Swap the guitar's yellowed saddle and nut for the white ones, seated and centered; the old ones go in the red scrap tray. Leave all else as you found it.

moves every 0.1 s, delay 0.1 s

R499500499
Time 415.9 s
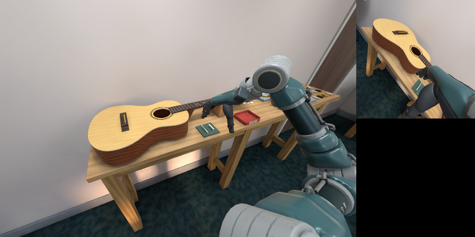C536 R537572345500600501431499573096t515488623i521606624m504606625r487607622l472604602e603580295

R499498499
R499493499e500494499
R499486499e500487498
R499480499e501481498
R500475499e500478501
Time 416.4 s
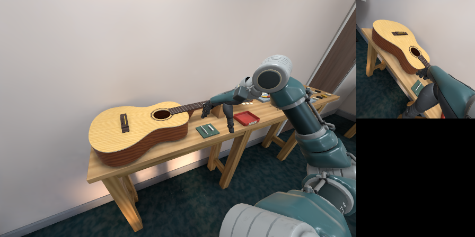C536 R536572345500600500431499573096t515488623i521606624m504606625r487607622l472604602e603580295

R500473499e499478503
R499476499e499479501
R499477499e500479499
R499477499e501479498
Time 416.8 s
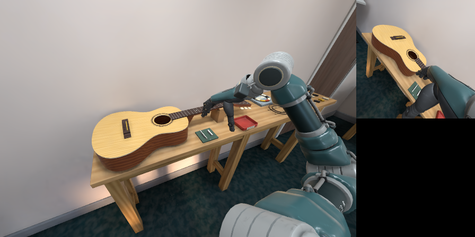C536 R536571345500600500431499573096t515488623i521606624m504606625r487607622l472604602e603579296

R500478499e501479498
R500479499e501480498
R499479499e500481499
R499478498e500480499
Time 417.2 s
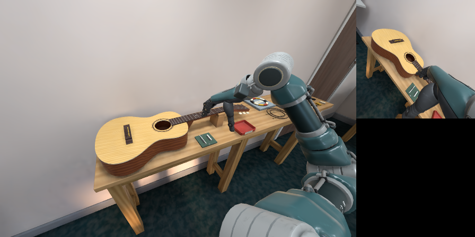C536 R537571345500600501431499573096t515488623i521606624m504606625r487607622l472604602e603579296

R499478498e501480498
R499479499e501480498
R499480499e500481498
R500481499e501481496
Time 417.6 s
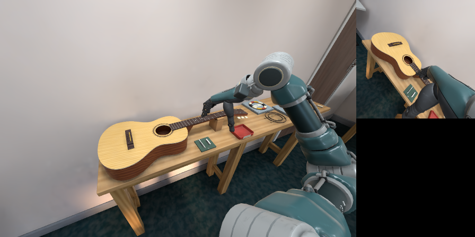C536 R536571345500600501431499573096t515488623i521606624m504606625r487607622l472604602e603579296

R500486499e502484495
R499493499e501492496
hold
hold
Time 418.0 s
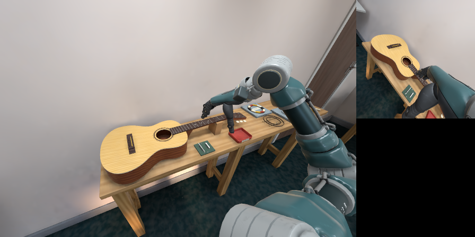C536 R536573345500600500431499573096t515488623i521606624m504606625r487607622l472604602e603580295

hold
hold
hold
B500498499
B501492498
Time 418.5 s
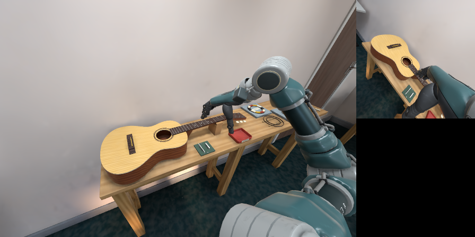C536 R536573345500600500431499573096t515488623i521606624m504606625r487607622l472604602e603581295

R500499499 B501484496
B502476495
B503470493
B503464492
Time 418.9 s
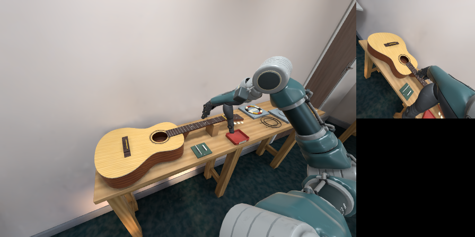C536 R537573345500600501431499573096t515488623i521606624m504606625r487607622l472604602e602581294

B503460491
B503457490
B504455490
B504454490
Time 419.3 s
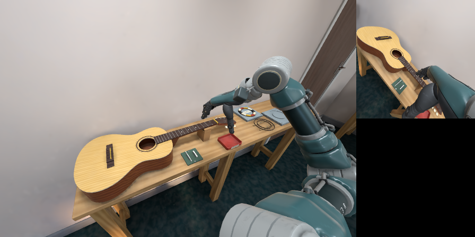C536 R537573345500600500431499573096t515488623i521606624m504606625r487607622l472604602e601581293

B503455490
B503457490
B503461491
B503466492
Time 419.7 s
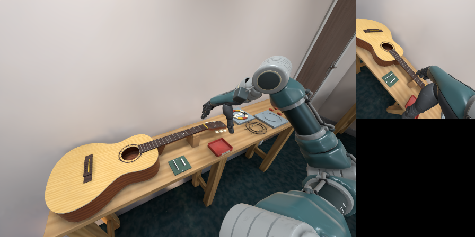C536 R536573345500600500431499573096t515488623i521606624m504606625r487607622l472604602e601580293

B502471493
B502477495
B501484496
B501492498
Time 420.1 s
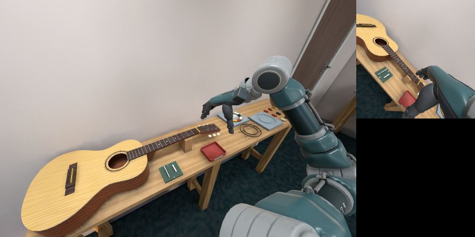C536 R536573344500600500431499573096t515488623i521606624m504606625r487607622l472604602e602580294

hold
hold
hold
hold
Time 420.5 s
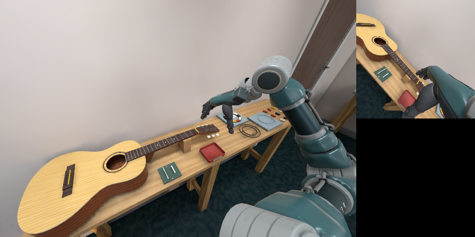C536 R536572344500600501431499573096t515488623i521606624m504606625r487607622l472604602e603580295

hold
hold
hold
hold
Rm500498500
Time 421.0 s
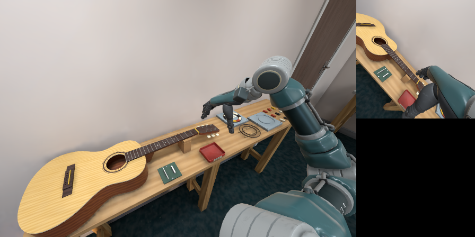C536 R536573345500600500431499573096t515488623i521606624m504606625r487607622l472604602e603580295

Ri498500500m500481499r500489501l500498501
Ri496500500m500456485r500458494l502476507
Ri495500500m502445462r502437467l506446496
Rm502459456r503450448l507439468
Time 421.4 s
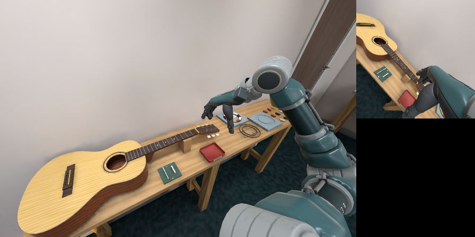C536 R536573345500600500431499573086t515488623i518605624m504572617r487577620l473589608e603580295

Ri498500500m502483469r502477457l505462455
Rl501489465
Rm500499494l500500486
Rm500500496r500500498l500502495
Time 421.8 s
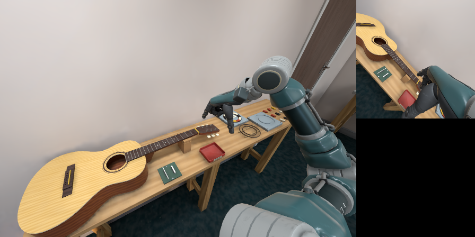C536 R536573345500600501431499573072t515488623i515605624m506544578r490539571l478538564e603580295

Rr500500498l500501497e498504501
Rr500500498e495508504
Rr500500498l501500499e493511506
Rl501500499e492512507
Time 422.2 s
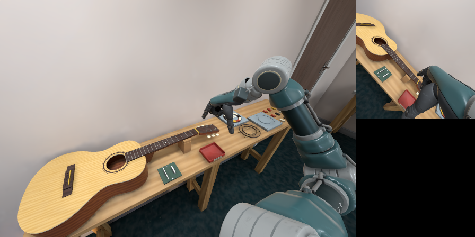C536 R536573345500600501431499573072t515488623i515605624m506544575r490539568l478539560e602582296

Re492512507
R499500499t500502500i500499500r500501498e492511507
R498504502498500502500t500507502i500493502e496508501
R497510505496500505500t500512501i500489501r500501499e500508494
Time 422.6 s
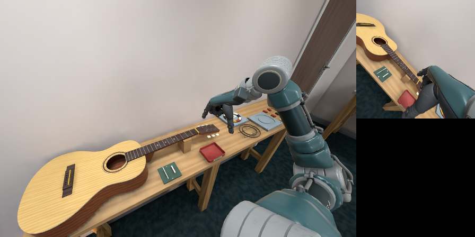C536 R536573345499600500431499573070t515489623i515604624m506544575r490540567l479539560e599586299

R494517508494499508500t500514500i500485498e501509491
R491523510493498510500t500511496i500488494
R484530512492497512500t500509492i500489487
R476535513491496514500t500511484i500489485
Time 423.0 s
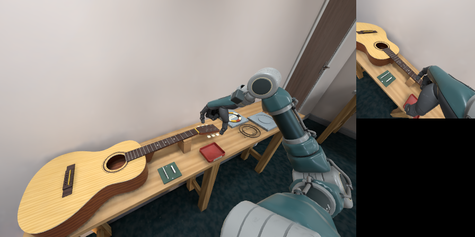C536 R533581349487599490430498571045t515505622i516586621m506544575r490540566l479539560e598590296

R467538513491494515500t501510486i501489489e492517498
R459539511492492514500t501511490i501490495e490515503
R452537507493491513500t501511496i501491499e490509508
R448534504494491512500t501510499i502488500
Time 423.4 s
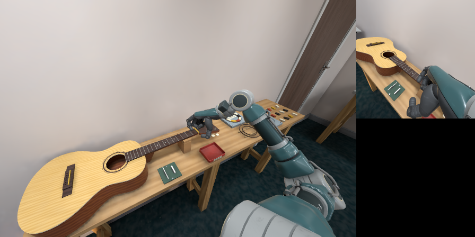C536 R515599354469591473423492564022t517520607i517571608m506544575r490540566l479539560e595596296

R445530502496490511500t501509500i501495500
R442526500497489510500i501495500
R441519497498489508500t500504500i500497500
R440513495499489507500t499498499i500497499
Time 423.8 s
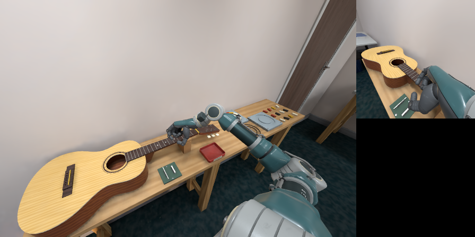C536 R494609354462585463416486553010t518529607i518564608m506544575r490540566l479539560e591595303

R439508492500488506500t500496500i500499500
R437505490501487506500t500502500i500499500
R436503488502487505500
R436502486503487504500t500505500
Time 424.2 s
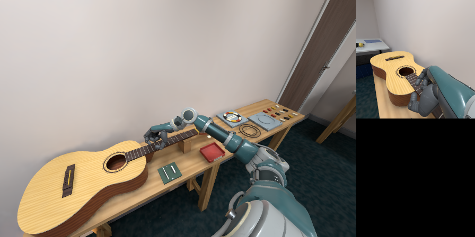C536 R469613350463581455410480537009t517529607i518562608m506544575r490540566l479539560e576598316

R437502484505486504500t501506497i501493497m500500498r500500499l500500499
R437503482506486503500t500499500i500499500m500500499l500499500
R438503480507486502500t500499500i500501500m500500501r501500500
R439502479508485501500t500499501m500500501r500500501l500500501
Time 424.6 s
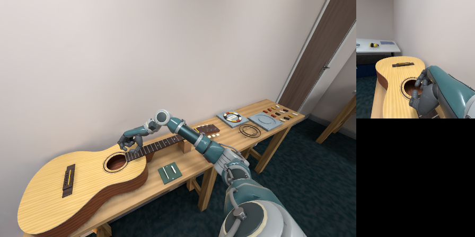C536 R443615344469583453405474517004t518533606i518559607m506544573r490540566l479539559e550607323

R440503477510485500500
R441503476512485500500
R442503475514484500500
R442503474517483499500
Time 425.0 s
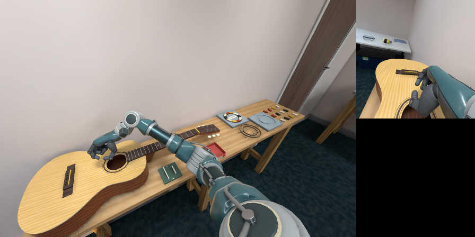C536 R418617335479589460404473491005t518533606i518561607m506544574r490540567l479539560e524607325

R446504475519483498500
R453504478520484497500
R464505483519487498500
R474506488516490499500
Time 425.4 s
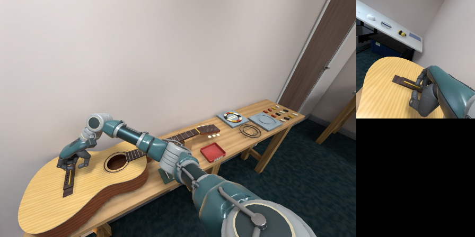C536 R397619326490598481409483462005t518533606i518561607m506544574r490540567l478539560e500599324

R484506492512494499500e482488497
R490503495508496499500e490489500
R495501497505498500500e495493501
R498500498
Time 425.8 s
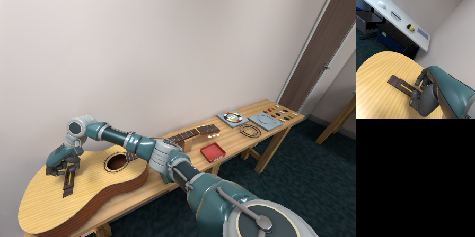C536 R391622324493600495413491452005t518533606i518561607m506544574r490540567l478539560e492594322

hold
hold
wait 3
R500499497
hold
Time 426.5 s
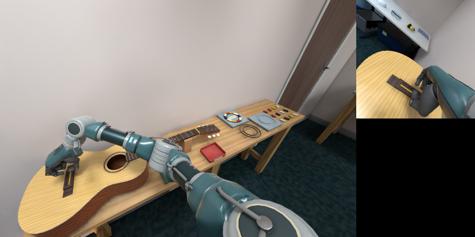C536 R391622324492600496413491452005t518533606i518561607m506544574r490540567l478539560e491593322

R500500497
hold
hold
R499503498
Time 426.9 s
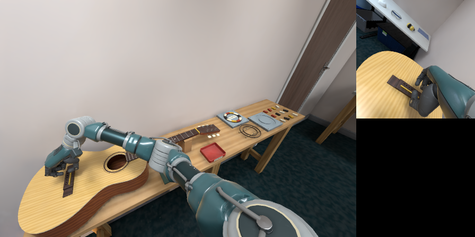C536 R391622324492600496413491452005t518533606i518561607m506544574r490540567l478539560e491593322

R498507498
R497513497
R496516497
R498516497
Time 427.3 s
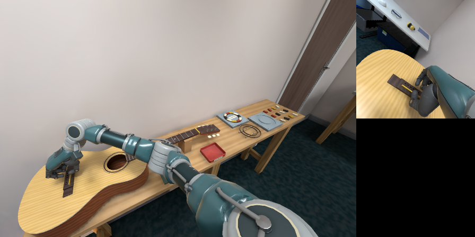C536 R390626323492600496413491452005t518533606i518561607m506544574r490540567l478539560e491594321

R499512498500501500500
R501508499
R501504499
hold
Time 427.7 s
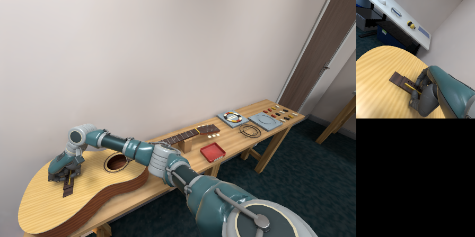C536 R389631323492600496412491452004t518533606i518561607m506544574r490540567l478539560e491597320

R500501498t500499501
hold
Rt500498501
R500501499t500502501i500498500
Rt500504501i500496501
R501500499i500496501
R501501499i501495500
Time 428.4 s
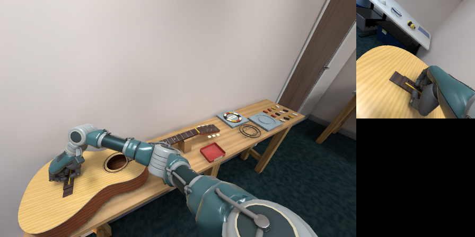C536 R389631323492600496412491452001t518535606i518559608m506544574r490540567l478539560e490597320

Rt500502500i501494499
hold
Rt500500499i500498499r500500499
Rt501506496i501493496m500500498r500500497l500500498
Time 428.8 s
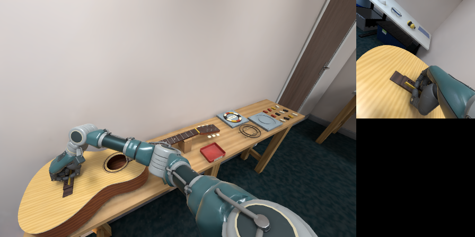C536 R389631323492600496412491452000t518537606i519553608m506544574r490540567l478539560e491597320

Rt501512493i502489492m500500497l501500497
Rt502513492i503488492m500500497r500500497
Rt502514492i503488492m500500497r500500497l501501497
Rm500500497r500500497
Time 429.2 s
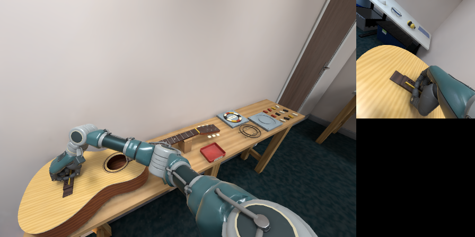C536 R389631323492600496412491453000t518537605i519552607m506544571r490540563l479539557e491597320

Rm500500497r500500497l500500498
Rm500500497r500500497l500500498
hold
Rm500500497r500501497l500501498
R500499498
R500497498m500500497l500501498
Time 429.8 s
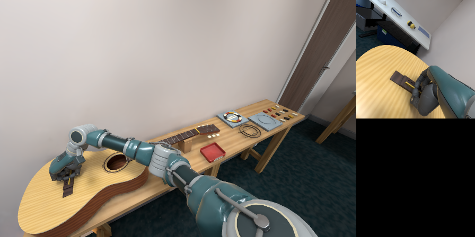C536 R389631323492600496412491452000t518538605i519552607m506544566r490540559l479540553e491597320

R499493498
R499490498m500501498r500501499
R500490498
R501494499
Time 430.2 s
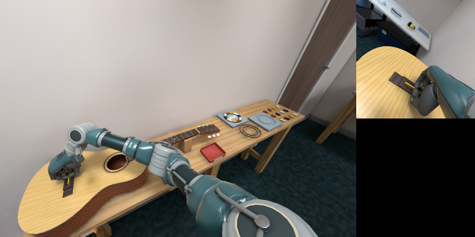C536 R389629323492600496412491452000t518538605i519552607m506544563r490541557l478541552e491596320

Rt502514492i503487492r499501499l500501499
R500499499
hold
hold
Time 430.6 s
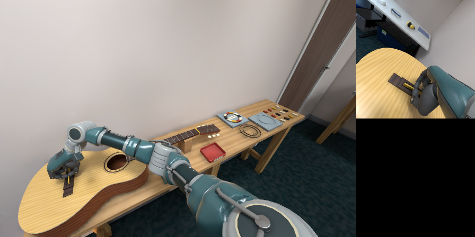C536 R390627323492600496412491452000t518538606i519552608m506545563r490542556l478542551e491596321

R509497494501502500500
R519496490501503500500
R529495488501503500500
R536494488501503501500
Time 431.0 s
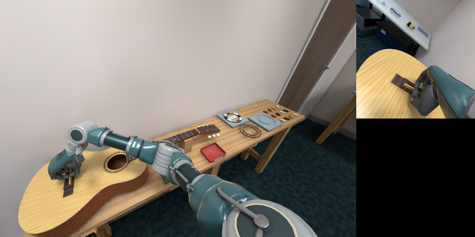C536 R394626322492600497411492454000t518538606i519552608m506545563r490542556l478542551e496597322

R545493490501504501500
R552494494501504500500
R556496500501503499500
R557498506501503499500
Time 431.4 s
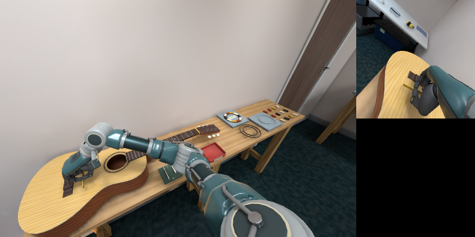C536 R411624319491600500409491459000t518538606i519552608m506545563r490542556l478542551e514602327

R556498511501503500500e558495506
R555499514501503500500
R554500518500503500500
R554501519500504500500
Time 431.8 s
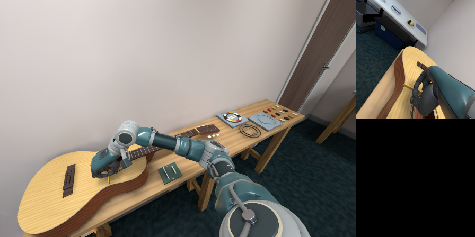C536 R435623323490599502407492463000t518538606i519552608m506545563r490542556l478542551e538601329

R554501520501504500500
R554501520502503499500
R553501520501503499500
R553501520501503500500
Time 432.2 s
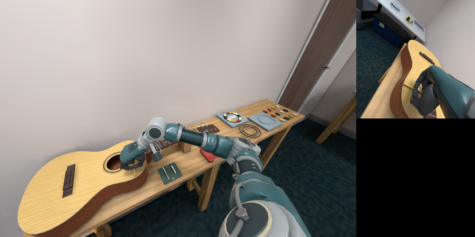C536 R457623332490599505406492468000t518538606i519552608m506545563r490542556l478542551e562594327

R553502520501504500500
R554502519501504500500
R554501519501503500500
R554501519501503500500
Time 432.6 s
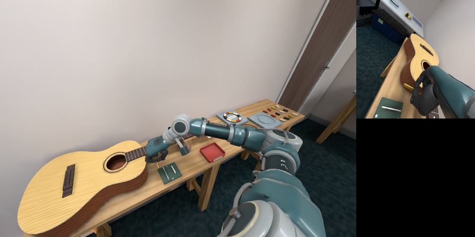C536 R482624342490599507404492473000t518538606i519552608m506545563r490542556l478542551e587569319

R553501520501503500500e515420486
R553502521502504500500e509440484
R554504521502504500500e508462483
R554508520501504500500
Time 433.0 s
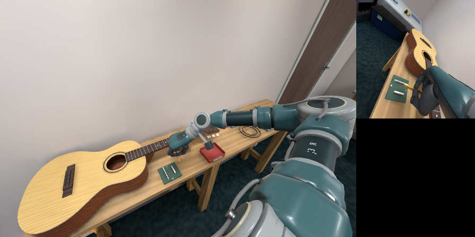C536 R502625351490599509403492477000t518538606i519552608m506545563r490542556l478542551e591545314

R552511519501504500500
R550514519501503500500e510504489
R549519518501503500500e510513492
R547523517501503500500e509518494
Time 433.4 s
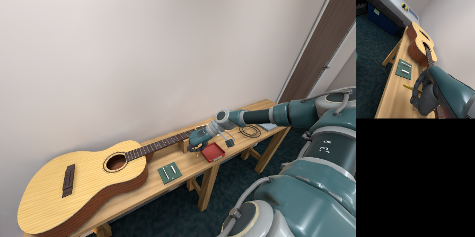C536 R524629360490599512402492483000t518538606i519552608m506545563r490542556l478542551e595540308

R543524516502503500500e505516498
R537524514502503500500e503517500
R530522511501503499500e501516502
R524518508501503499500
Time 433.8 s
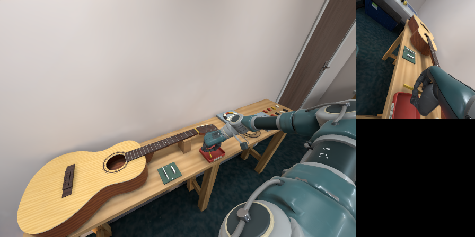C536 R542639368489598514401491487000t518538606i519552608m506545563r490542556l478542551e598547307

R517513506502504500500
R511509504502504500500
R506504501
hold
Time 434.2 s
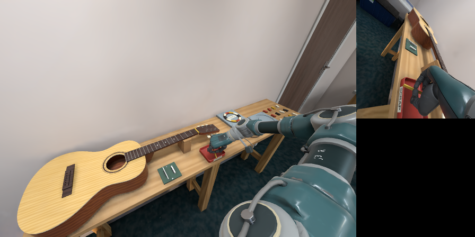C536 R550646372490598517401491492000t518538606i519552608m506545563r490542556l478542551e597550307

R500500499
Ri503487490r500501500
hold
hold
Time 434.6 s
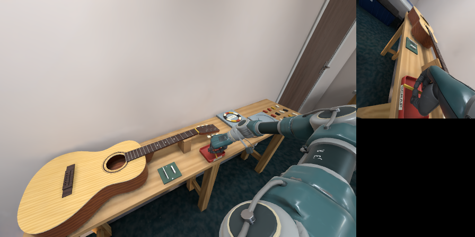C536 R551646372491598517401492493000t518538606i519552608m506545563r490543556l478542551e597550307

hold
hold
R499498499
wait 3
R497503504503500500500
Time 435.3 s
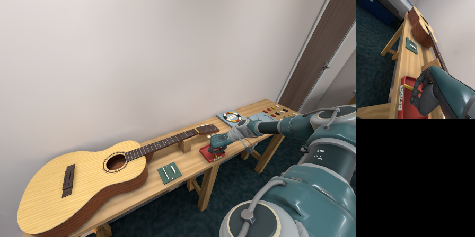C536 R551646372490598517401492493000t518538606i519552608m506545563r490543556l478542551e597550307

R494506509505500500500
R490510514506500501500
R488513517506501501500
R491514513505500500500
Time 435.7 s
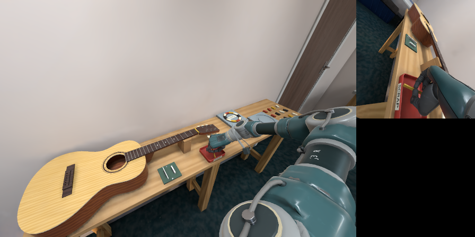C536 R549648376490597522401491492000t518538606i519552608m506545563r490543556l478542551e596553309

R496514505503500499500
R499512501502500500500
R499508499
R499504499501500500500
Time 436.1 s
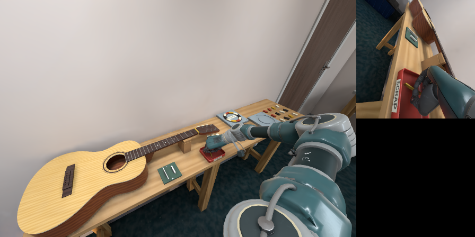C536 R547655380490596527401492493000t517538606i519552608m506545563r490543556l478542551e595559311

hold
R500502498
hold
hold
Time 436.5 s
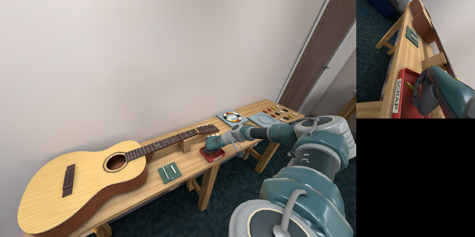C536 R546655380490596528401491493000t517538605i519552608m506545563r490543556l478542551e595560312

Rt501508497i501492495
Rt500501500i500499500
Rt500499500i499501500
Rt500498500i496502500
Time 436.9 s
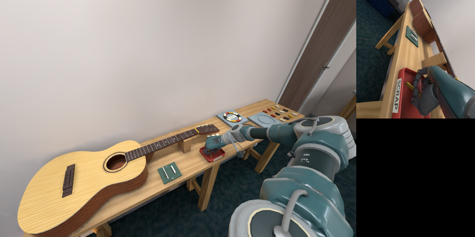C536 R546656380490596528401491493000t517538605i523552608m506545563r490543556l478542551e595560312

Rt500497500i498503500
Rt500496500i499503500
Rt500493502i499508500m500499504r500499502l500499501
Rt500496501m500498507r500498506l501497503
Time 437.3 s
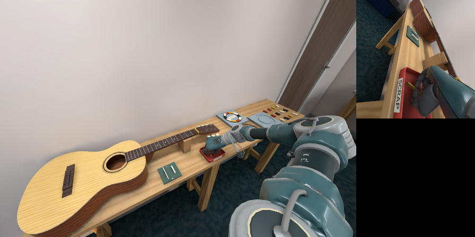C536 R546656380490596527401492492000t517535605i519555608m506545563r490543556l478542551e595560311

Rt500499501m500499509r500499504l501498506
Rr500497504l501499504
Rm500501504r500498504l500500502
Rm500500502l500500502
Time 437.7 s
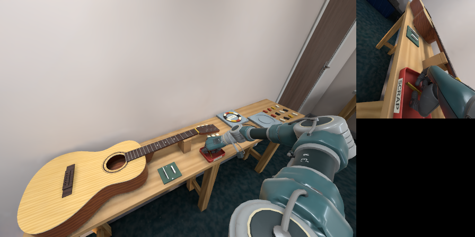C536 R546656380490596527401492492005t517532606i518562608m506543572r490540561l478540556e595560311

R500497499m500500502
R500496499r500501502
R499496498l500500502
hold
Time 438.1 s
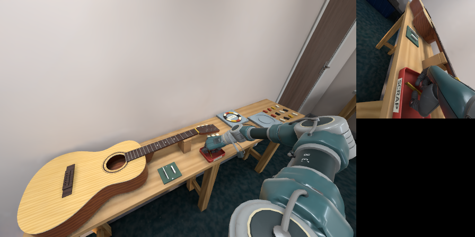C536 R546656380490596527401492493006t517532606i518562608m506543574r490539564l478540558e595560311

Rr500500501l501500501
R500499499
Rl501499501
R500495499
R499486499e504501493
R499476498499503500500e509500487
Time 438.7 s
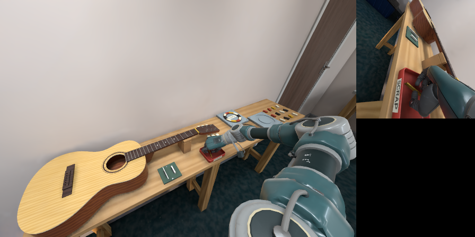C536 R546655380490596527401492492006t517532606i518562608m506543574r490540566l479539560e595560311

R499467498497510501500e514497482
R498459500496517501500
R496452502494522501500
R490451508493526501500
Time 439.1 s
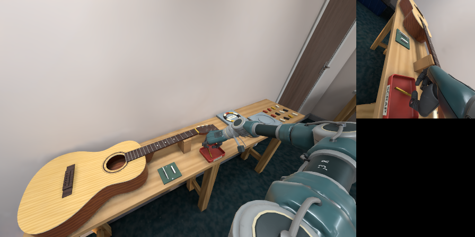C536 R546642380493597525401491506006t517532606i518562608m506543574r490540566l479539560e601559303

R481457518493528502500
R473468526493528502500
R469481530493528501500
R470491529493528502500
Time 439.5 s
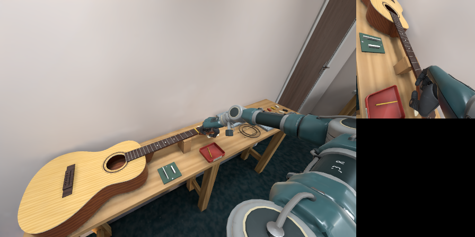C536 R540625387499599517410491543006t517532606i518562608m506543574r490540566l479539560e601554303

R475496524493528502500
R482497518493528501500
R487498513493528501500
R492498508495523501500
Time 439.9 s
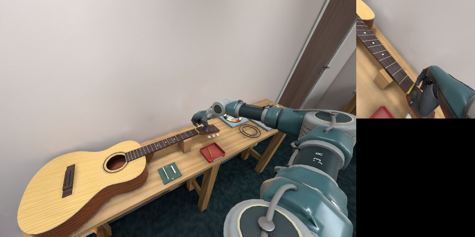C536 R530622397501600505435497576006t517532606i518562608m506543574r490540566l479539560e594556312

R497499503498513501500
R499499499
hold
hold
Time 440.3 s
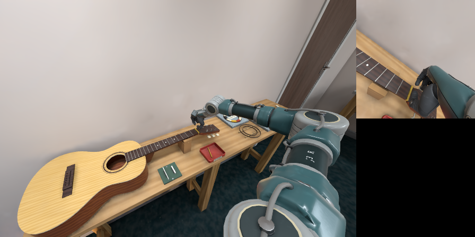C536 R528622399500600500452500588006t517532606i518562608m506543574r490540566l479539560e592558315

hold
hold
R500500497
hold
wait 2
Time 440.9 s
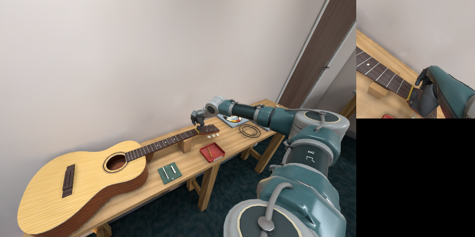C536 R528622399500600500452500588006t517532606i518562608m506543574r490540566l479539560e592558315

Rt500499501i499501502
Rt501494507i498509510
Rt501479517i497524517
Rt500465516i497533513
Rt498466509i499532504
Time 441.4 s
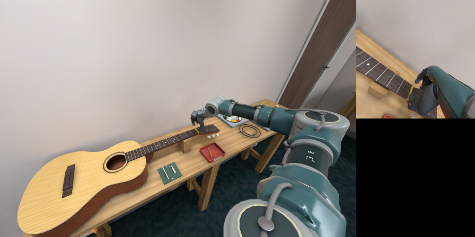C536 R528622399500600500452500588028t518519620i515580623m506543574r490540566l479539560e592558315

Rt498478501
Rt498489498i501508498
hold
hold
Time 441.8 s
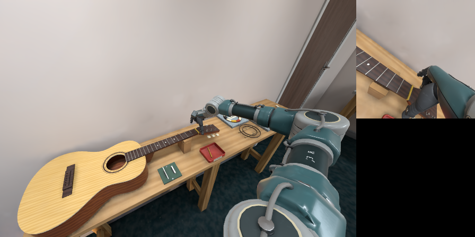C536 R528622399500600500452500588069t516489623i515604624m506543574r490540566l479539560e592558315

R501503499t499505501i500497501
R502507500t500512501i500492500
R502510499t500515501i500490500
R501510499t500512500i500491499
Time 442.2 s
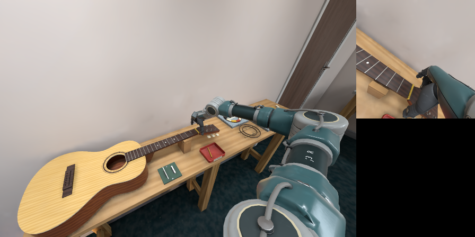C536 R528624399500600500452500588058t515497624i515595626m506543574r490540566l479539560e592558315

R500508499t500511500i500490500
R500506498t500506500i500494500l500500499
R499502498t501519499i501482499m500500498r500501498l500500498
Rt500502500i500498500m499500500r500501500l500501500
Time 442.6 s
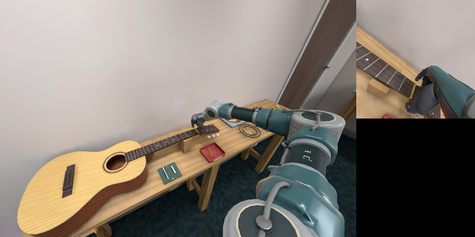C536 R528628399500600500452500588040t515509624i515584625m506543574r490540566l479539559e591558315

Rt501513499i501488499m500500499r500500499l500500499
Rt499493500i499507500m500500501r500500501l500500501
hold
Rt499492500i499508500
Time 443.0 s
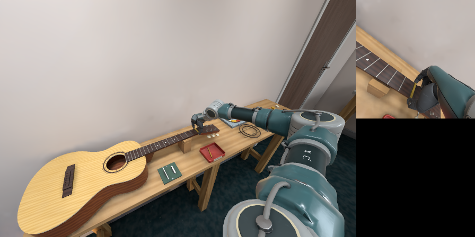C536 R528628399500600500452500588030t515515624i515578625m506543574r490540566l479539559e591558316

Rt500497500i500502500
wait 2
Rt500506500i500495500
hold
Ri500495500
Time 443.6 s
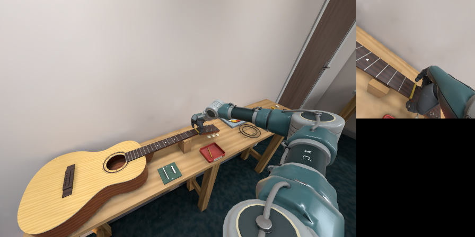C536 R528628399500600500452500588036t515511624i515582625m506543574r490540566l478539560e591558316

Rt500504500i500495500
Rt500503500i500495500
Rt500503500i500495500
Rt501500500i500499500
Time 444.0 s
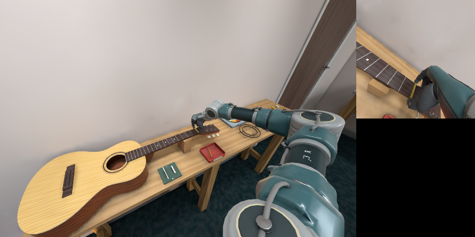C536 R528628399500600500452500588027t515517624i515576625m506543574r490540566l478539560e591558316

Rt501504499i501496499m500500499r500500499l500500499
Rt501507499i501494499m500500497r500500497l501500497
Rt500507499
Rt500507499i500493499m500500497r500500497l501501497
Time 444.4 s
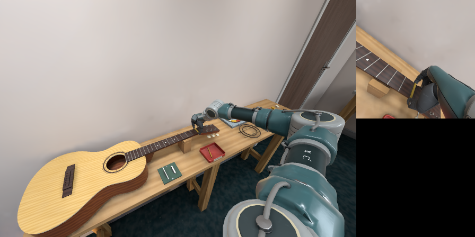C536 R528628399500600500452500588026t515518624i515574625m506543573r490540565l479539558e591558316

Rm500500497r500500497l501500498
Rm500500497l500500498
Rm500500497r500500497l500500498
hold
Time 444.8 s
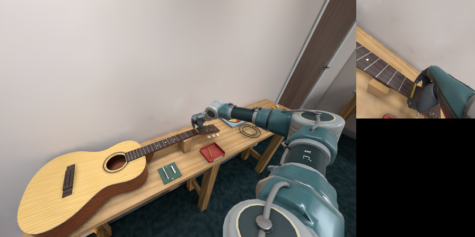C536 R528628399500600500452500588026t515518624i515574625m506543569r490540561l479539555e591558316

R500498499m500500497r500501498l500501498
R500497499
R500494498
R500490498m500501499r500501499l500501499
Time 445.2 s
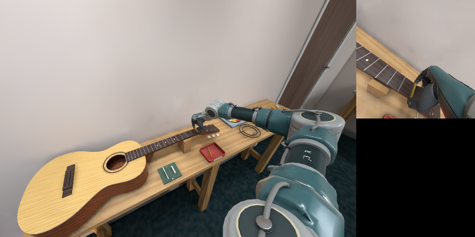C536 R528627399500600500452500588026t515518624i515574625m506543565r490541559l479540553e591558316

R500488498
R500490498
R500494499
hold
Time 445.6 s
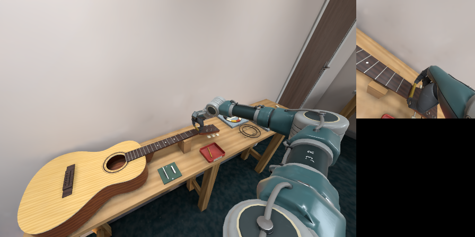C536 R528623399500600500452500588026t515518624i515574625m506544564r490542558l478541552e592558315

hold
hold
R504494495500503500500
R509491490500508500500
R518492484500516500500
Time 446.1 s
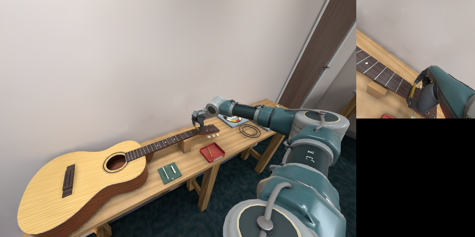C536 R529623399500600500453500589026t515518624i515574625m506544564r490542558l478541552e592557314

R526498479500523500500
R533502474500526500500
R537505470500526500500e517489475
R537513471500527500500
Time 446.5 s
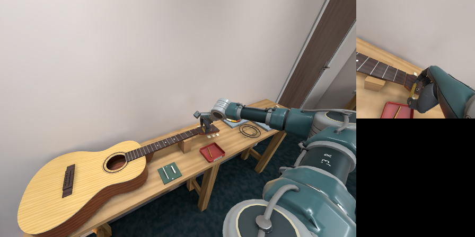C536 R539621391500600500481500598026t515518624i515574625m506544564r490542558l478541552e598552307

R533523474500527500500
R523532481500527500500t499506499i501493499r499501499
R513536489500526500500
R504534495500522499500
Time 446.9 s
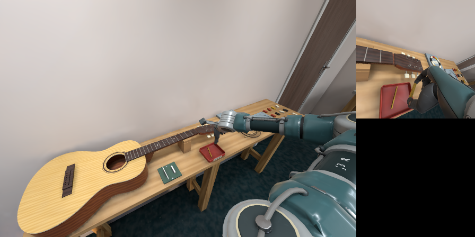C536 R553630381500600501520499598026t515518624i515574625m506544564r490542558l478541552e602549301

R501529498500517499500
R500521498500510500500
R500514498
R500507498
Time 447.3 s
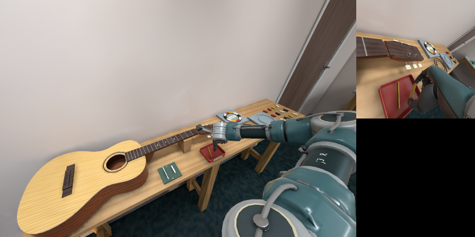C536 R555643380500600501544500590026t514518624i515574625m506544564r490542557l478541552e598554308

hold
hold
hold
hold
R502505500500492500500
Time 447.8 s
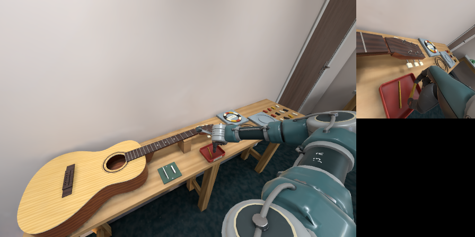C536 R555645380500600500544500590026t514518624i515574625m506544564r490542557l478541552e597554309

R504512500500484500500
R504517500500482500500
R502518499500484500500t501507499
R501513499500490500500
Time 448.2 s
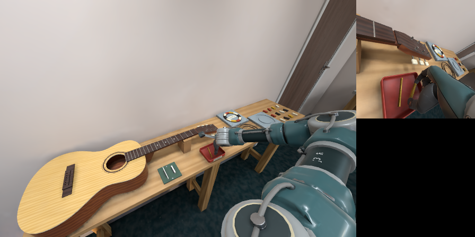C536 R556650381500600500525500597026t514518624i515574625m506544564r490542557l478541552e597554308

R500508498
hold
hold
hold
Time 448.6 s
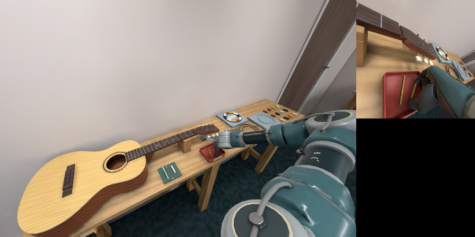C536 R556653381500600501519499598026t514518624i515574625m506544564r490542557l478541552e597554309

Rt501505500i501495500
Rt500502500i500498500
Rt500499500i500501500
Rt500499500i500502500
Rt500498500i500503500
Rt500498500i500503500
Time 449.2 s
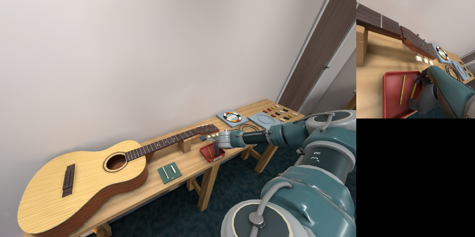C536 R556653381500600501519499598028t514516624i515575625m506544564r490542557l478541552e597554309

Rt500495500i500506500
Ri500506500
Rt500495500i500506501
Ri500505501
hold
Rt500501500
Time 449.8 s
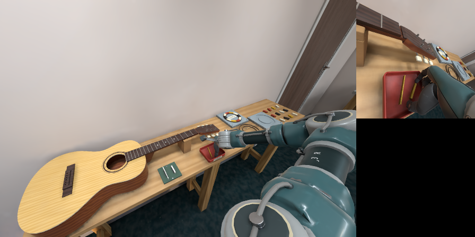C536 R556653381500600501519499598036t514511624i515579625m506544564r490542557l478541552e597554309

Ri500504500
R500501499
R500500499t500501500
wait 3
R497491497t500499500i499504499m500499504r500500503l500500502
R494481494i500504500m500500506r500500504l500500503
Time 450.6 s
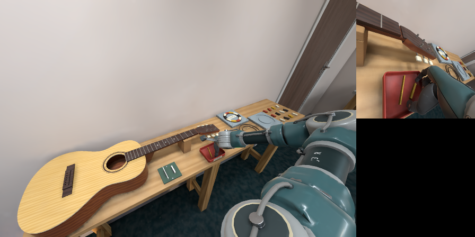C536 R556653381500600500520500598036t514512624i515583625m506544565r490542557l478541552e597554308

R488473489500497500500t501498500i500501500m500500506r500500504l500499504
R482472484500492500500i501498501m500500505r501497504l501498505
R471477478500489500500m500500504r500498504e506495491
R460486473500487500500i500498500r500498503l501499503e501501498
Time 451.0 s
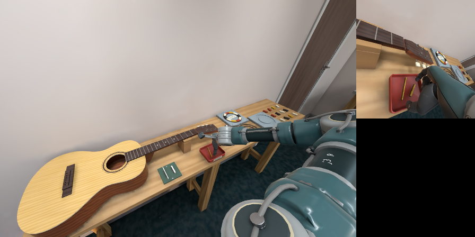C536 R550642376500600500512499599038t515511624i515584625m506544572r490541563l478540557e600550304

R454494471500486500500r500500502e498505504
R452499470499486500500
R450500471500486501500
R450503471500486500500r500500501
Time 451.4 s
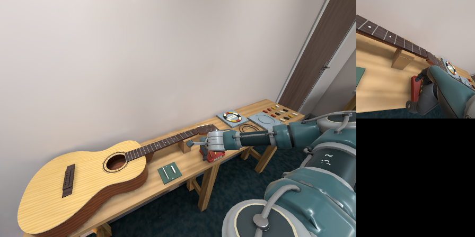C536 R531640364500600500492500600038t515510624i515583625m506544574r490540565l479539559e600552305

R450505473500486500500
R450506475500485500500
R453506479500485500500
R459506482500486500500
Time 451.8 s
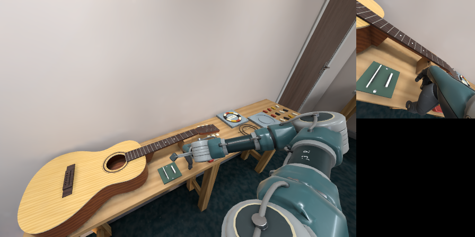C536 R510642353501600501471499596038t515510624i515583625m506544574r490540566l479539559e593558314

R467505486499486501500
R474504488500487501500
R482503492500491500500
R488502494500496500500
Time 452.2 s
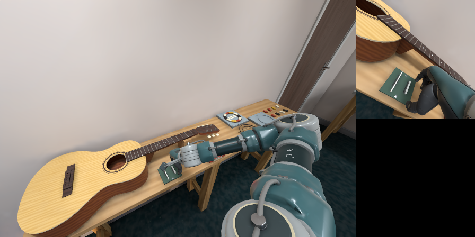C536 R497644347500600501454500589038t515510624i515583625m506544574r490540566l479539559e586564320

R494501497
hold
hold
hold
hold
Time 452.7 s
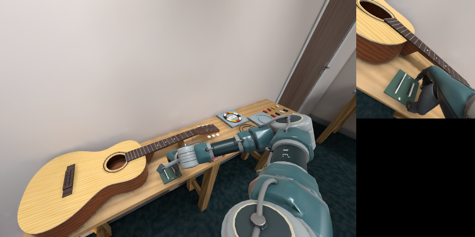C536 R495645347500600500452500588038t515510624i515583625m506544574r490540566l479539559e584566322

R500504503
R500509507
R500514508
R500515507
R500512503
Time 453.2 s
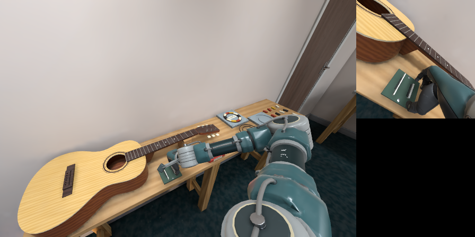C536 R495649349500600500452500588038t515510624i515583625m506544574r490540566l479539559e583567322

R500507500
hold
hold
Rt500503500i500497500
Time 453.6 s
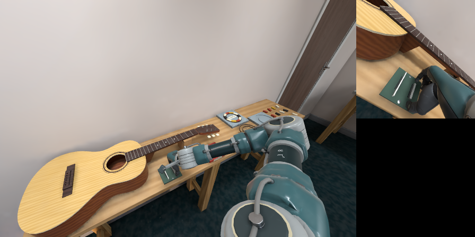C536 R495652351500600500452500588038t515510624i515582625m506544574r490540566l479539559e582568323

R500499499t500505500i500495500
Rt500505500
Rt500504500i500495500
Rt500504500i500495500
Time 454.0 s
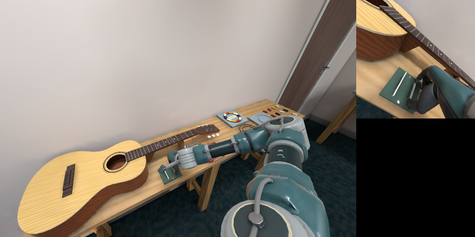C536 R495652351500600500452500588031t515515624i515579625m506544574r490540566l479539559e582568323

Ri500495500
Rt500504500i500495500
Rt500500501i500499500
Rt500504500i501495500m500500499r500500499l500500499
Rt500506499i501493499m500500497r500500497l500500497
Rt501508499i501492499
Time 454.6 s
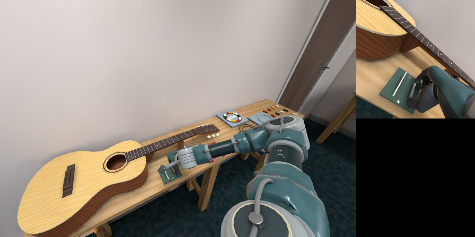C536 R495652351500600500452500588027t515518625i515575626m506544573r490540566l479539559e582568323

Ri501492499m500500497r500500497
Rt500508499m500500497r500500497l501501498
Rm500500497l501501498
Rm500500497r500500497l501501498
R500498498t501508499m500500497l500500498
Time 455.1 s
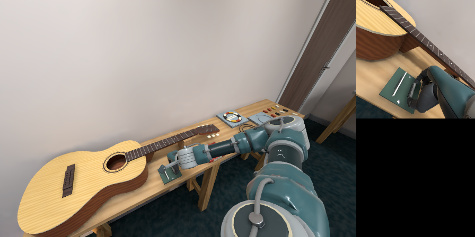C536 R495652351500600500452500588026t515518624i515574625m506544569r490540561l479540555e582568323

R500496499
R500493499i500492499m500500498r500501498l500501498
R500490499
R500491498
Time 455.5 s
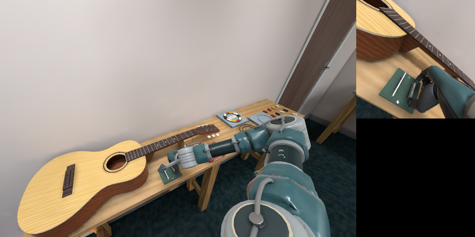C536 R495651351500600500452500588026t515518624i515574626m506544566r490540559l479540553e583568323

R500494498r499502499
R500497499
hold
R499499499
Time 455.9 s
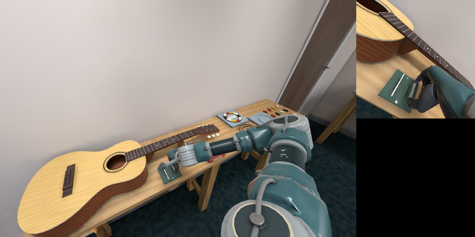C536 R495648351500600500452500588026t515518624i515574626m506544565r490542557l479541552e583567322

hold
R500498498
R503492500
R506483502
R508475503
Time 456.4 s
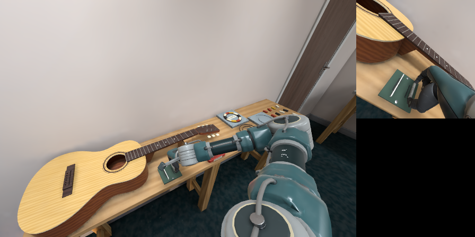C536 R496646351500600500452500588026t515518624i515574626m506544565r490542557l479541552e585565321

R510469505
R514463509
R518461514
R521464521
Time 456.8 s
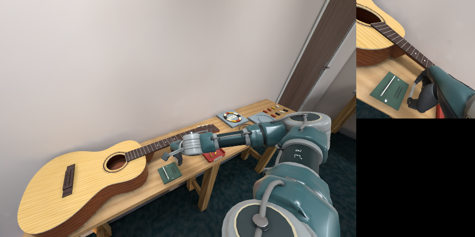C536 R500634354500600500452500588026t515518624i515574626m506544565r490542557l479541552e590560317

R523469528
R524478535
R525487539e506499494
R525493542e502503498
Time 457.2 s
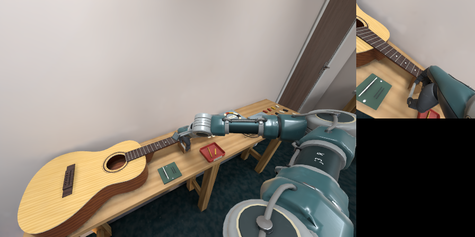C536 R509621366500600500452500588026t515518624i515574626m506544565r490542557l479541552e595555311

R524496542
R524497542
R524497541
R522498537
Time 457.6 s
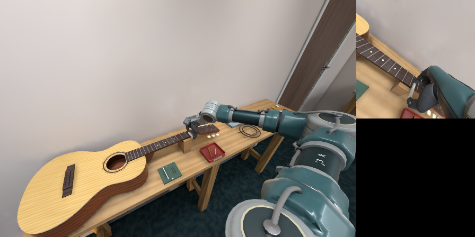C536 R520620384500600500452500588026t515518624i515574626m506544565r490542557l479541552e595556311

R518500530
R512506520
R508511512
R504511504
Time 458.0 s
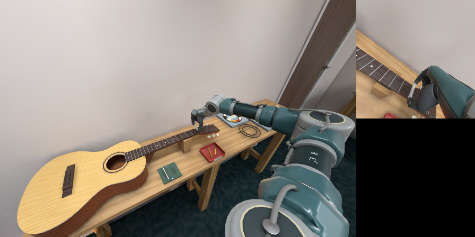C536 R527620397499600500452500588026t515518624i515574626m506544565r490542557l479541552e592557314

R501507500
R500503498
hold
hold
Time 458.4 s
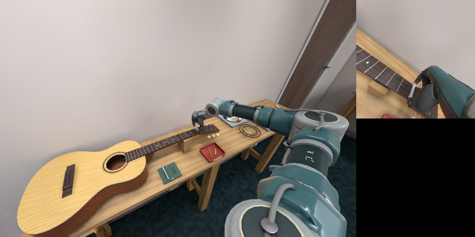C536 R528624399500600500452500588026t515518624i515574626m506544565r490542557l479541552e592558315

hold
hold
Rt499508499
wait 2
R500501499
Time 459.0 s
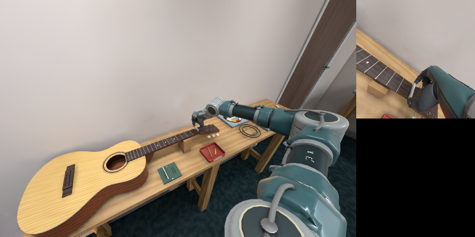C536 R528624399500600500452500588026t514518624i515574626m506544565r490542557l479541552e592558315

R500502500
R500503500
R500503499
R500503498
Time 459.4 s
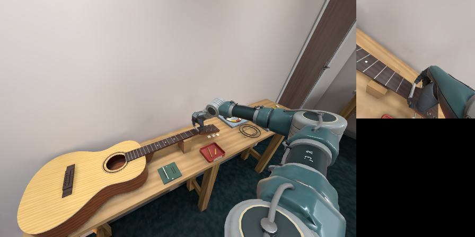C536 R529625400500600500452500588026t514518624i515574626m506544565r490542557l479541552e591558315

R499502498
R499502498t501508499
R499502498
R499503498
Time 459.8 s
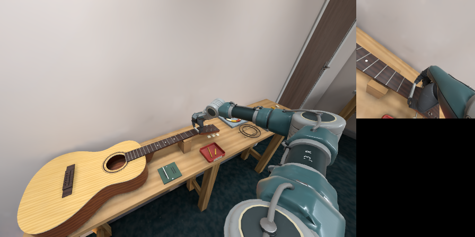C536 R528626399500600500452500588026t514518624i515574626m506544565r490542557l479541552e591558315

R499502498
R500502498
R500501498
hold
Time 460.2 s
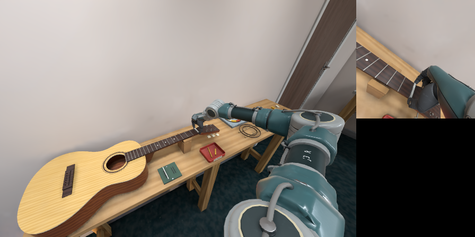C536 R528628399500600500452500588026t514518624i515574626m506544565r490542557l479541552e591559316

hold
hold
R500501498
hold
R500501498
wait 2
R500500498
R500499498
hold
Rt502508499
R500500497
R500501497
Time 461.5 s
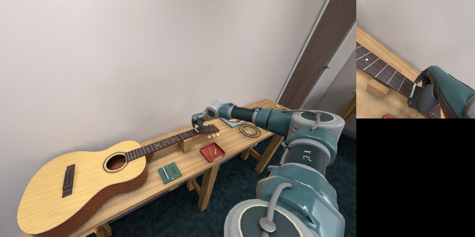C536 R528628399500600500452500588026t515518624i515574626m506544565r490542557l479541552e591559316

hold
hold
Rt501506499i501494499
Rt500502500i500498500
Rt500499500i500501500
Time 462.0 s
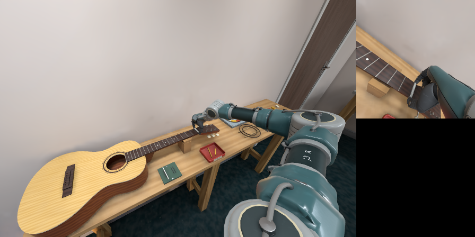C536 R529628399500600500452499588026t515518624i515574626m506544565r490542557l479541552e591559316

Rt500499500i500501500
Rt500498500i500502500
Rt500497500i500502500
Rt500494500i500506500m500500501r500499501l500500501
Ri500507500m500499505r500500502l500499502
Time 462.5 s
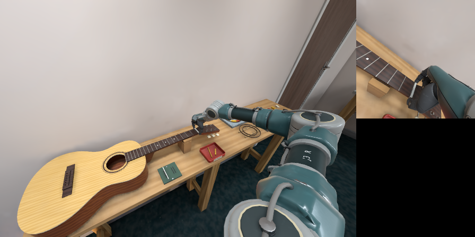C536 R528628399500600500452500588029t515516624i514577626m506544565r490542557l479541552e591559315

Ri500505500m500500506r501497504l501497503
Rm500500506r500499506l500498505
Rm500500504
Ri501500500m500500503r500501503
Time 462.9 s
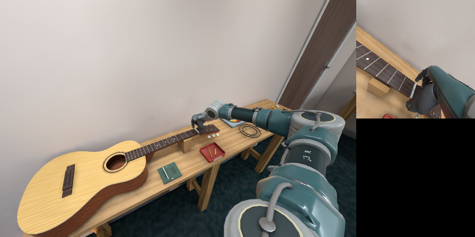C536 R528628399500600500452500588037t515511624i514583626m506544571r490540562l479539556e591559315

Rr500500502l501500502
Rm500500501r500500502
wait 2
R500497499
R500494499
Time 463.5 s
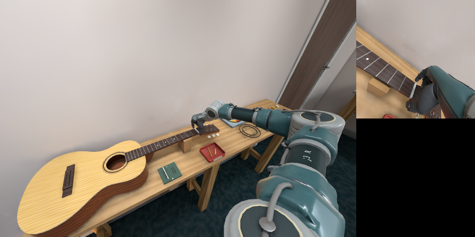C536 R528628399500600500452500588038t515511624i515583626m506543574r490541566l479539559e591559315

R499489498
R499485498
R500486498
R500490499
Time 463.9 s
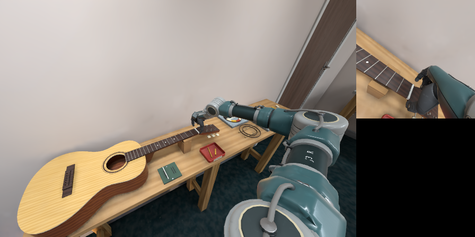C536 R528624399500600500452499588038t515511624i515583626m506543574r490541566l479539559e592558315

R500495499
hold
hold
Rt500499500i500501500m500500501
Rt500495501i501507501m499501512
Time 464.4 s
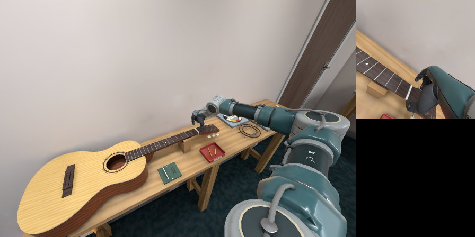C536 R528622399500600500452500588038t515511624i515583626m506543574r490541566l479539559e592558315

Rt500487501i505515501m498513534
Rt500481499i506516499m499544547
Rt500483498i507514498m501557537
Rm502543515
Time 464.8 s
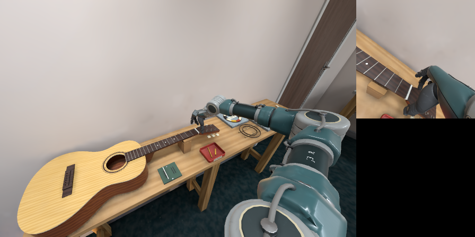C536 R528622399500600500452500588074t515495625i520599626m504569619r490541566l479539559e592558315

Rm502525501
Ri501504499
Rm500506500
hold
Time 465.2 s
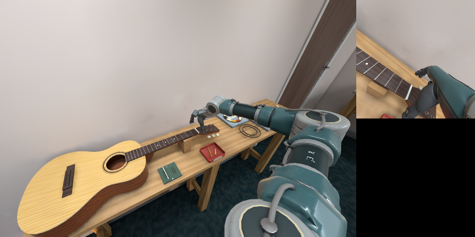C536 R528622399500600500452500588096t515488623i524605625m507605625r490541566l479539559e592558315

hold
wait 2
R495499491500490500500t500510501i500492501m500494500
R490499483500480501500t500515501i500486501m500489500
R486499475501475501500t500515501i500486501m500488500
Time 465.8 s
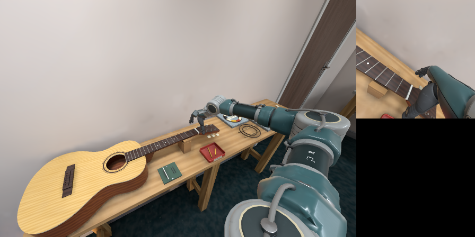C536 R528622398500600500448500585096t515490624i524603625m506605625r490541566l479539559e592558314

R483499469501475502500t500512500i500489500m500488500
R479500463500475502500t500513500i500489500m500488500
R476500459500475502500t500514500i500490500m500488500
R473500456500474501500t500512500i500489500m500488500
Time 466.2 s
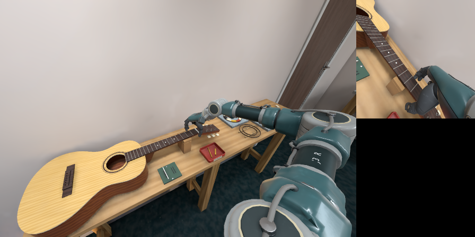C536 R521622386498600501421497561064t515509624i524586626m506589625r490541566l479539559e594556312

R473500455500475501500t500510500i500488500m500488500
R472503456499475502500t500509500i500488500m500488500
R472508457499475502500t500509500i500487500m500488500
R471514460500475502500t500510500i500494500m500488500
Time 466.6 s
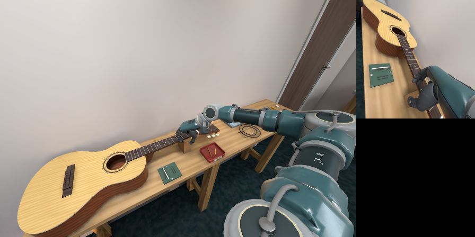C536 R510623369496600500404496528035t515522625i524571626m506574625r490541566l479539559e595556312

R470518463500475502500t500503500i500494500m500495500
R470524468500475501500t500504500m500495500
R471529473500474501500t501507498i499493499m500496499r500500499
R474530479500475502500t500501500i500499500m500498500r500499500
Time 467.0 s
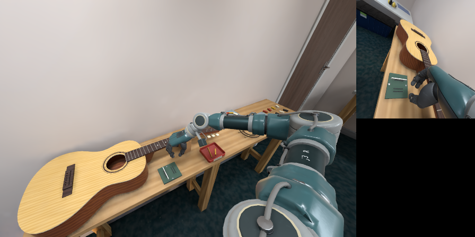C536 R497630353494600499401494492018t515530625i524563626m506564626r490541566l479539559e590560317

R478528484500476502500t499500500i500501500e473516521
R484524488500480501500t499498501r500500501e476512517
R487518491501485501500
R492513493500492500500
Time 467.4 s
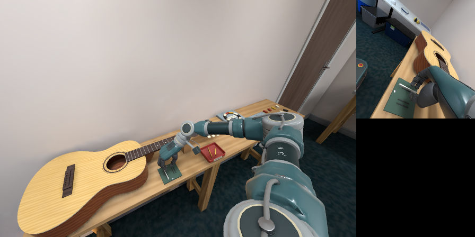C536 R488643346493600496409492459014t515532624i524561626m506561625r490540566l479539559e579567325

R495507496
R498503498500500500500
hold
hold
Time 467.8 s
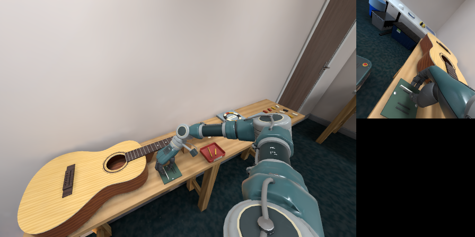C536 R486647345493600496412492452015t515532625i524562626m506562625r490540566l479539559e575569328

hold
hold
R499503498
R499507498
R499510498
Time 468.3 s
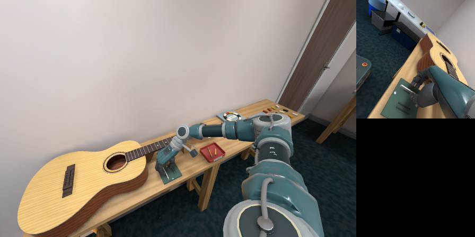C536 R485648345493600496412491453015t515532625i524562626m506562625r490540566l479539559e575569328

R499510498
R499508498
R500504498
hold
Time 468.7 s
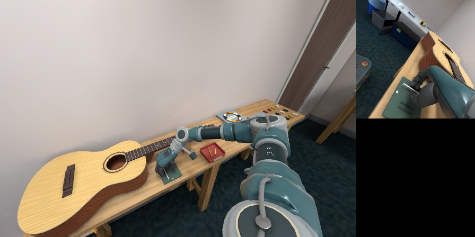C536 R485651345493600496412491453015t515532625i524562626m506562625r490540566l479539559e574571328

hold
R500501499
hold
Rt500503500i500496500m500497500
R500500499t500506500i500494500m500495500
R500499498i500494500m500494500
Rt500506500i500493500m500494500
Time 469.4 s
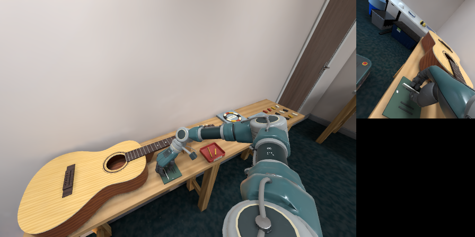C536 R485651345493600496412492453010t515534625i524559626m506559626r490540566l479539559e574571328

Rt500505500i500494500m500494500
R500498499t500505500m500495500
Rt501505498i499497498m500498498r500500499
Rt501506497r500500497l500501498
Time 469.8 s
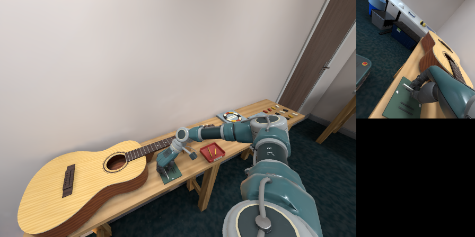C536 R485651345493600496412492453000t515538626i524553627m507554627r490540566l479539559e574571328

Rl500500498
Rt501505498r500500497l500500497
Rr500500497l500501498
hold
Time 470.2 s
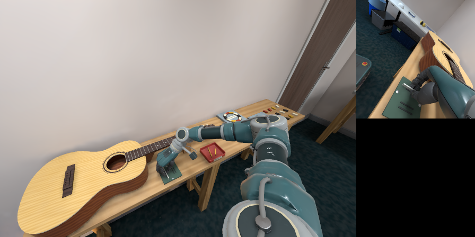C536 R485651345493600496412491453000t515539624i524554626m507554625r490540563l479539557e574571328

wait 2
R500498498
R500497498
R499493499
R499490499
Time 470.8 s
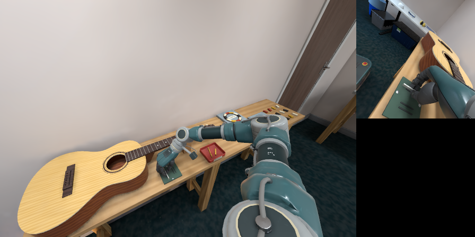C536 R485651345493600496412492453000t515539624i524554626m507554625r490540561l479540556e574570328

R500490499
R500494498
R500497498
hold
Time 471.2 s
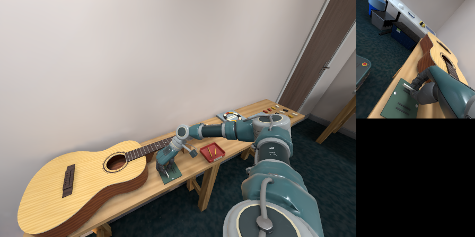C536 R485647345493600496412491453000t515539624i524554626m507554625r490540561l479540556e575569328

hold
hold
R500490499
R500480499
R499469498
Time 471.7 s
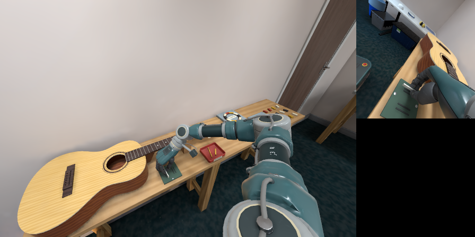C536 R485646344493600496412492453000t515539624i524554626m507554625r490540561l479540556e575569327

R496463497
R488458495501501499500
R479456491
R466463485
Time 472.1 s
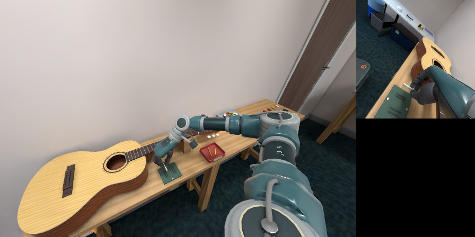C536 R483631344493600496412492453000t515539624i524554626m507554625r490540561l479540556e577566327

R457474482e473500516
R451486480e467501518
R449494479e462502518
R449499477
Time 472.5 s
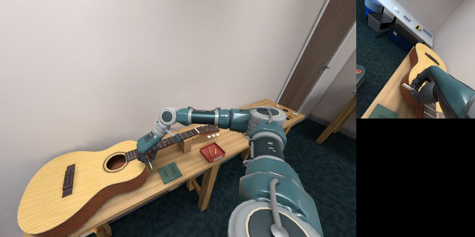C536 R467620337494600497412493453000t515539624i524554626m507554625r490540561l479540556e567565332

R448500477501500500500
R448499478
R448499479
R449500480e451501507
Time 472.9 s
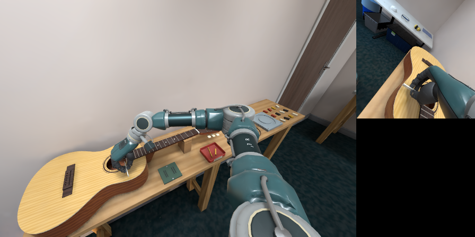C536 R445619328494600497412493453000t515539624i524554626m507554625r490540561l479540556e548567339

R448500481501501500500
R447499485
R446499488
R446499495
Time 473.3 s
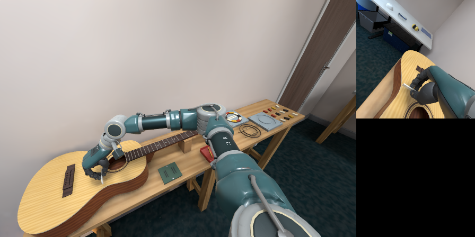C536 R423619321495600497412494454000t515539624i524554626m507554625r490540561l479540556e527568340

R446499500501500500500e447501489
R452499505e450500487
R459498508e458500487
R468500508
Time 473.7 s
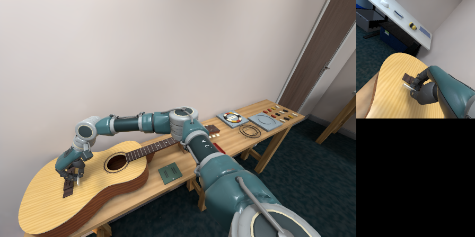C536 R399620321496600497412495453000t515539624i524554626m507554625r490540561l479540556e501569335

R476502506
R487506502501501500500
R495508499
R499507499
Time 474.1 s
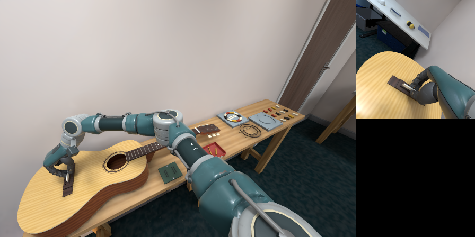C536 R391620323496600497411495454000t515539624i524554626m507554625r490540561l479540556e494569331

R500506499
R500505498
R500503498
hold
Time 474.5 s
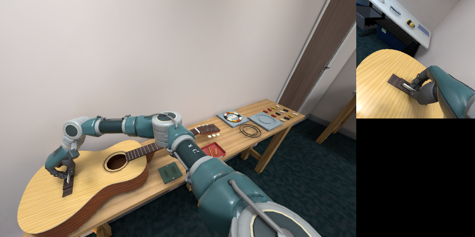C536 R390623323495600498411495454000t515539624i524554626m507554625r490540561l479540556e494570331

R501500499
hold
hold
R500500498
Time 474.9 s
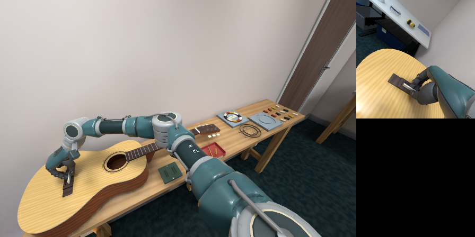C536 R390623324495600498411495454000t515539624i524554626m507554625r490540561l479540556e494571331

hold
hold
R500500498
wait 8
R501499499
hold
hold
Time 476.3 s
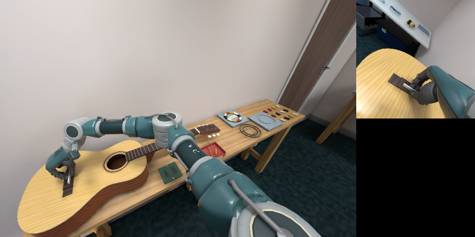C536 R391624323495600498411495454000t515539624i524554626m507554625r490540561l479540556e494571331

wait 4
R499500498
R499500497
R499500497
R500500498
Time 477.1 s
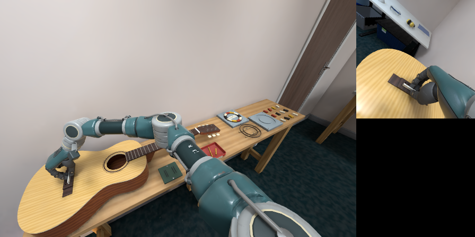C536 R390624323495600498411495454000t515539624i524554626m507554625r490540561l479540556e494571331

R500501498
R500502499
R500502499
hold
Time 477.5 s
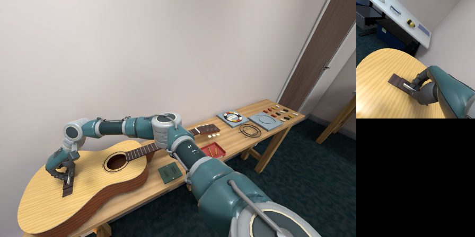C536 R390625323495600498411495454000t515539624i524554626m507554625r490540561l479540556e494571331

R501500498
R501500497
hold
R500500499
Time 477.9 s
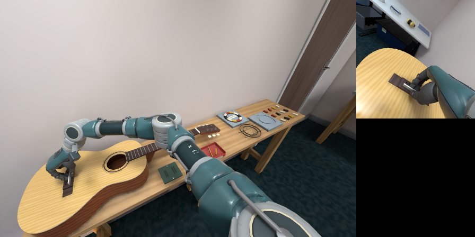C536 R390625323495600498411495454000t515539624i524554626m507554625r490540561l479540556e494571331

hold
hold
hold
hold
hold
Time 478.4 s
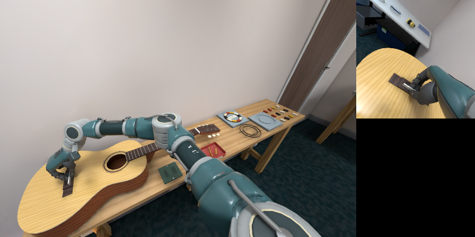C536 R390625323495600498411495454000t515539624i524554626m507554625r490540561l479540556e494571331

hold
hold
R500501498
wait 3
Rt500502500i500499500m500499500
R500499499t500501500i500501500m500499500
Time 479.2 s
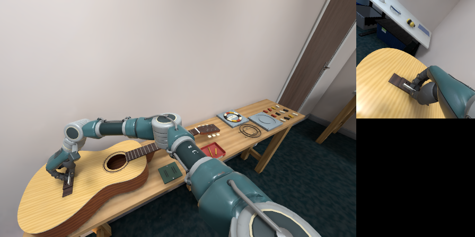C536 R390625323495600498411495454000t515539624i524553625m507554625r490540561l479540556e493572331

Rt500499500m500501500
Rt500499500i500502500m500502500
Rt500498500i500502500m500503500
Rt500497500i500503500m500503500
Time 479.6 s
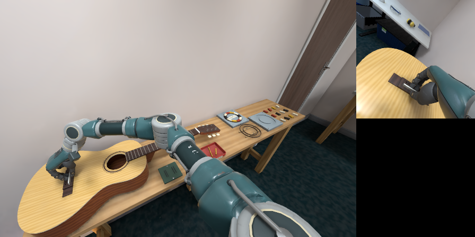C536 R390625323495600498411495454003t515537625i524555626m507556625r490540561l479540556e494572331

Rt500496500i500506500m500505500r500500502l500500501
Rt500496500l500500502
Rr500500502
Rr500500502l500500502
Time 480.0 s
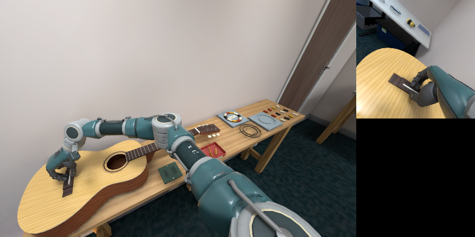C536 R390625323495600498411495454013t515533625i524561625m507561625r490540563l478540557e494572331

Rt500498500i500502500m500502500r500500502
R500496498t500493500i500507500m500507500r500500502
R501492498t500488500i500512500m500512500l500499501
R501485498t500484500i500516500m500516500
R503479496t500482500i500517500m499517500l501499501
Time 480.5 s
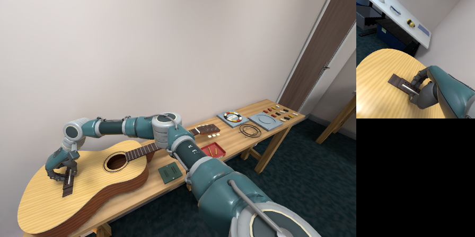C536 R390623323495600498411495454026t515526625i524568626m507568625r490540566l478540559e494571331

R509474492t500484500i500515500m499515500e509483506
R516472487e517481509
R527473481
R535477476
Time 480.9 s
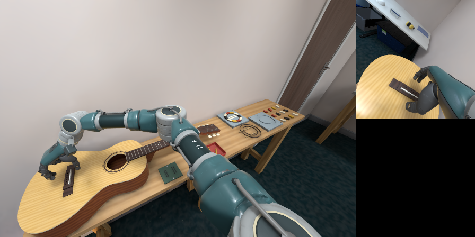C536 R394614321495600498411495454065t514507625i524587626m506587625r490540566l479539560e498564334

R537481475
R534484476
R528487479
R522489483
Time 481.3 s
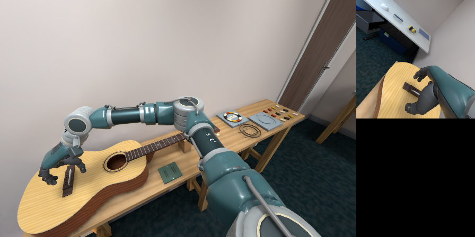C536 R408605311495600498411495454068t514505625i524588626m506588625r490540566l479539560e511560339

R516492487e512494502
R511494491e508494501
R506497494
hold
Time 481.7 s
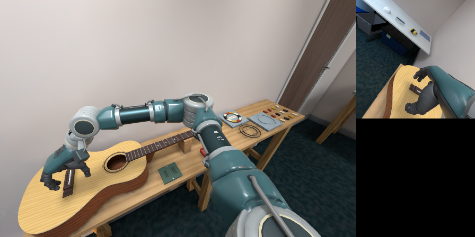C536 R416601306495600498411495454068t514505625i524588626m506588625r490540566l479539560e518557340

hold
hold
hold
hold
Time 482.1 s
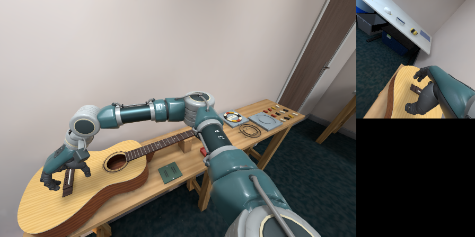C536 R416601306495600498411495454068t514505625i524588626m506588625r490540566l479539560e518557340

hold
hold
hold
hold
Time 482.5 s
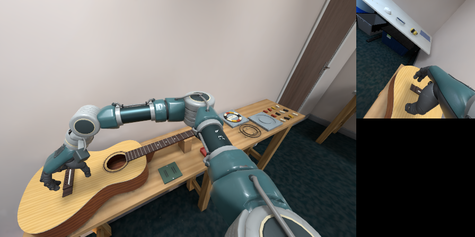C536 R416601306495600498411495454068t514505625i524588626m506588625r490540566l479539560e518557340

hold
hold
hold
hold
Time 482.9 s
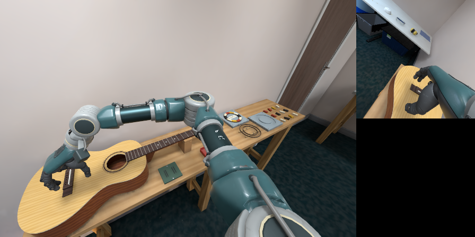C536 R416601306495600498411495454068t514505625i524588626m506588625r490540566l479539560e518557340

done
